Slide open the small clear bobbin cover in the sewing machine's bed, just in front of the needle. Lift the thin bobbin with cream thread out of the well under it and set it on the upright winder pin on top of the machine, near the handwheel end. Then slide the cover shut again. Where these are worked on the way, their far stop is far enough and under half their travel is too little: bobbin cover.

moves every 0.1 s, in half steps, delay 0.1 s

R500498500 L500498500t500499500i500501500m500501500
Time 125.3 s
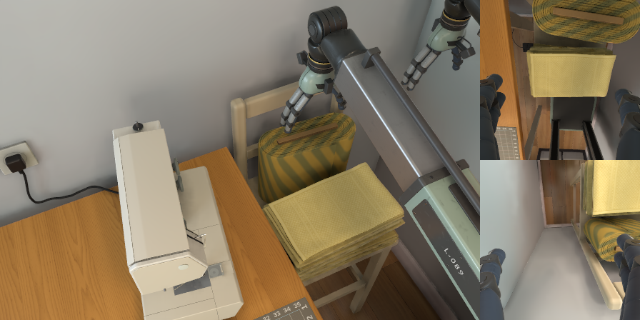C551 R615695469500600500408500460126t500425646i512574647m488574647e625638447 L537693435500600500592500540126t500575645i512426647m488426647e547637413

L493492488497506503500t500495500i500505500m500505500
L482480471494514507500i500505500m500505500
L468468448489524511500t500495500i500505500m500505500
L455456432484534515500t500496500i500504500m500504500
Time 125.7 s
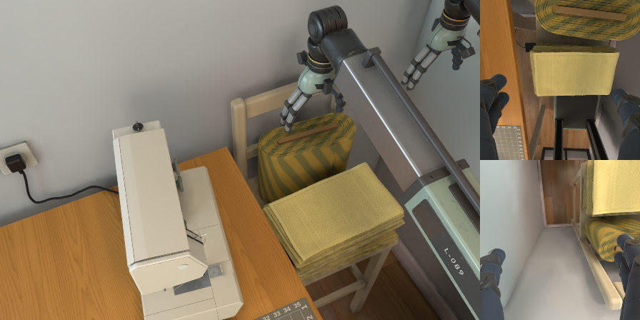C551 R615695469500600500408500460126t500425646i512574647m488574647e625638447 L536692433498600498593503536122t500570646i512431647m488431647e547637412

L449450421481540518500t500496500i500505500m500505500
L446446418481542518500i500504500m500504500
L446446414479542517500t500497500i500504500m500504500
L445446412479542517500t500497500i500504500m500504500
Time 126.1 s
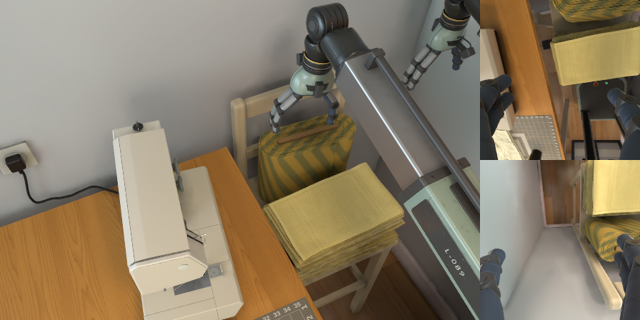C551 R615695469500600500408500460126t500425646i512574647m488574647e625638447 L528685421488599491598514516112t500566646i512437647m488437647e546632406

L445446412477544518500t500497500i500504500m500504500
L445444412477544518500t500497500i500504500m500504500
L445442412477544518500t500497500i500504500m500504500
L447442411476542516500t500497500i500504500m500504500
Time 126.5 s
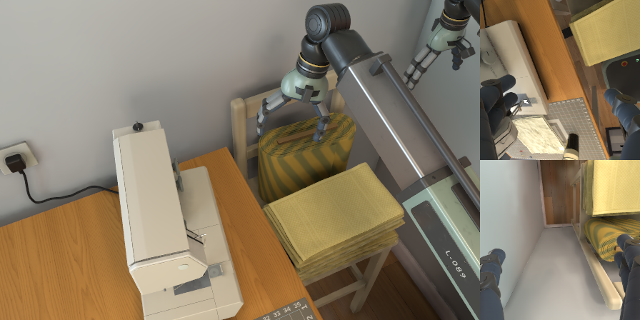C551 R615695469500600500408500460126t500425646i512574647m488574647e625638447 L519676408476596484597523491103t500562646i512441647m488441647e545626397

L447440411474542517500t500497500i500504500m500504500
L447440409474542517500t500497500i500504500m500504500
L449438410474542517500t500497500i500504500m500504500
L449438410474542515500t500501500i500504500m500504500
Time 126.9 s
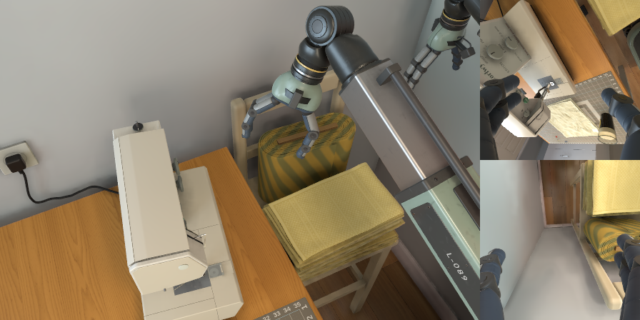C551 R615695469500600500408500460126t500425646i512574647m488574647e625638447 L510667394463591479590528466095t500558646i512446647m488446647e544622388

L451436410474542515500i500504500m500504500
L451434410474542515500i500505500m500505500
L450432408472540516500i500505500m500505500
L450432408471540514500i500505500m500505500
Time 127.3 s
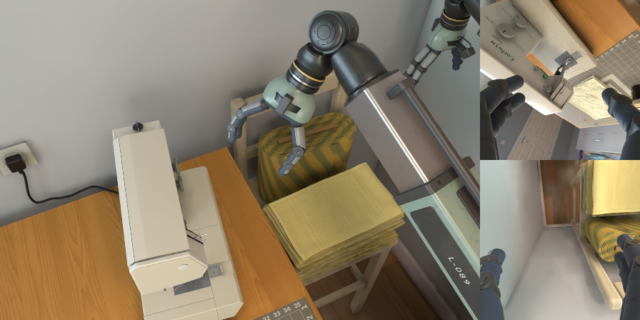C551 R615695469500600500408500460126t500425646i512574647m488574647e625638447 L502657380451584477577529443091t500559646i512451647m488451647e544617376

L450432408471540514500i500505500m500505500
L451434410471540514500i500505500m500505500
L455440415473538513500i500505500m500505500
L461446425475532512500i500505500m500505500
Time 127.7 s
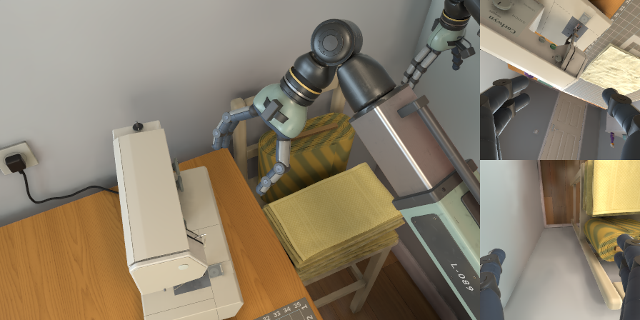C551 R615695469500600500408500460126t500425646i512574647m488574647e625638447 L494647366441577477560524424086t500560646i512457647m488457647e544613364

L472462447482524509500i500505500m500505500
L483476468i500505500m500505500
Li500505500m500505500
Li500505500m500505500
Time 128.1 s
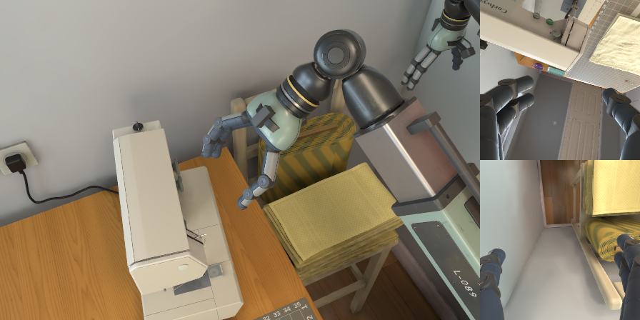C551 R615695469500600500408500460126t500425646i512574647m488574647e625638447 L489641358434572478549519415081t500560646i512462647m488462647e543611356

L499498498498500501500i500505500m500505500
Li500505500m500505500
L502498499i500505500m500505500
Li500505500m500505500
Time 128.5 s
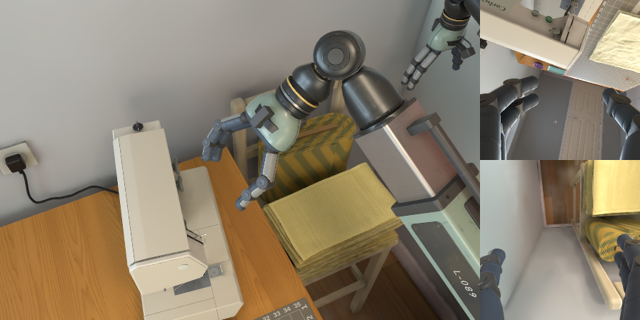C551 R615695469500600500408500460126t500425646i512574647m488574647e625638447 L489641357434572478549518415075t500560646i512468647m488468647e543611355

R502500499 L502500499i500505500m500505500
R502506499e500508500 L500506500i500505500m500505500e502506499
R502516499e500516500 L500516500i500505500m500505500e500518500
R500526500e500528500 L500526500i500505500m500505500e497528499
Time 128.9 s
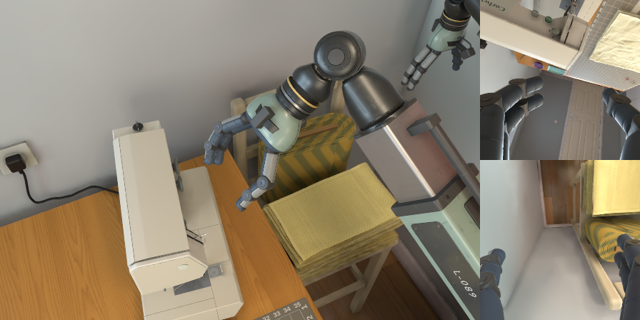C551 R615695469500600500408500460126t500425646i512574647m488574647e625639447 L489642357434572478549518415069t500560646i512473647m488473647e543611355

R500538500e500540500 L500538500i500505500m500505500e500540500
R500548500e500550500 L500548500i500505500m500505500e500550500
R500560500e500560500 L500560500i500505500m500505500e502560499
R500570500e500570500 L502568499i500505500m500505500e502570499
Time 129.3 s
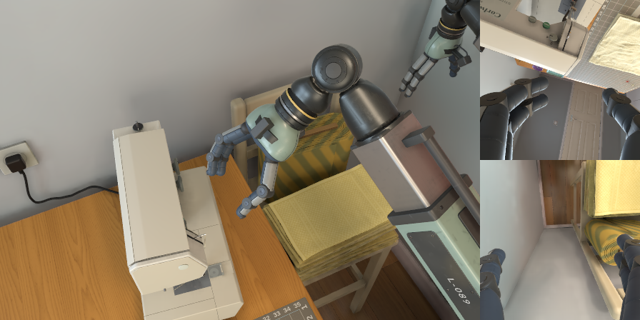C551 R615702469500600500408500460126t500425646i512574647m488574647e625644447 L489648357434572478549518415063t500560646i512479647m488479647e543617355

R500576500e500576500 L502576499i500506500m500506500e504574499
R500572500e500570500 L500570500i500506500m500506500e502570499
R500564500e500564500 L500564500i500506500m500506500e500566500
R500560500e500562500 L500560500i500506500m500506500e500562500
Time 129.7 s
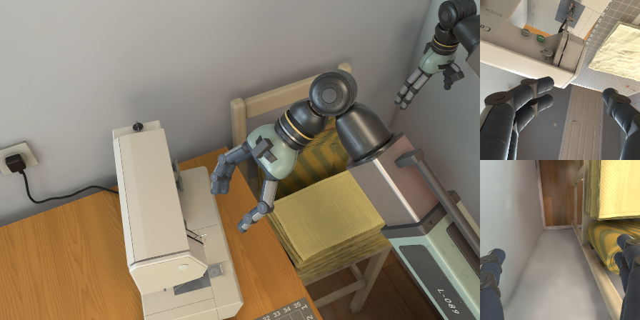C551 R615713469500600500408500460126t500425646i512574647m488574647e625655447 L489659357434572477549518415057t500560646i512486647m488486647e543627355

R500562500e500564500 L500564500i500506500m500506500e500564500
R502560499e500560500 L500560500i500506500m500506500e500562500
R502556499e500558500 L500558500i500506500m500506500e502558499
R502556499e500558500 L500556500t500487500i500504498m500504498e500558500
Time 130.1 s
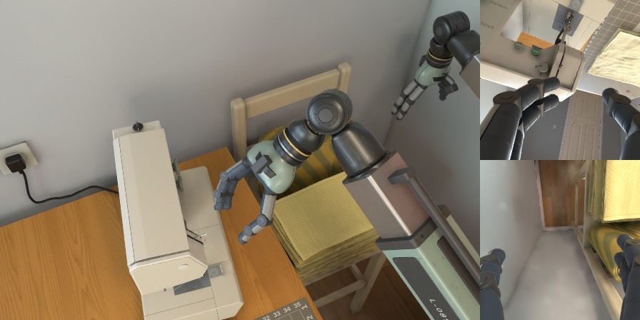C551 R615723469500600500408500460126t500425646i512574647m488574647e625665447 L489669357434572477549518415050t500560646i512492647m488492647e543637355

R500558500e500560500 L502558499t500478499i500508496m500508496e500560500
R500554500e500556500 L502554499t500471497i500513493m500513493e500556500
R500550500e500550500 L502548499t500495499i500499501m500499501e500552500
R500550500e500552500 L501550502t500495500e500552500
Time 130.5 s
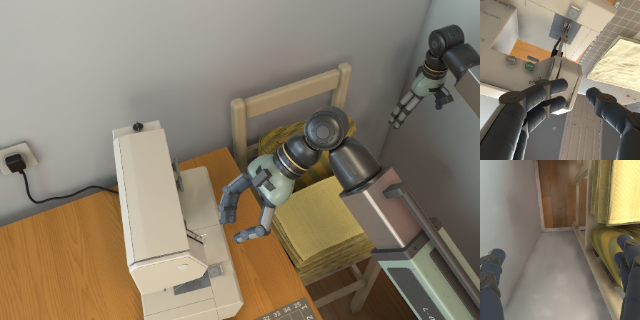C551 R615731469500600500408500460126t500425646i512574647m488574647e625674447 L489678357434572477549518415016t500536645i512503642m488503642e543646355

R500554500e500558500 L500554500t500496501e500556500
R500558500e500560500 L500558500t500495501i500497502m500497502e500560500
R500562500e500562500 L500562500t500496500e502562499
R500560500e500562500 L500560500t500495500e500562500
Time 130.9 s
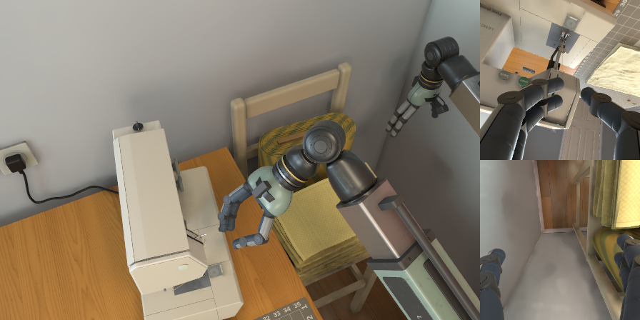C551 R615740469500600500408500460126t500425646i512574647m488574647e625683447 L489687357434572478549518415020t500533646i512496646m488496646e543655355

R500560500e500562500 L500560500t500495500e500562500
R500562500e500562500 L500560500t500495500e500562500
R502562499e500562500 L502560499t500495500e502562499
R502560499e500560500 L502560499t500495500e502562499
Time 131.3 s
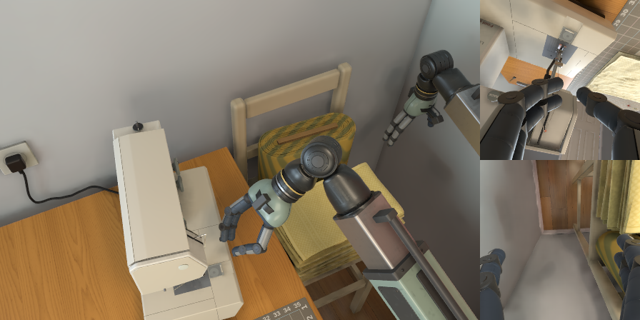C551 R615750469500600500408500460126t500425646i512574647m488574647e625692447 L489696357434572477549518415015t500528645i512496647m488496647e543664355

R500556500e500558500 L502556499t500495500e502558499
R500552500e500554500 L500554500t500495500e500556500
R500546500e500550500 L500546500t500495500e498550501
R500538500e500540500 L500538500t500495500e500540500
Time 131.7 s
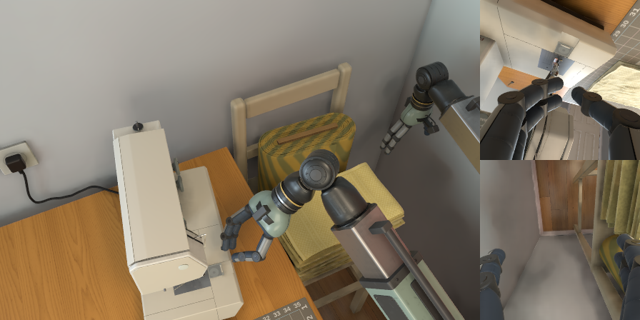C551 R615759469500600500408500460126t500425646i512574647m488574647e625702447 L489705357434572478549518415009t500521645i512496647m488496647e543674355

R500526500 L500526500t500495500
Lt500495500
Lt500495500
Lt500495500
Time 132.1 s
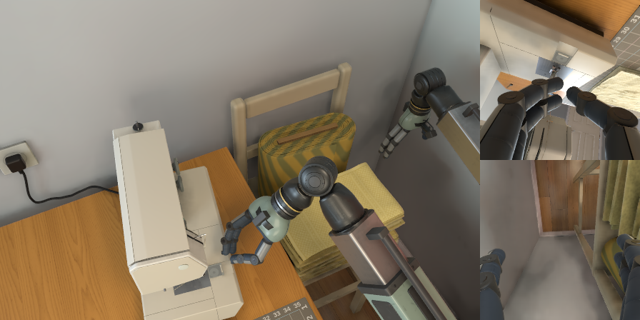C551 R615763469500600500408500460126t500425646i512574647m488574647e625707447 L489709357434572477549518415003t500515645i512496647m488496647e543679355

Lt500495500
Lt500495500
Lt500495500
Lt500495500
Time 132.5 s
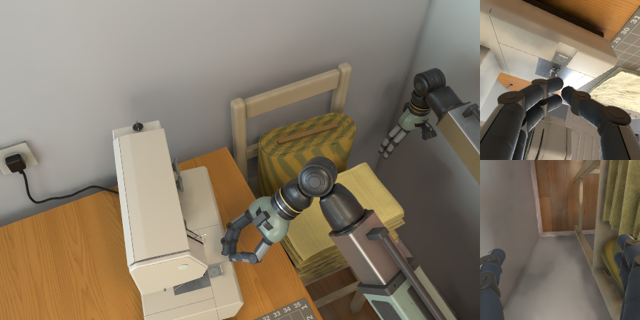C551 R615763469500600500408500460126t500425646i512574647m488574647e625707447 L489710357434572477549518415000t500509645i512496647m488496647e543679355

L499502498500502500500t500493496i500507497m500507497
L489508489503516501500t500485491i500513493m500513493
L477514479503530503500t500480488i500517491m500517491
L466520468506540504500t500485492i500512494m500512494
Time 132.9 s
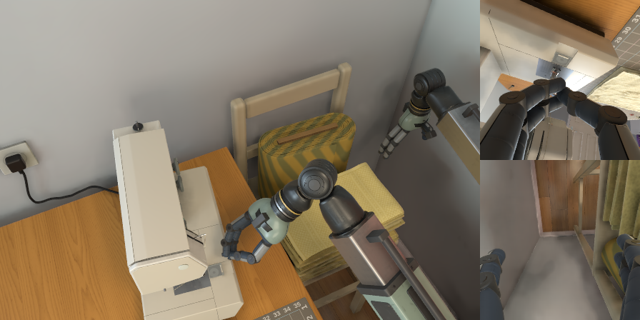C551 R615763469500600500408500460126t500425646i512574647m488574647e625707447 L488710357433572480546519413000t500504643i512499645m488499645e543680354

L463520467506542504500t500492496i500506497m500506497
L473514474503532503500t500500499i500501500m500501500
Lt500502501i500499501m500499501
Lt500502500i500499500m500499500
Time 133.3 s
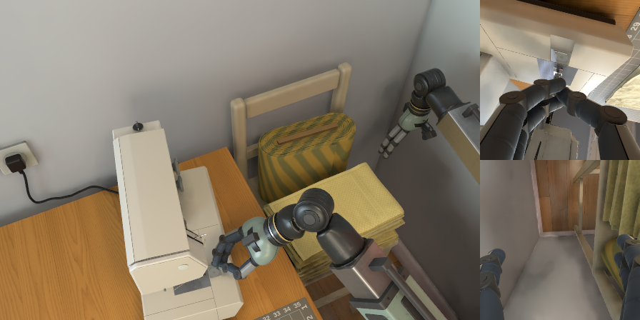C551 R615763469500600500408500460126t500425646i512574647m488574647e625707447 L483713353430571496527521406000t500505644i512498646m488498646e542683342

L497500499501504502500
L500500500
hold
Lt500499500
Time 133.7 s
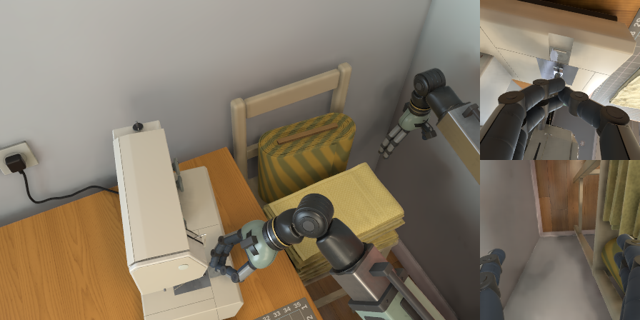C551 R615763469500600500408500460126t500425646i512574647m488574647e625707447 L483714352429570498525522406000t500507644i512498646m488498646e542684340

L501502502
L496524506
L490546513m500501500
L490552513i500501500
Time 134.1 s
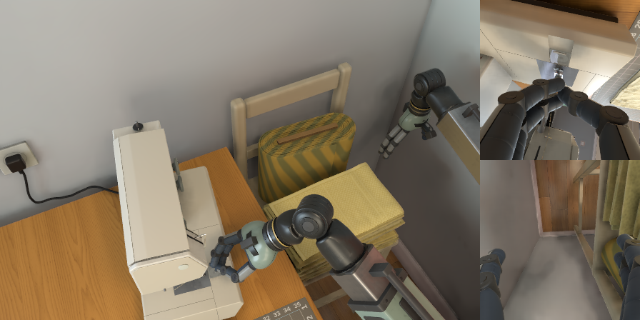C551 R615763469500600500408500460126t500425646i512574647m488574647e625707447 L482715353429570498525522406000t500506644i512497646m488497646e542685340

L495544509
L499530503
L503520501
L507510501
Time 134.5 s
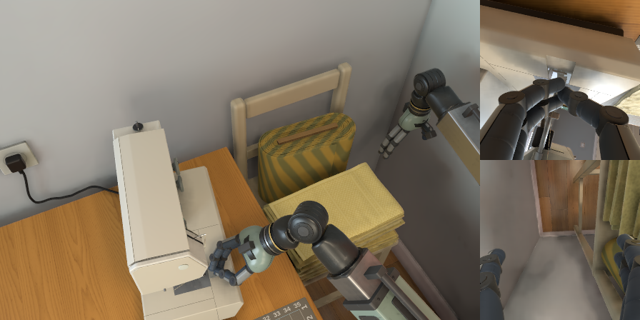C551 R615763469500600500408500460126t500425646i512574647m488574647e625707447 L481722354429570498525522406000t500506644i512497646m488498646e541691341

L512504504
L517502504
L524502506
L536502509
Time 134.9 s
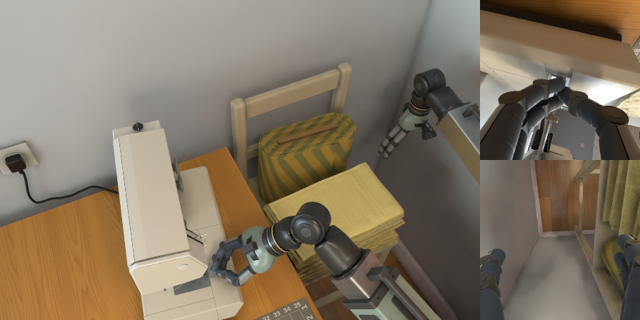C551 R615763469500600500408500460126t500425646i512574647m488574647e625707447 L483723354429570498524522406000t500506644i512498646m488498646e542692341

L543500511t500499500
L540500510
L529500508
L517498504t500499500
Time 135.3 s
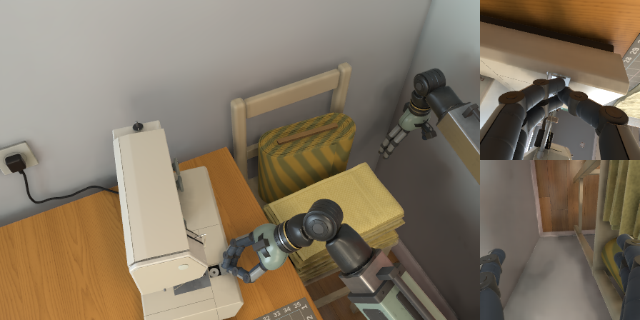C551 R615763469500600500408500460126t500425646i512574647m488574647e625707447 L489723356429570498524522406000t500506644i512498646m488497646e547692342

L505496502
L498490501
L487484499
L471484492502510499500
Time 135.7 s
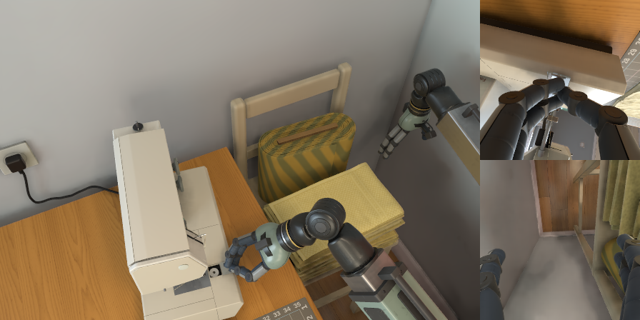C551 R615763469500600500408500460126t500425646i512574647m488574647e625707447 L489722356429570498524522406000t500506644i512497646m488497646e548692342

L456490487503520501500
L448496484505530502500
L448498484506532504500
L461498488505524502500
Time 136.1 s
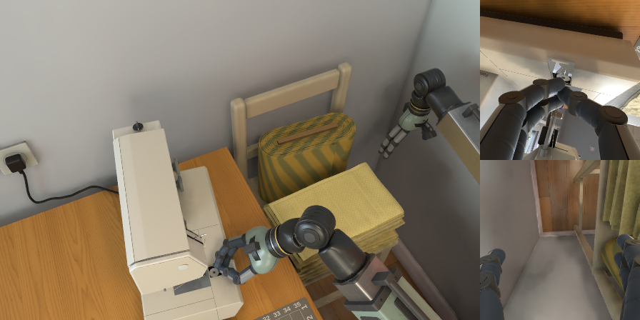C551 R615763469500600500408500460126t500425646i512574647m488574647e625707447 L483721355429570506515524404000t500506644i512497646m488497646e544691338

hold
hold
R502500499
hold
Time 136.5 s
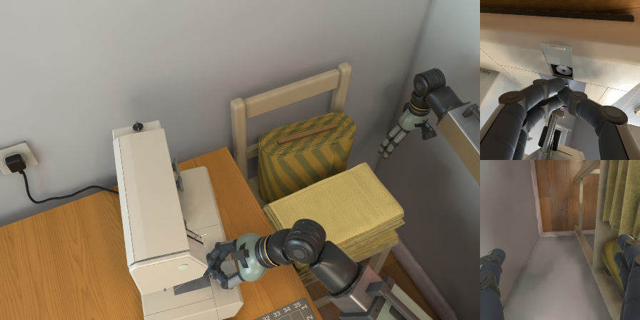C551 R615763469500600500408500460126t500425646i512574647m488574647e625707447 L479721354429569513507525404000t500506644i512497646m488497646e540691333

hold
hold
hold
hold
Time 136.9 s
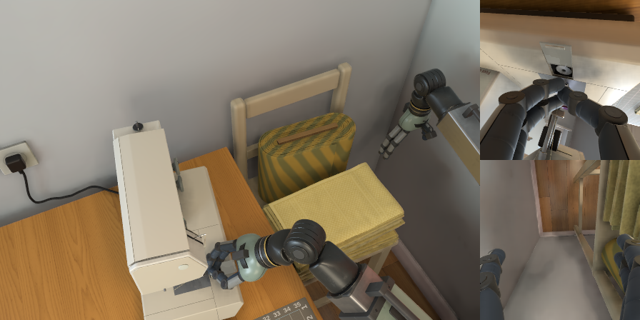C551 R615763469500600500408500460126t500425646i512574647m488574647e625707447 L479721353429569513507525404000t500506644i512497646m488497646e540691333

R500498500
hold
hold
L499506498
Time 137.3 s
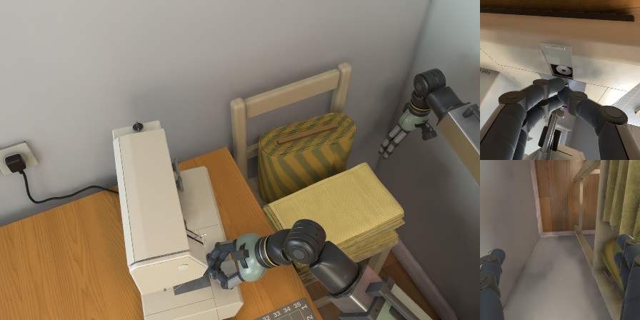C551 R615763469500600500408500460126t500425646i512574647m488574647e625707447 L479721354429569513507525404000t500506644i512497646m488497646e540691333

L498514494500502500500
L496518495
L498516494
L503510497
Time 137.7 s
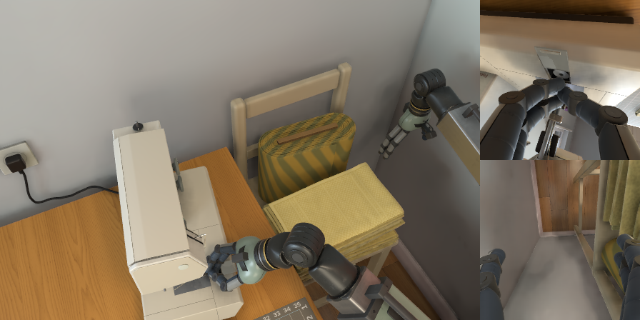C551 R615763469500600500408500460126t500425646i512574647m488574647e625707447 L479723353429569514506525403000t500506644i512497646m488497646e540693332

L507504497
L509500496
L511498496
L507498495
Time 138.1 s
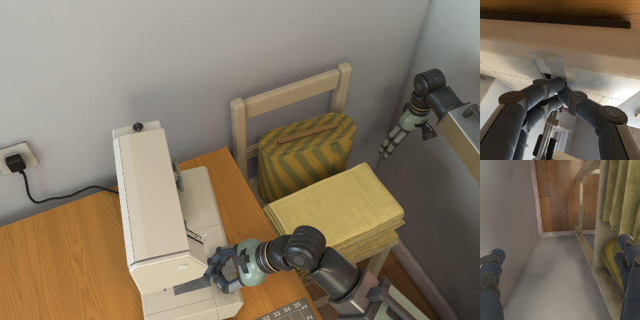C551 R615763469500600500408500460126t500425646i512574647m488574647e625707447 L479724352429569514506525403000t500506644i512497646m488497646e540694332

L502498495
L496498495i500503500m500503500
L491498495i500504499
L492498497
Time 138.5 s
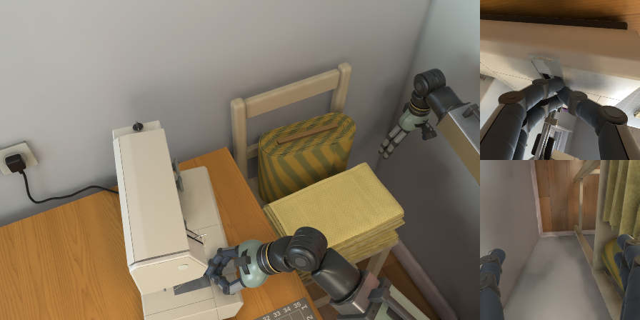C551 R615763469500600500408500460126t500425646i512574647m488574647e625707447 L480724352429569514506526403000t500506644i512496647m488498646e541694331

L494498500m500502499
L497496503m500502499
L498490505
L496484512
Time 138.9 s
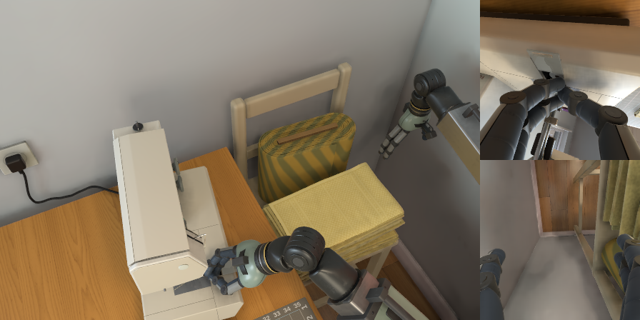C551 R615763469500600500408500460126t500425646i512574647m488574647e625707447 L479724352429569514506525403000t500506645i512498647m488498646e540694331

L497480519t500499500i500500499m500500499
L497484519
hold
Li500501499
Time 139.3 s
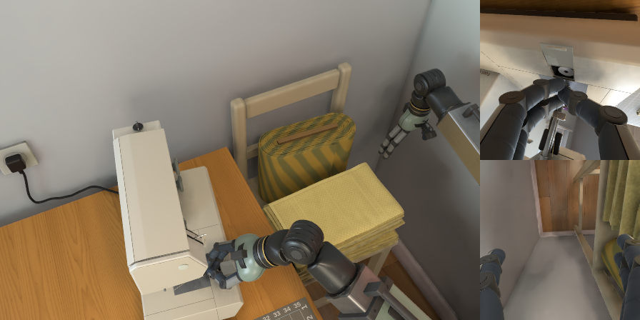C551 R615763469500600500408500460126t500425646i512574647m488574647e625707447 L478721354429569514506525403000t500506645i512497646m488498646e539692333

L501496502
hold
hold
L501504502
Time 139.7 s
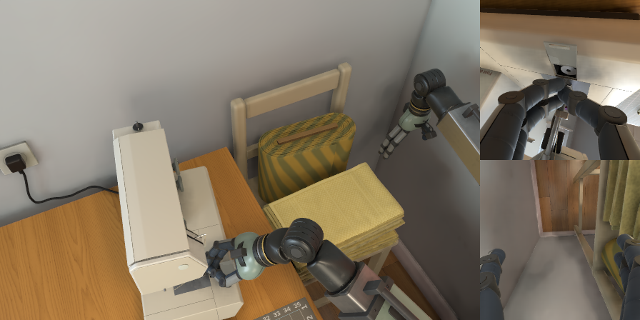C551 R615763469500600500408500460126t500425646i512574647m488574647e625707447 L478721355429569514506525403000t500506645i512497646m488497646e539691334

L500512504
L500516506
L500514504
L501512502
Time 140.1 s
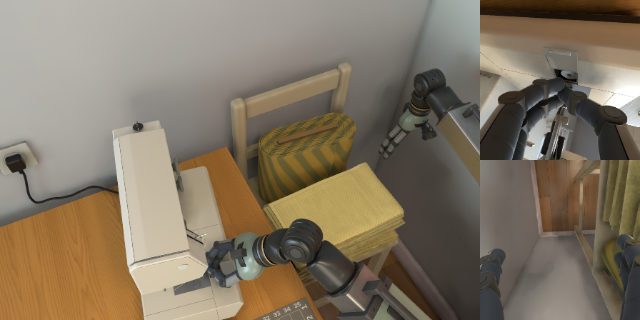C551 R615763469500600500408500460126t500425646i512574647m488574647e625707447 L478723355429569514506525403000t500506645i512497646m488497646e539692334

L500508500
L501506497
Li500501500
L502502495
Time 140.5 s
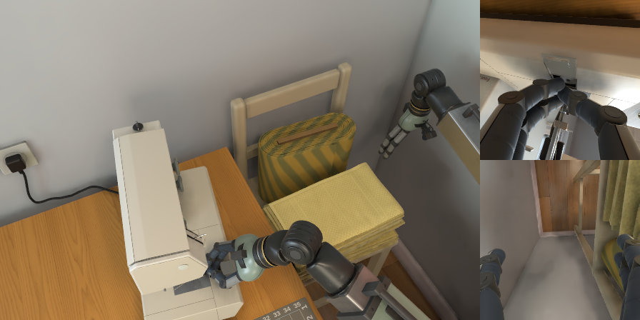C551 R615763469500600500408500460126t500425646i512574647m488574647e625707447 L478724355429569514506525403000t500506645i512497646m488497646e539694334

L502498495
L502496495
L501494497i500504499m500503499
L501490497
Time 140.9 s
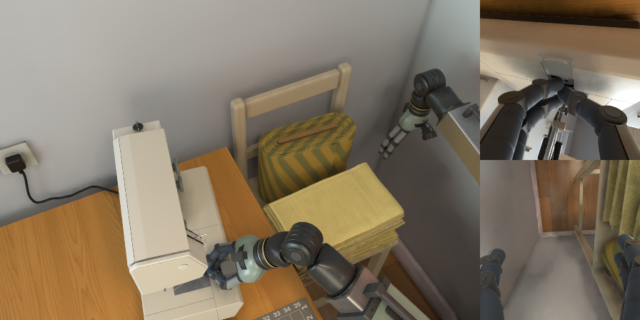C551 R615763469500600500408500460126t500425646i512574647m488574647e625707447 L478724355429569514506526403000t500506645i512496647m488497646e539694333

L501488497t500499499
L501486497t500498499i500505498m500503499
L502486495
L502488495m500503499
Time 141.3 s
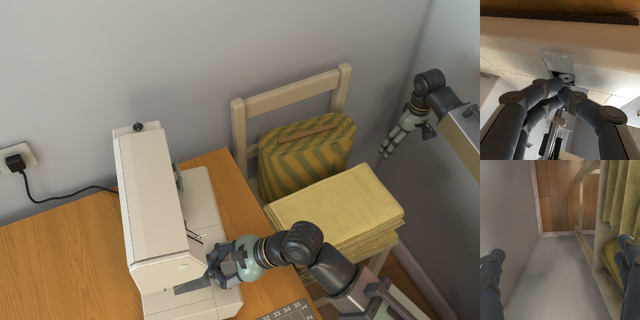C551 R615763469500600500408500460126t500425646i512574647m488574647e625707447 L478723354429569514506526404000t500506644i512496647m488498646e539693333

L504490494500498500500t500499499i500504498m500502499
L503492492498492501500
L504494494497484499500t500499500
L504496494496474495500
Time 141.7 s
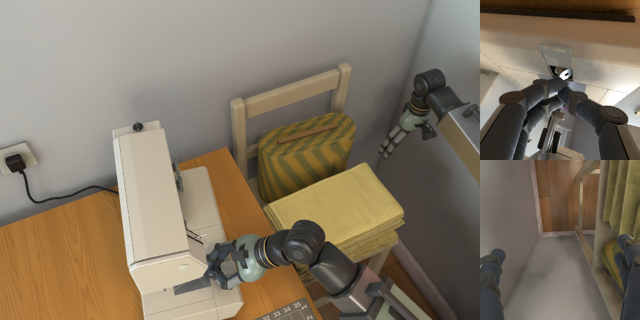C551 R615763469500600500408500460126t500425646i512574647m488574647e625707447 L479721353429569512508525404000t500506644i512497646m488498646e540692333

L503496497496464495500i500501500m500500499
L504498494493458494500i500501499
L506498493493456494500
L504496494493460494500m500501500
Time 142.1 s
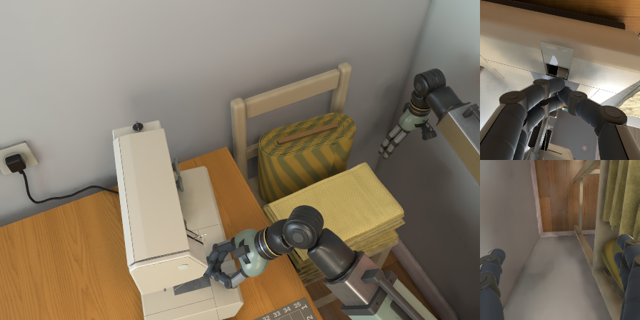C551 R615763469500600500408500460126t500425646i512574647m488574647e625707447 L479721352430571498526522406000t500506645i512497646m488497646e539690339

L501494497496464495500
L500492500496468495500
L499492503496470495500
L499494507496470495500t500501500i500499500m500499500
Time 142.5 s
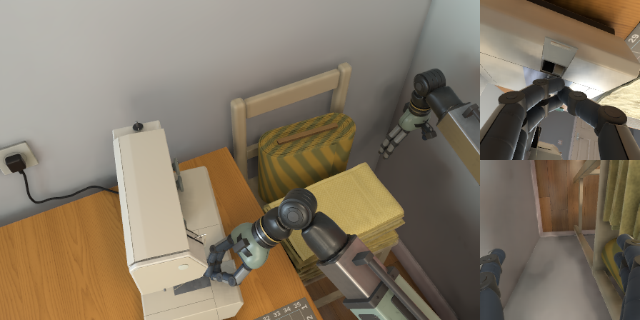C551 R615763469500600500408500460126t500425646i512574647m488574647e625707447 L480721351434573483544519412000t500506645i512497646m488497646e537688346

L498496512496470495500t500505500i500494500m500494500
L498500516496470495500t500507500i500492500m500491500
L499500518497472497500t500506501i500492501
L499500513497480497500
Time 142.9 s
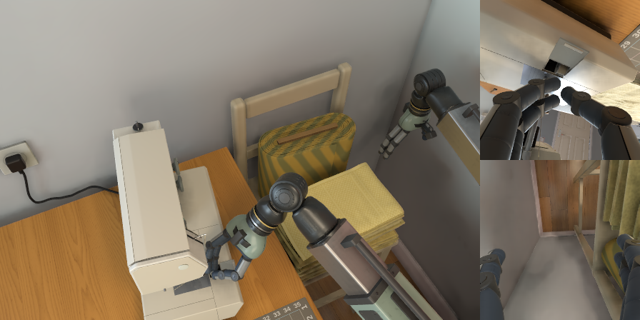C551 R615763469500600500408500460126t500425646i512574647m488574647e625707447 L479721353440574471558516420002t500511645i512491646m488491646e533687354

Li500498500
hold
hold
hold
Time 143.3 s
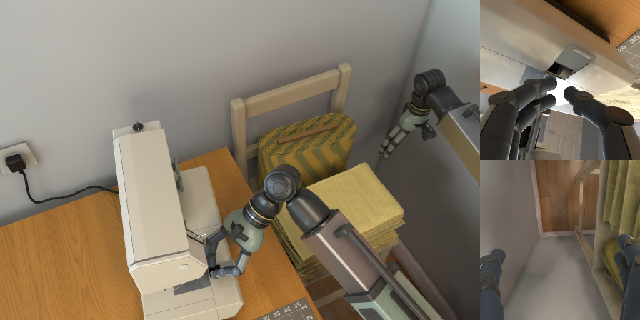C551 R615763469500600500408500460126t500425646i512574647m488574647e625707447 L479721354443574466564514424007t500513645i512488646m488488646e530686359

L502508499
L501516497
L501520497
L501516497t500495500i500504500m500504500
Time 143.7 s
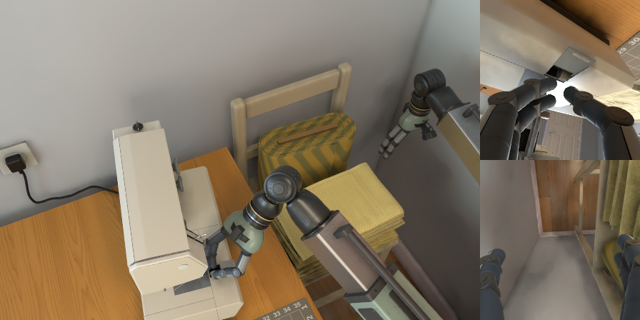C551 R615763469500600500408500460126t500425646i512574647m488574647e625707447 L479722354443575466564514424007t500513645i512488646m488488646e531687359

L502510499
L500506500t500495500i500504500m500504500
L499502503t500496500i500499500m500505500
L497502503t500499500i500501500m500501500
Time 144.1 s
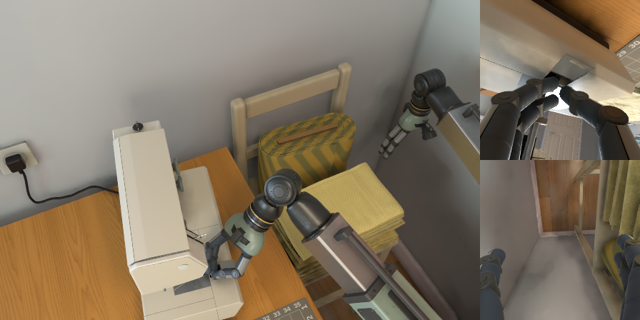C551 R615763469500600500408500460126t500425646i512574647m488574647e625707447 L480724354443574466564514424000t500508645i512490647m488492646e531689358

Lt500497499i500504499m500502499
Lt500496497i500505498m500502498
L498496501t500496498i500505498m500503499
L500490500
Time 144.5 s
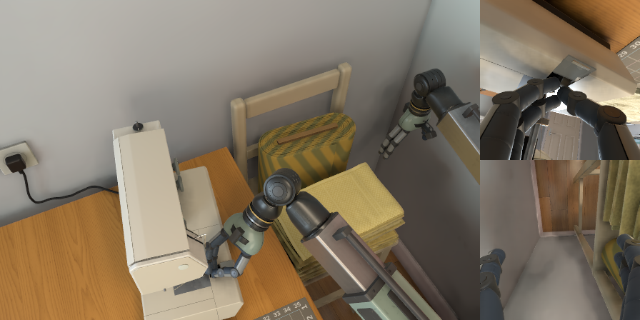C551 R615763469500600500408500460126t500425646i512574647m488574647e625707447 L479724354443574466564514424000t500505644i512492646m488495645e530689359

L500480500t500497499i500504499m500501500
L500474500t500498500i500502500
L500470500t500498499
L500470500
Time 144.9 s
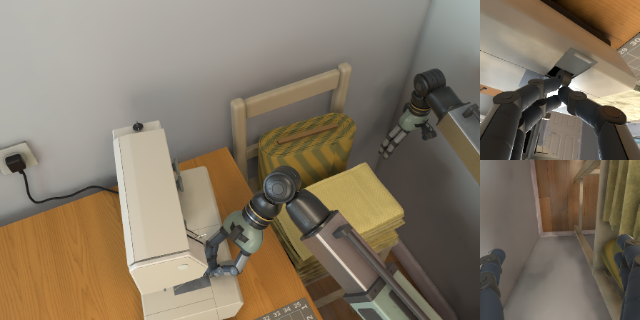C551 R615763469500600500408500460126t500425646i512574647m488574647e625707447 L479722354443575466564514424000t500506645i512493646m488495646e530687359

Lt500497499
L500486500
hold
hold
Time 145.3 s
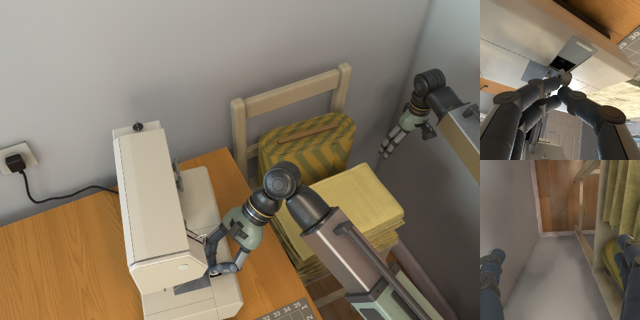C551 R615763469500600500408500460126t500425646i512574647m488574647e625707447 L479719354443575466564514424000t500506645i512492647m488495646e530684359

hold
hold
L500500511485504500500
L499500520469510497500
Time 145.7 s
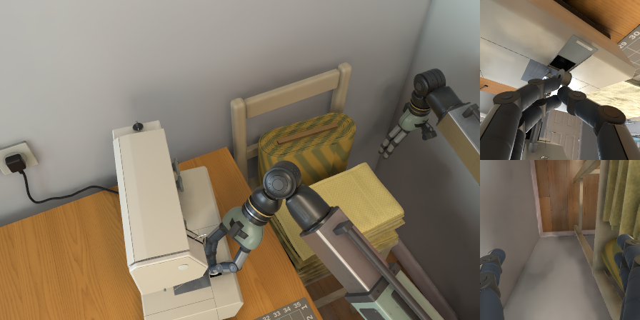C551 R615763469500600500408500460126t500425646i512574647m488574647e625707447 L479718354443574466564514424000t500506645i512492647m488495646e530684359

L497500529457514496500
L496500532452514493500
L496502532450514494500
L496502532448514495500
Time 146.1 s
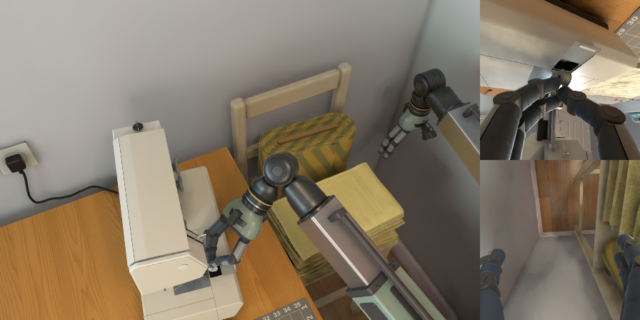C551 R615763469500600500408500460126t500425646i512574647m488574647e625707447 L478719358442567454558496419000t500506645i512492647m488495646e530687367

L496502534448516495500
L496502534450516494500
L496504534450516494500
L496504534450514494500
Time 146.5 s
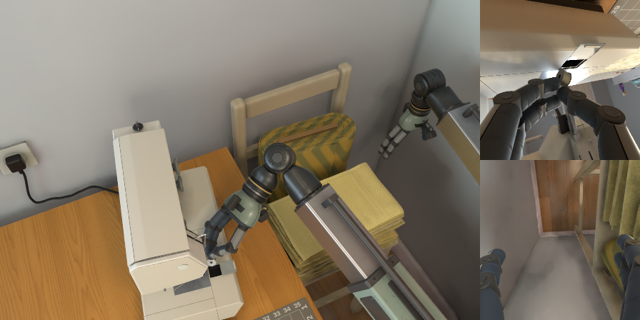C551 R615763469500600500408500460126t500425646i512574647m488574647e625707447 L478719363439555443551472419000t500506645i512492647m488495646e529693378

L498506533450514494500
L497506531452514493500
L500510526464510495500
L499514520
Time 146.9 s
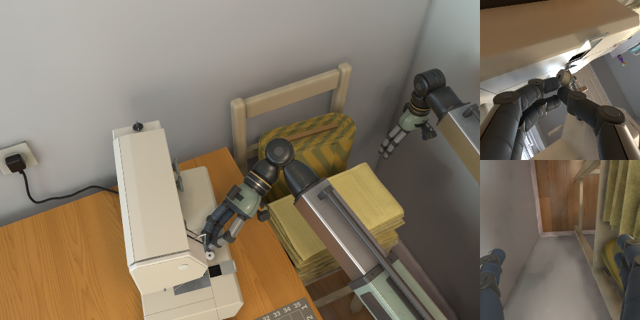C551 R615763469500600500408500460126t500425646i512574647m488574647e625707447 L477720368436541435544449426000t500506645i512492647m488495646e530700387

hold
L501506508t500498499
L501500508t500499500i500501500
L502498510502502499500t500501500i500498500m500499500
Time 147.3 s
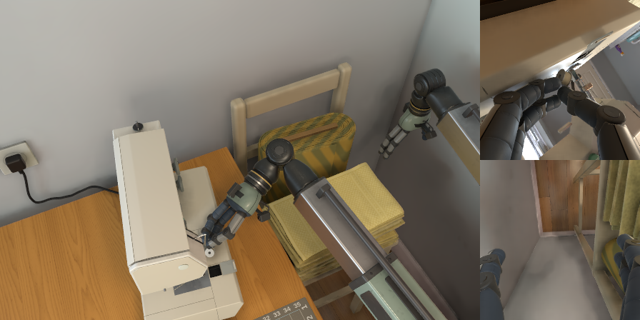C551 R615763469500600500408500460126t500425646i512574647m488574647e625707447 L477721370435537433542444428000t500506645i512493646m488495646e530704390

L501492513511504496500t500503500i500496500m500496500
L502488510521506494500t500505500i500493500m500494500
L501488504533508496500t500515500i500484501m500486501
L501488493540510499500i500489500
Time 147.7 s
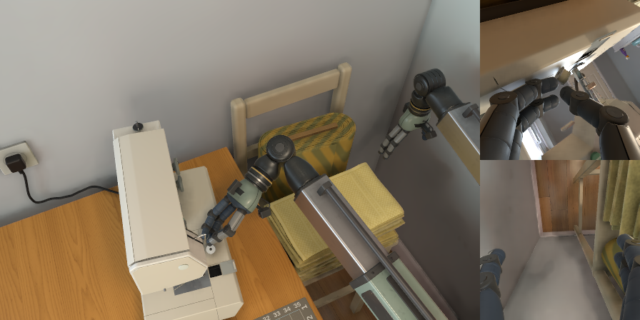C551 R615763469500600500408500460126t500425646i512574647m488574647e625707447 L477721371435542437540448424003t500510646i512488646m488491646e530702391

L501490487546510503500m500491501
L501492482547512505500
L501494482547512505500m500498500
L503494481549512504500
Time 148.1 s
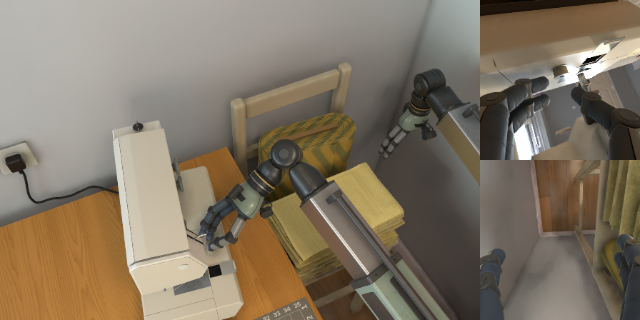C551 R615763469500600500408500460126t500425646i512574647m488574647e625707447 L477720370431555452535468412025t500522646i512479646m488480647e533695382

L503494481549512504500
L501494480549512504500
L501496480547512505500
L501496480547512505500
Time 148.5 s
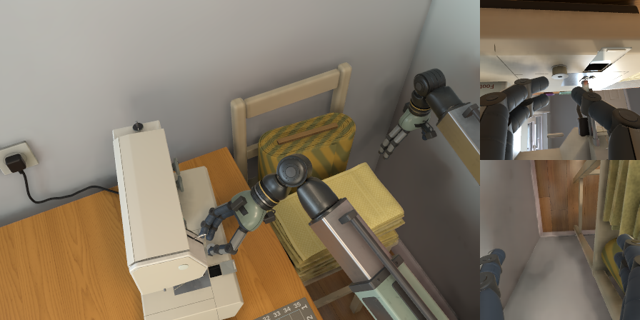C551 R615763469500600500408500460126t500425646i512574647m488574647e625707447 L477719368428563472530493405026t500522646i512479646m488479647e536691369

L501496480547512505500
L501496482547512505500
L501496487534508504500
hold
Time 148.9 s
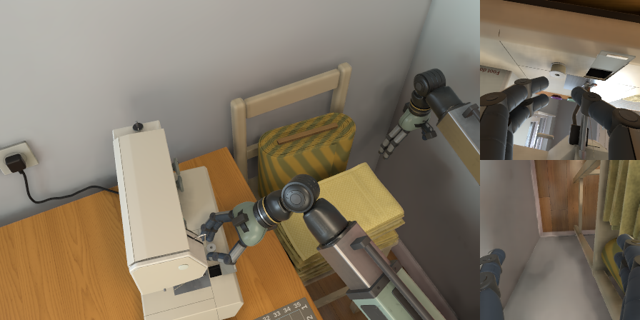C551 R615763469500600500408500460126t500425646i512574647m488574647e625707447 L477719365425566493524518404026t500522646i512479646m488479647e538690355

L501498497509502501500
hold
hold
hold
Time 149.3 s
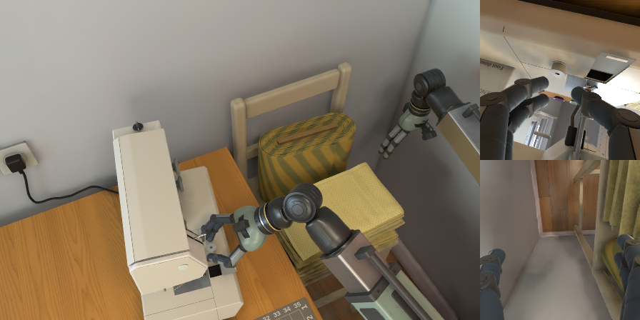C551 R615763469500600500408500460126t500425646i512574647m488574647e625707447 L477719365424565498522524405026t500522646i512479646m488479647e539691350

L499504507t500499500m500501500
L499510513i500501500
L499518513
L499522509t500495500i500504500m500505500
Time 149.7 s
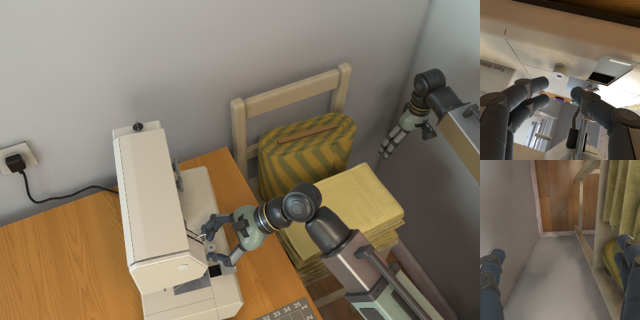C551 R615763469500600500408500460126t500425646i512574647m488574647e625707447 L477720366424565499522524405025t500521646i512479646m488480647e539691351

L501518504t500495500i500504500m500505500
L501510502t500495500i500504500m500505500
Lt500495500i500505500m500505500
Lt500495500m500505500
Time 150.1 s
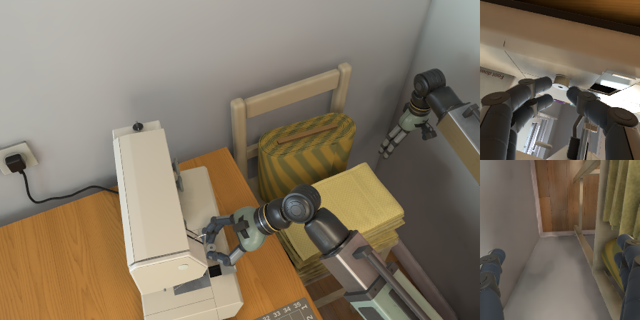C551 R615763469500600500408500460126t500425646i512574647m488574647e625707447 L477723367424565498522524405015t500516646i512483646m488485647e539693352

L500500500t500501500i500499500m500505500
Lt500501500m500505500
Lm500505500
Li500501500m500506500
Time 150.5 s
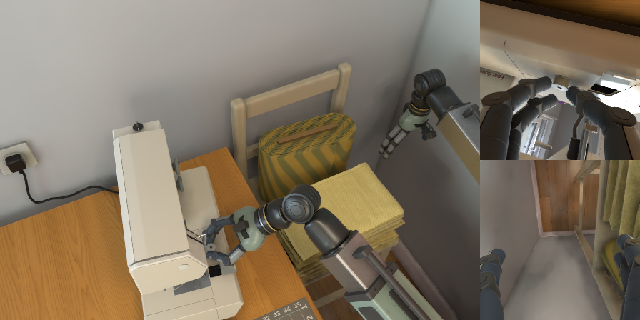C551 R615763469500600500408500460126t500425646i512574647m488574647e625707447 L477723367424565499522524405012t500516646i512482647m488491647e539694352

L500492500t500497499i500502499m500501499
L500486500t500493498i500505499m500503498
L504470505t500492497i500506498m500503498
L506462509i500507498
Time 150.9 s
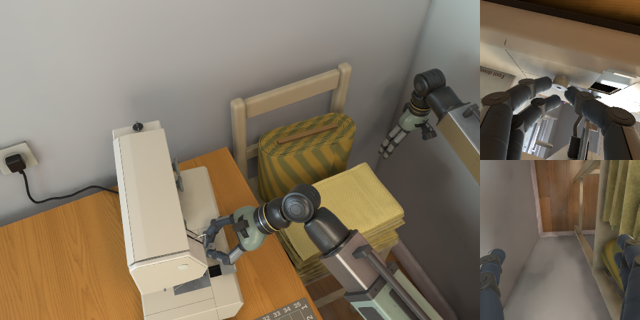C551 R615763469500600500408500460126t500425646i512574647m488574647e625707447 L477722367424565498522523405008t500513645i512483647m488495646e539693352

L506464509t500495498
L504478505
hold
hold
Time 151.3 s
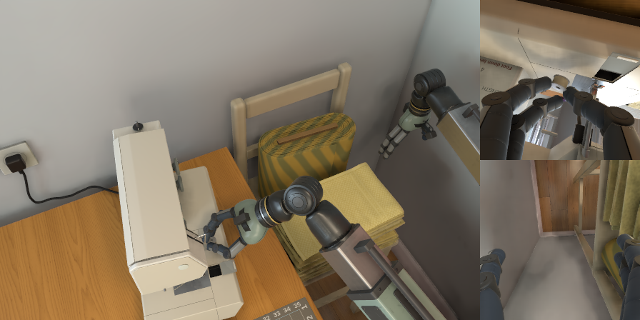C551 R615763469500600500408500460126t500425646i512574647m488574647e625707447 L478718368424565498522523405005t500512645i512482647m488497645e539689353

hold
L514492514
L526486528
L538482541
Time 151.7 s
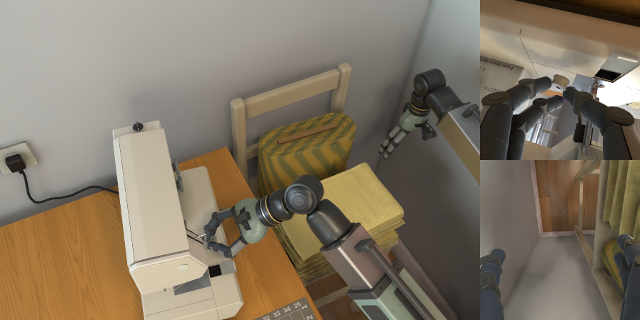C551 R615763469500600500408500460126t500425646i512574647m488574647e625707447 L478717369424565499522524405005t500512645i512482647m488497645e539689353

L540482542
L532486532
hold
hold
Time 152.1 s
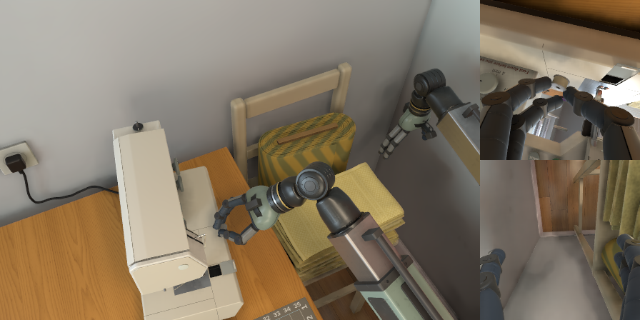C551 R615763469500600500408500460126t500425646i512574647m488574647e625707447 L484715375424565499522524405005t500512645i512482647m488497645e544687358

hold
L500498500
hold
hold
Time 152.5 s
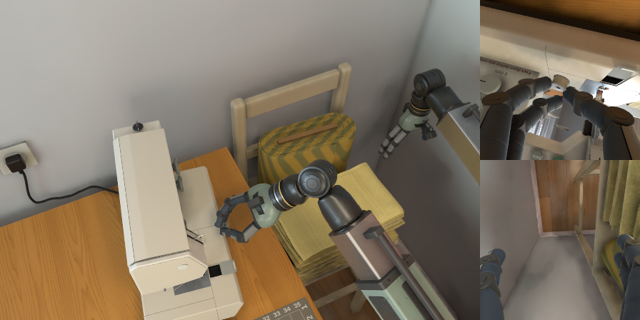C551 R615763469500600500408500460126t500425646i512574647m488574647e625707447 L485715375424565498522524405005t500512645i512482647m488497645e545686359

R500492500 L500492500
R500482500e500484500 L500482500t500497499i500508497e498484501
R500466500e500468500 L500466500e500468500
R500452500e500454500 L500452500e498454501
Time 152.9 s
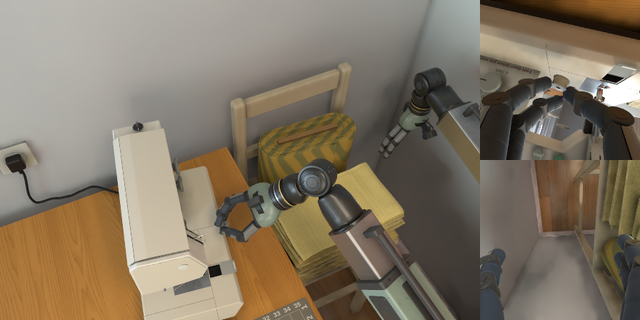C551 R615762469500600500408500460126t500425646i512574647m488574647e625706447 L484713375424565499522524405006t500512645i512483647m488497645e544686359

R500440500e500442500 L500440500e498442501
R500426500e500430500 L502426499e498430501
R500428500e500430500 L502428499e500430500
R500430500e500432500 L502430499e500432500
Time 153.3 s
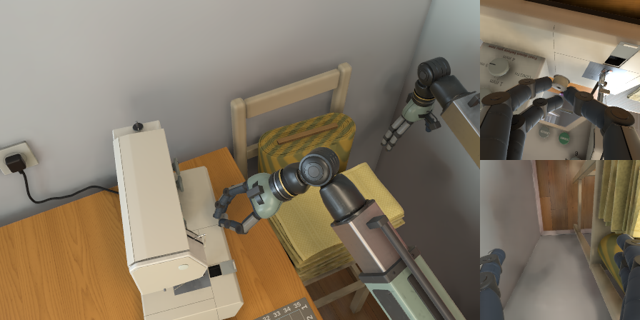C551 R615753469500600500408500460126t500425646i512574647m488574647e625698447 L484704375424565499522524405006t500513645i512483646m488497645e544678359

R502436499e500438500 L500434500e498436501
R502434499e500436500 L500432500e498434501
R502436499e500436500 L500434500e498436501
R500434500e500436500 L500432500e500434500
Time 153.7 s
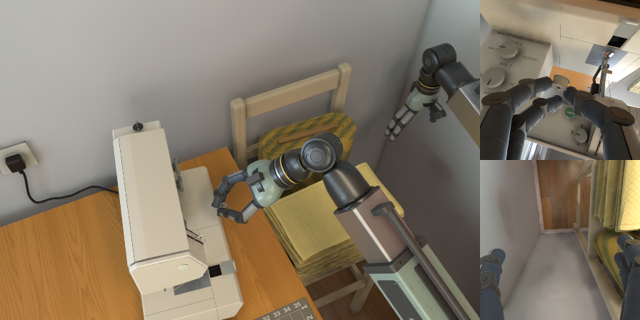C551 R615742469500600500408500460126t500425646i512574647m488574647e625688447 L484693375424565499522524405006t500513645i512483646m488497645e544667359

R500438500e500440500 L500438500e500440500
R500446500e500448500 L500446500e498448501
R500446500e500448500 L502446499e500448500
R500442500e500442500 L502442499e500442500
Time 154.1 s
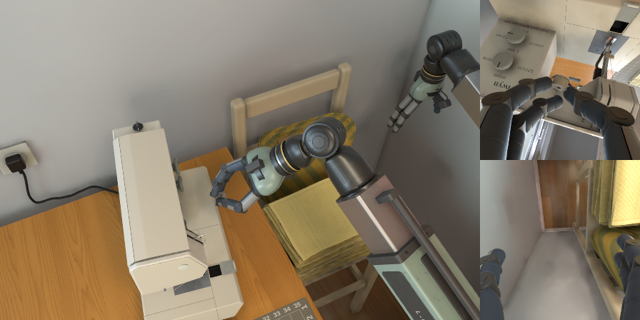C551 R615733469500600500408500460126t500425646i512574647m488574647e625678447 L484684375424565499522524405006t500513645i512483646m488497645e544658359

R500438500e500440500 L502438499e500440500
R500436500e500438500 L500436500e500438500
R500442500e500444500 L500442500e498444501
R500450500e500450500 L500450500e500450500
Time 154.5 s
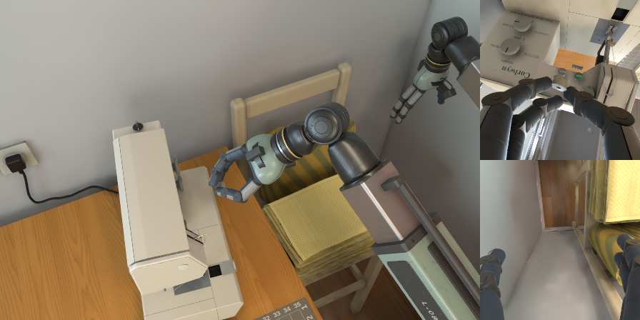C551 R615724469500600500408500460126t500425646i512574647m488574647e625669447 L484675375424565499522524405006t500513645i512483646m488497645e544649359

R500462500e500462500 L499464498e499464498
L500478500
hold
hold
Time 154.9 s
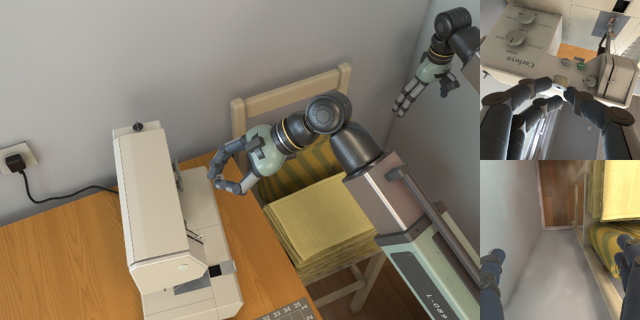C551 R615719469500600500408500460126t500425646i512574647m488574647e625663447 L484670375424565498522524405006t500513645i512483646m488497645e544642359

hold
L477492518502510499500
L453486538504518499500
L424484563506530498500
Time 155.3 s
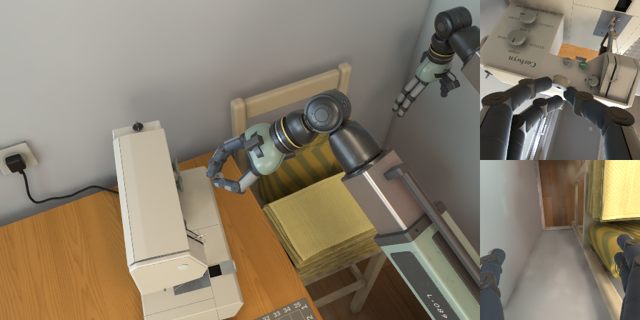C551 R615718469500600500408500460126t500425646i512574647m488574647e625662447 L483669377424565500520524405006t500513645i512483646m488497645e544642359

L408482578507536497500
L396482585507540497500
L391480589509542496500
L389482589510544498500
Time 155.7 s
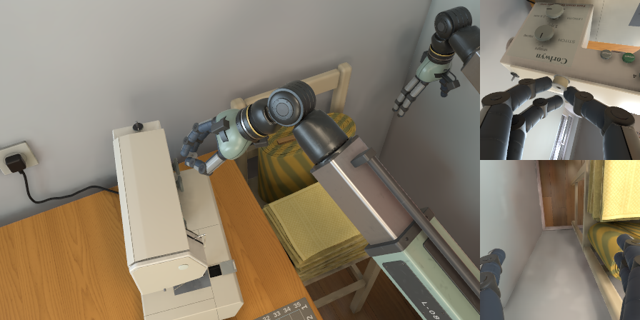C551 R615718469500600500408500460126t500425646i512574647m488574647e625662447 L469667389427567516503527404006t500513645i512483646m488497645e531638362

L387484590510544498500
L387490590510544498500
L389498588510544498500
R502498499 L400508579508538499500
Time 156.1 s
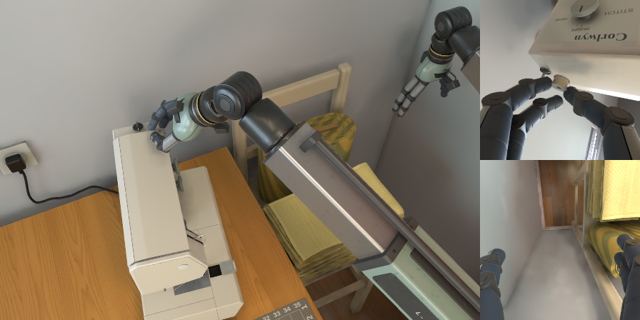C551 R615718469500600500408500460126t500425646i512574647m488574647e625662447 L452665403435567535482531407006t500513645i512483646m488497645e512635367

L418514563508532499500
L448512542
L472508522504512500500
hold
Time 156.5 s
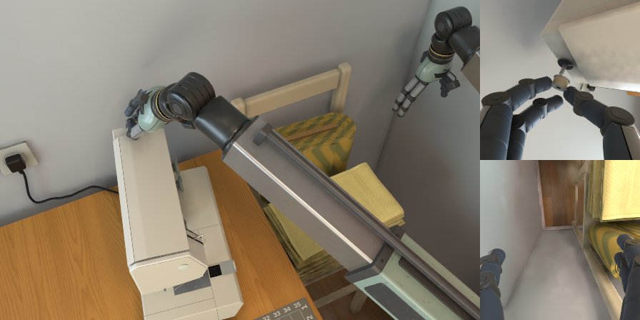C551 R615718469500600500408500460126t500425646i512574647m488574647e625662447 L440668413442566547468535412006t500513645i512483646m488497645e495636370

hold
hold
hold
L501502502496500501500
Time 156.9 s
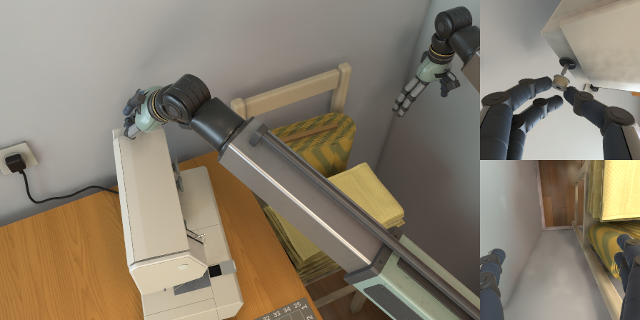C551 R615718469500600500408500460126t500425646i512574647m488574647e625662447 L439668414442565549466535413006t500513645i512483646m488497645e493637370

L501504504493500505500
L501506504
L503506503
L503506501498500501500
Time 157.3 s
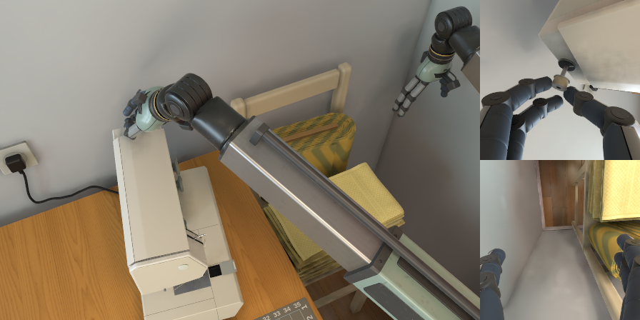C551 R615718469500600500408500460126t500425646i512574647m488574647e625662447 L439669414441566547465532412006t500513645i512483646m488497645e493638371

L502506499
L502504499
L502504499
hold
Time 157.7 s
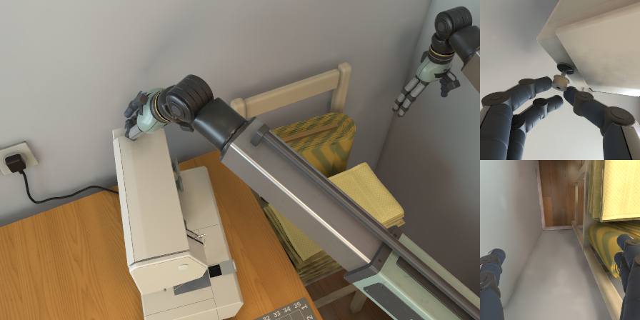C551 R615718469500600500408500460126t500425646i512574647m488574647e625662447 L439670414441566547465532412006t500513645i512483646m488497645e494639371

hold
hold
hold
L500502500t500495498i500510496m500502499
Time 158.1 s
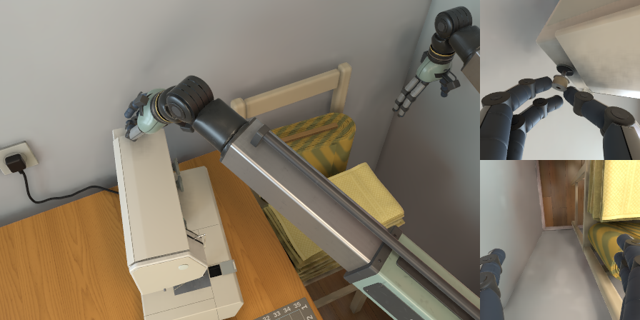C551 R615718469500600500408500460126t500425646i512574647m488574647e625662447 L439670414441566547465532412006t500513645i512483646m488497645e494639371

L500506500t500494498
L500510500
L502512499i500510497
L502510499
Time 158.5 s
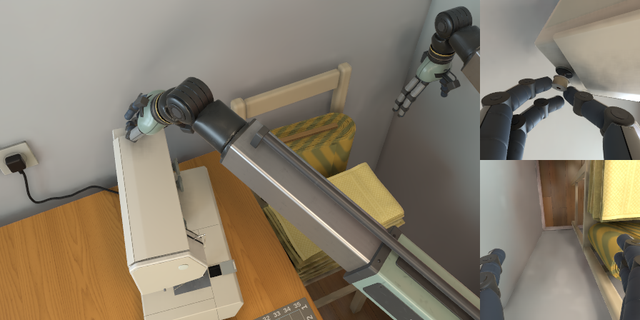C551 R615718469500600500408500460126t500425646i512574647m488574647e625662447 L439672414441566547465532412005t500512645i512483646m488498644e494640371

L502510499
L500508500
L500508500
hold
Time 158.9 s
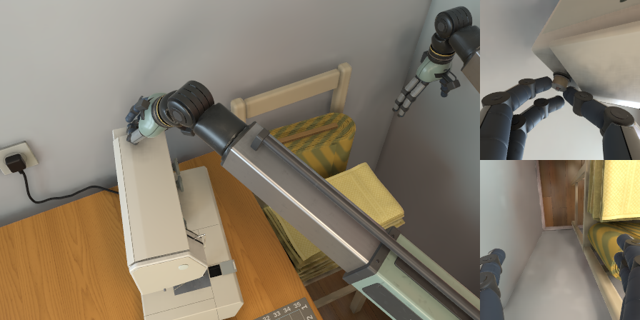C551 R615718469500600500408500460126t500425646i512574647m488574647e625662447 L439673414441566547465532412004t500512645i512483646m488498644e494641371

Lt500496499i500508497
Lt500499500i500503499
L500500500t500501500i500499500m500499500
L500498500t500504500i500497500m500496500
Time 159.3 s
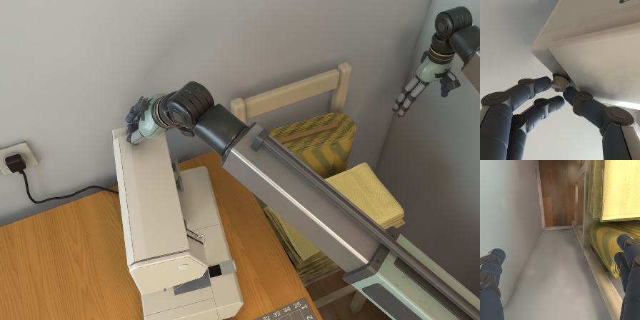C551 R615718469500600500408500460126t500425646i512574647m488574647e625662447 L439673414441566547465532412005t500512645i512482647m488498644e494642371

Lt500505500i500496500m500495500
L500492500
L502486499t500504500i500499500
L503476501497494503500i500504500
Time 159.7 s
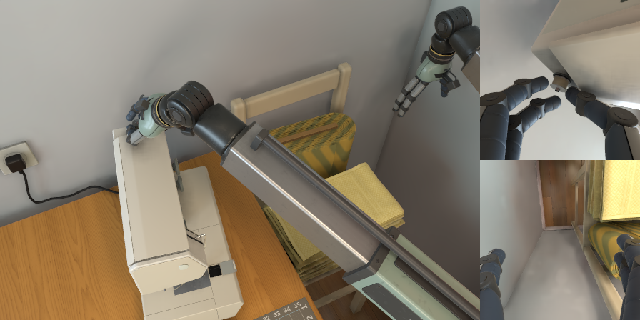C551 R615718469500600500408500460126t500425646i512574647m488574647e625662447 L439673414441566547465532412012t500516645i512478647m488494644e494642371

L503468503496490506500t500502500m500495501
L504470505496490506500m500491502
Lm500491502
Lt500500501
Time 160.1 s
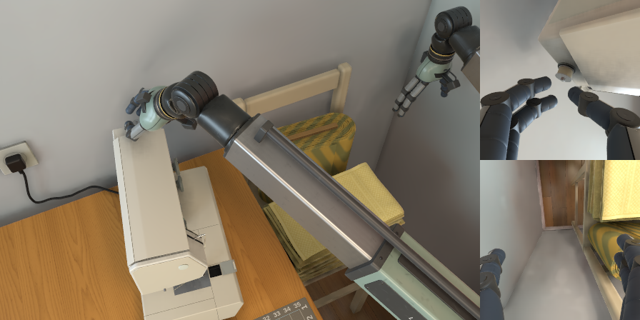C551 R615718469500600500408500460126t500425646i512574647m488574647e625662447 L439669415438565543468529410016t500518645i512482647m488488645e495639373

Lm500496501
hold
hold
L528488489497492499500t500494500i500505500m500504500
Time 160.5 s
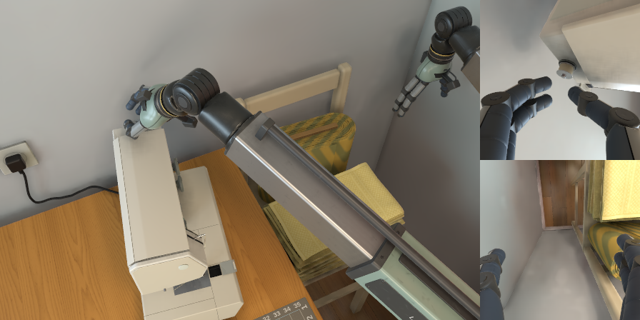C551 R615718469500600500408500460126t500425646i512574647m488574647e625662447 L439669415437565542469529409018t500518646i512482647m488483646e496638374

L558478477497486499500
L592474461497476499500t500494500i500505500m500505500
L613478448497468499500t500494500i500505500m500505500
L621492437497462497500t500494500i500505500m500505500
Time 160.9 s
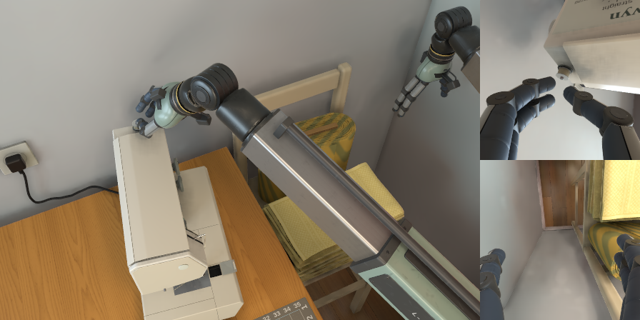C551 R615718469500600500408500460126t500425646i512574647m488574647e625662447 L448666411434566537476528407008t500512646i512487647m488488646e503636374

L621512430497460497500t500494500i500505500m500505500
L612532425497460497500i500506500m500505500
L602554421497458497500i500505500m500505500
L588570418497458497500t500493497i500505498m500504498
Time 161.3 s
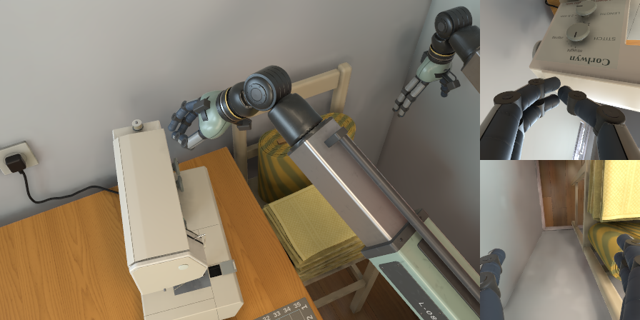C551 R615718469500600500408500460126t500425646i512574647m488574647e625662447 L466668400429567522496527404000t500506646i512493647m488493647e523637371

L576584416497460497500t500488494i500509496m500509496
L565594416497462497500t500484491i500512494m500511494
L556602415497462497500t500486492i500511495
L549608418497464497500t500493497i500506498m500505498
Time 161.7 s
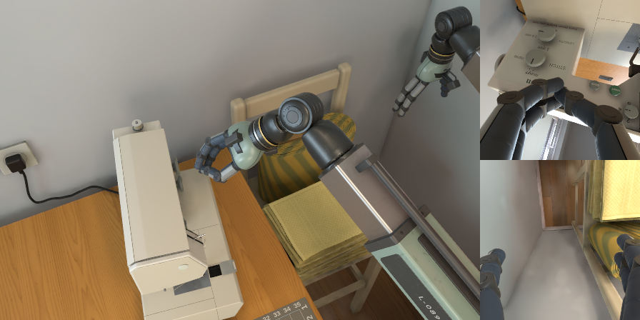C551 R615718469500600500408500460126t500425646i512574647m488574647e625662447 L478682387427568505517526405000t500502644i512496646m488496645e536648366

L543610418497464497500t500499500i500501500m500501500
L538610418497464497500t500501500i500499500m500499501
L538610418499464496500t500501500
L540610417499464496500
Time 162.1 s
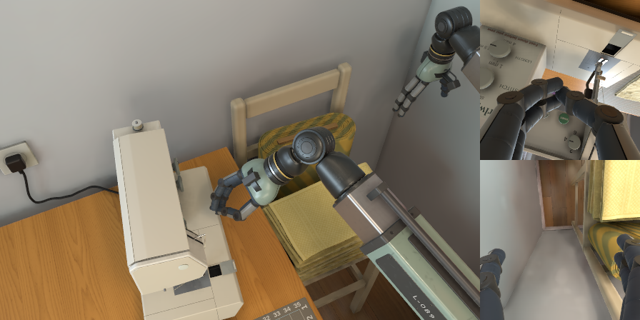C551 R615718469500600500408500460126t500425646i512574647m488574647e625662447 L484699373429569490536524410000t500504645i512495646m488495646e543662361

L541608419499466496500t500499499i500501499m500501499
L539594426497468497500t500498499
L536576438497474499500i500502499
L527548459499482498500m500501500
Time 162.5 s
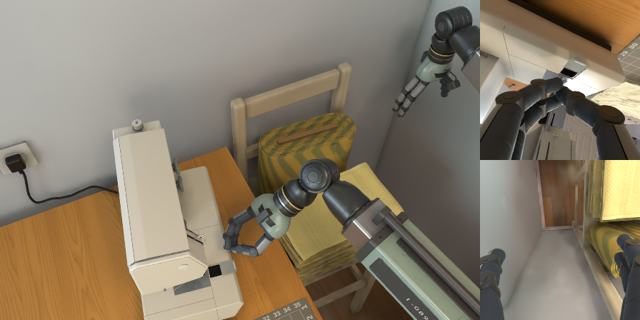C551 R615718469500600500408500460126t500425646i512574647m488574647e625662447 L490715361433570477551522417000t500504645i512495646m488495646e547675356

hold
hold
hold
hold
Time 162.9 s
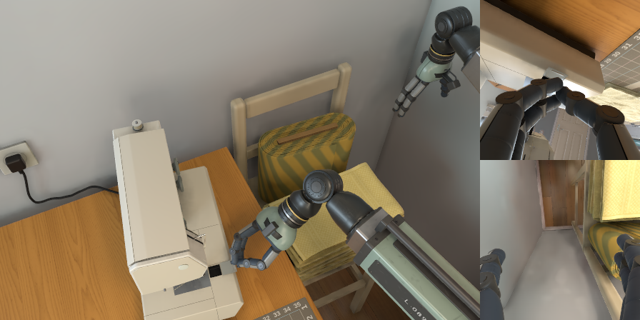C551 R615718469500600500408500460126t500425646i512574647m488574647e625662447 L493720357434570473556522420000t500504645i512495646m488495646e549680354

hold
L499510498
L497520497
L492520497
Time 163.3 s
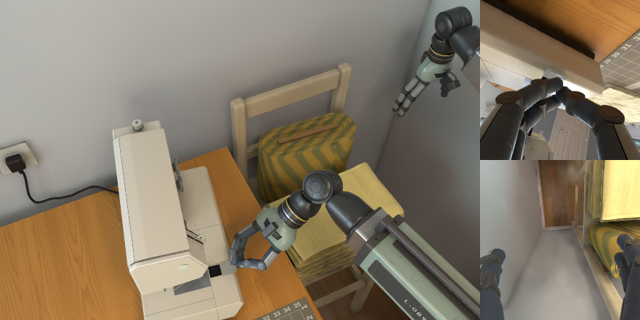C551 R615718469500600500408500460126t500425646i512574647m488574647e625662447 L493721357435571473556522420000t500504645i512495646m488495646e549680354

L488512496
L479504496
L469500493
L462500491
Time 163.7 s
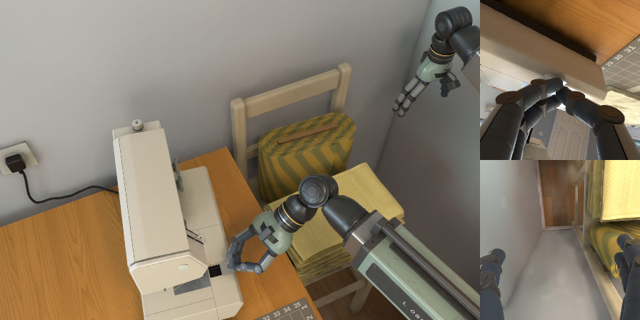C551 R615718469500600500408500460126t500425646i512574647m488574647e625662447 L491723356435571473556522420000t500504645i512495646m488495646e547682354

L461500490
L466500490i500501500
L475500493
L481502495
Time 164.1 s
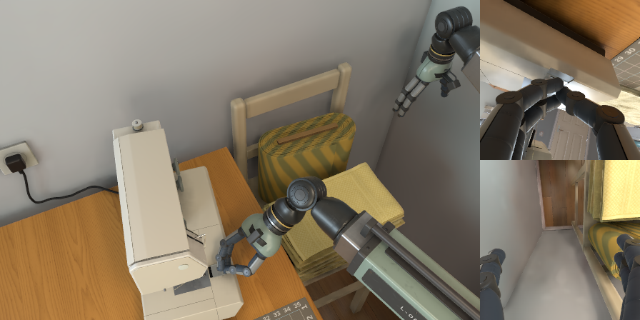C551 R615718469500600500408500460126t500425646i512574647m488574647e625662447 L485723355435571473556522420000t500504645i512496646m488495646e543682353

L485502495
L488502496
hold
L499498498
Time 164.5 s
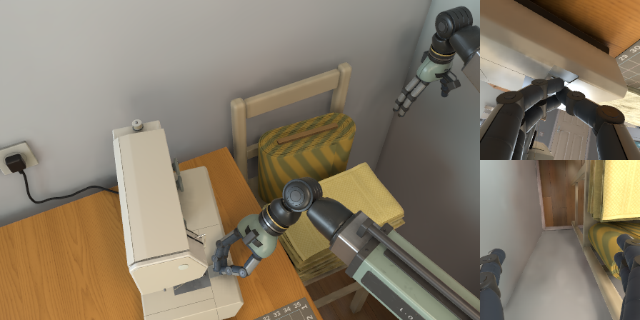C551 R616718469500600500408500460126t500425646i512574647m488574647e625662447 L484723355435571473556522420000t500504645i512497645m488495646e541682353

L508492499
L511482500
L512472502
L510472503
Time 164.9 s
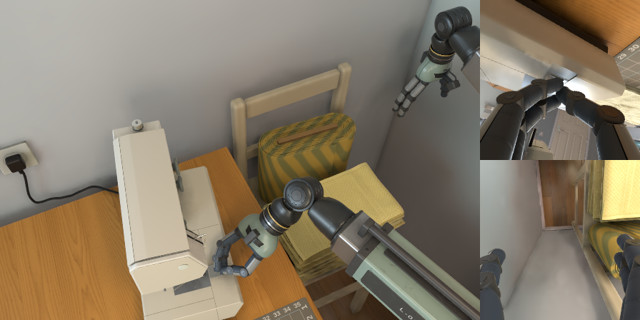C551 R615718469500600500408500460126t500425646i512574647m488574647e625662447 L484722355435571473556522420000t500504645i512496646m488495646e541682353

hold
R500498500
hold
hold
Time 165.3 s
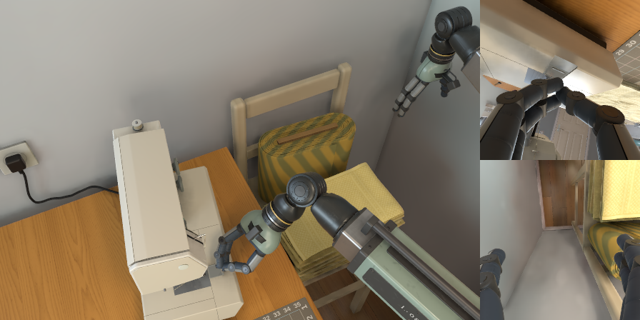C551 R615718469500600500408500460126t500425646i512574647m488574647e625662447 L485719355435571473556522420000t500504645i512496646m488495646e542679353

L515476511
L529454525t500507501i500493501m500493501
L549430541t500518502i500481502m500481502
L561418551t500528501i500475501m500475501
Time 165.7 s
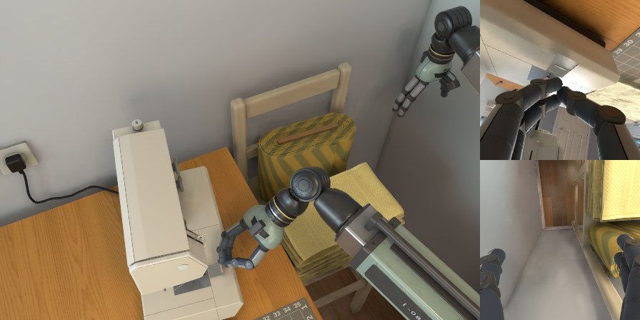C551 R615718469500600500408500460126t500425646i512574647m488574647e625662447 L488716357434571473556522420000t500507645i512493646m488492647e543677354

L568410557t500529500i500473500m500474500
L571408558m500482499
L571406560t500510499i500489499
L569408559
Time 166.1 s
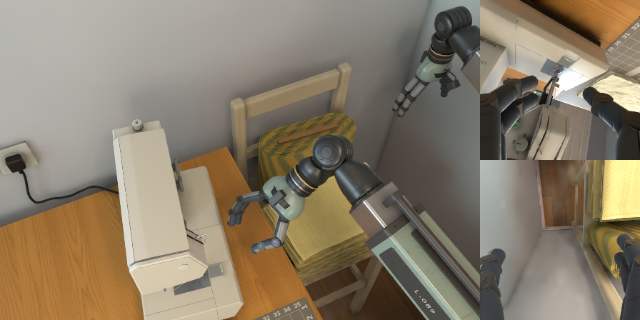C551 R615718469500600500408500460126t500425646i512574647m488574647e625662447 L498702366434571473556522420056t500538646i512465647m488465647e551667361

L559422550
L548440539
L529462523
hold
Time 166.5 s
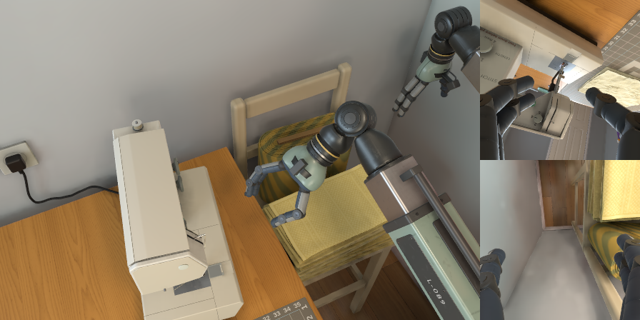C551 R615718469500600500408500460126t500425646i512574647m488574647e625662447 L507691373434571473556522420060t500539645i512462647m488462647e557657368

L506490504
L503496501
hold
hold
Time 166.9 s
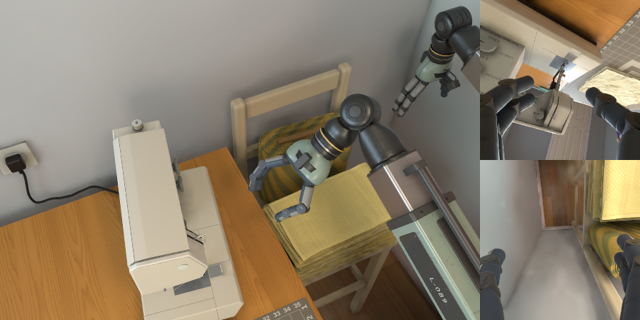C551 R615718469500600500408500460126t500425646i512574647m488574647e625662447 L508689374434571473556522420060t500539645i512462647m488462647e559655370

hold
hold
hold
hold
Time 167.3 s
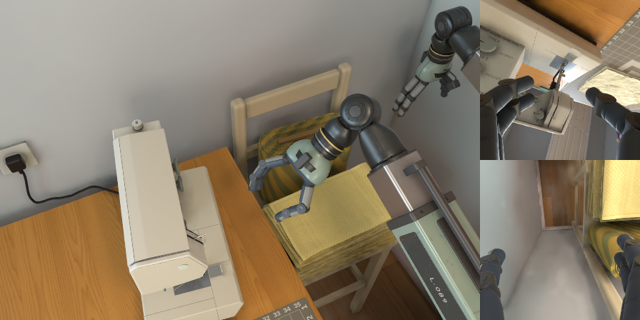C551 R615718469500600500408500460126t500425646i512574647m488574647e625662447 L508689374434571473556522420060t500539645i512462647m488462647e559655370

hold
hold
hold
hold
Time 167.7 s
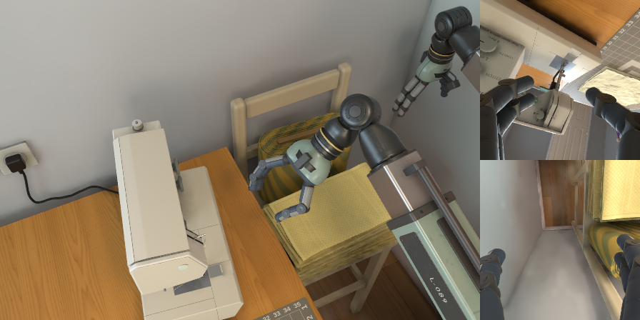C551 R615718469500600500408500460126t500425646i512574647m488574647e625662447 L508689374435571473556522420060t500539645i512462647m488462647e559655370

hold
hold
hold
hold
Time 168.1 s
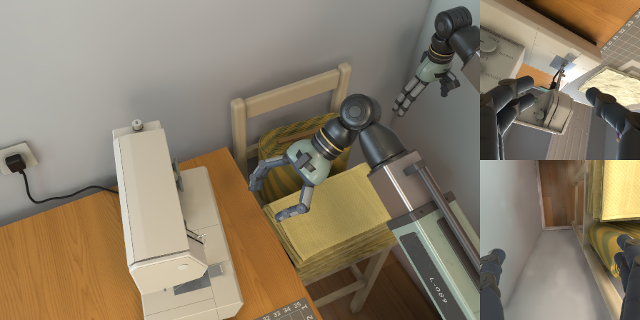C551 R615718469500600500408500460126t500425646i512574647m488574647e625662447 L508689374435571473556522420060t500539645i512462647m488462647e559655370

done
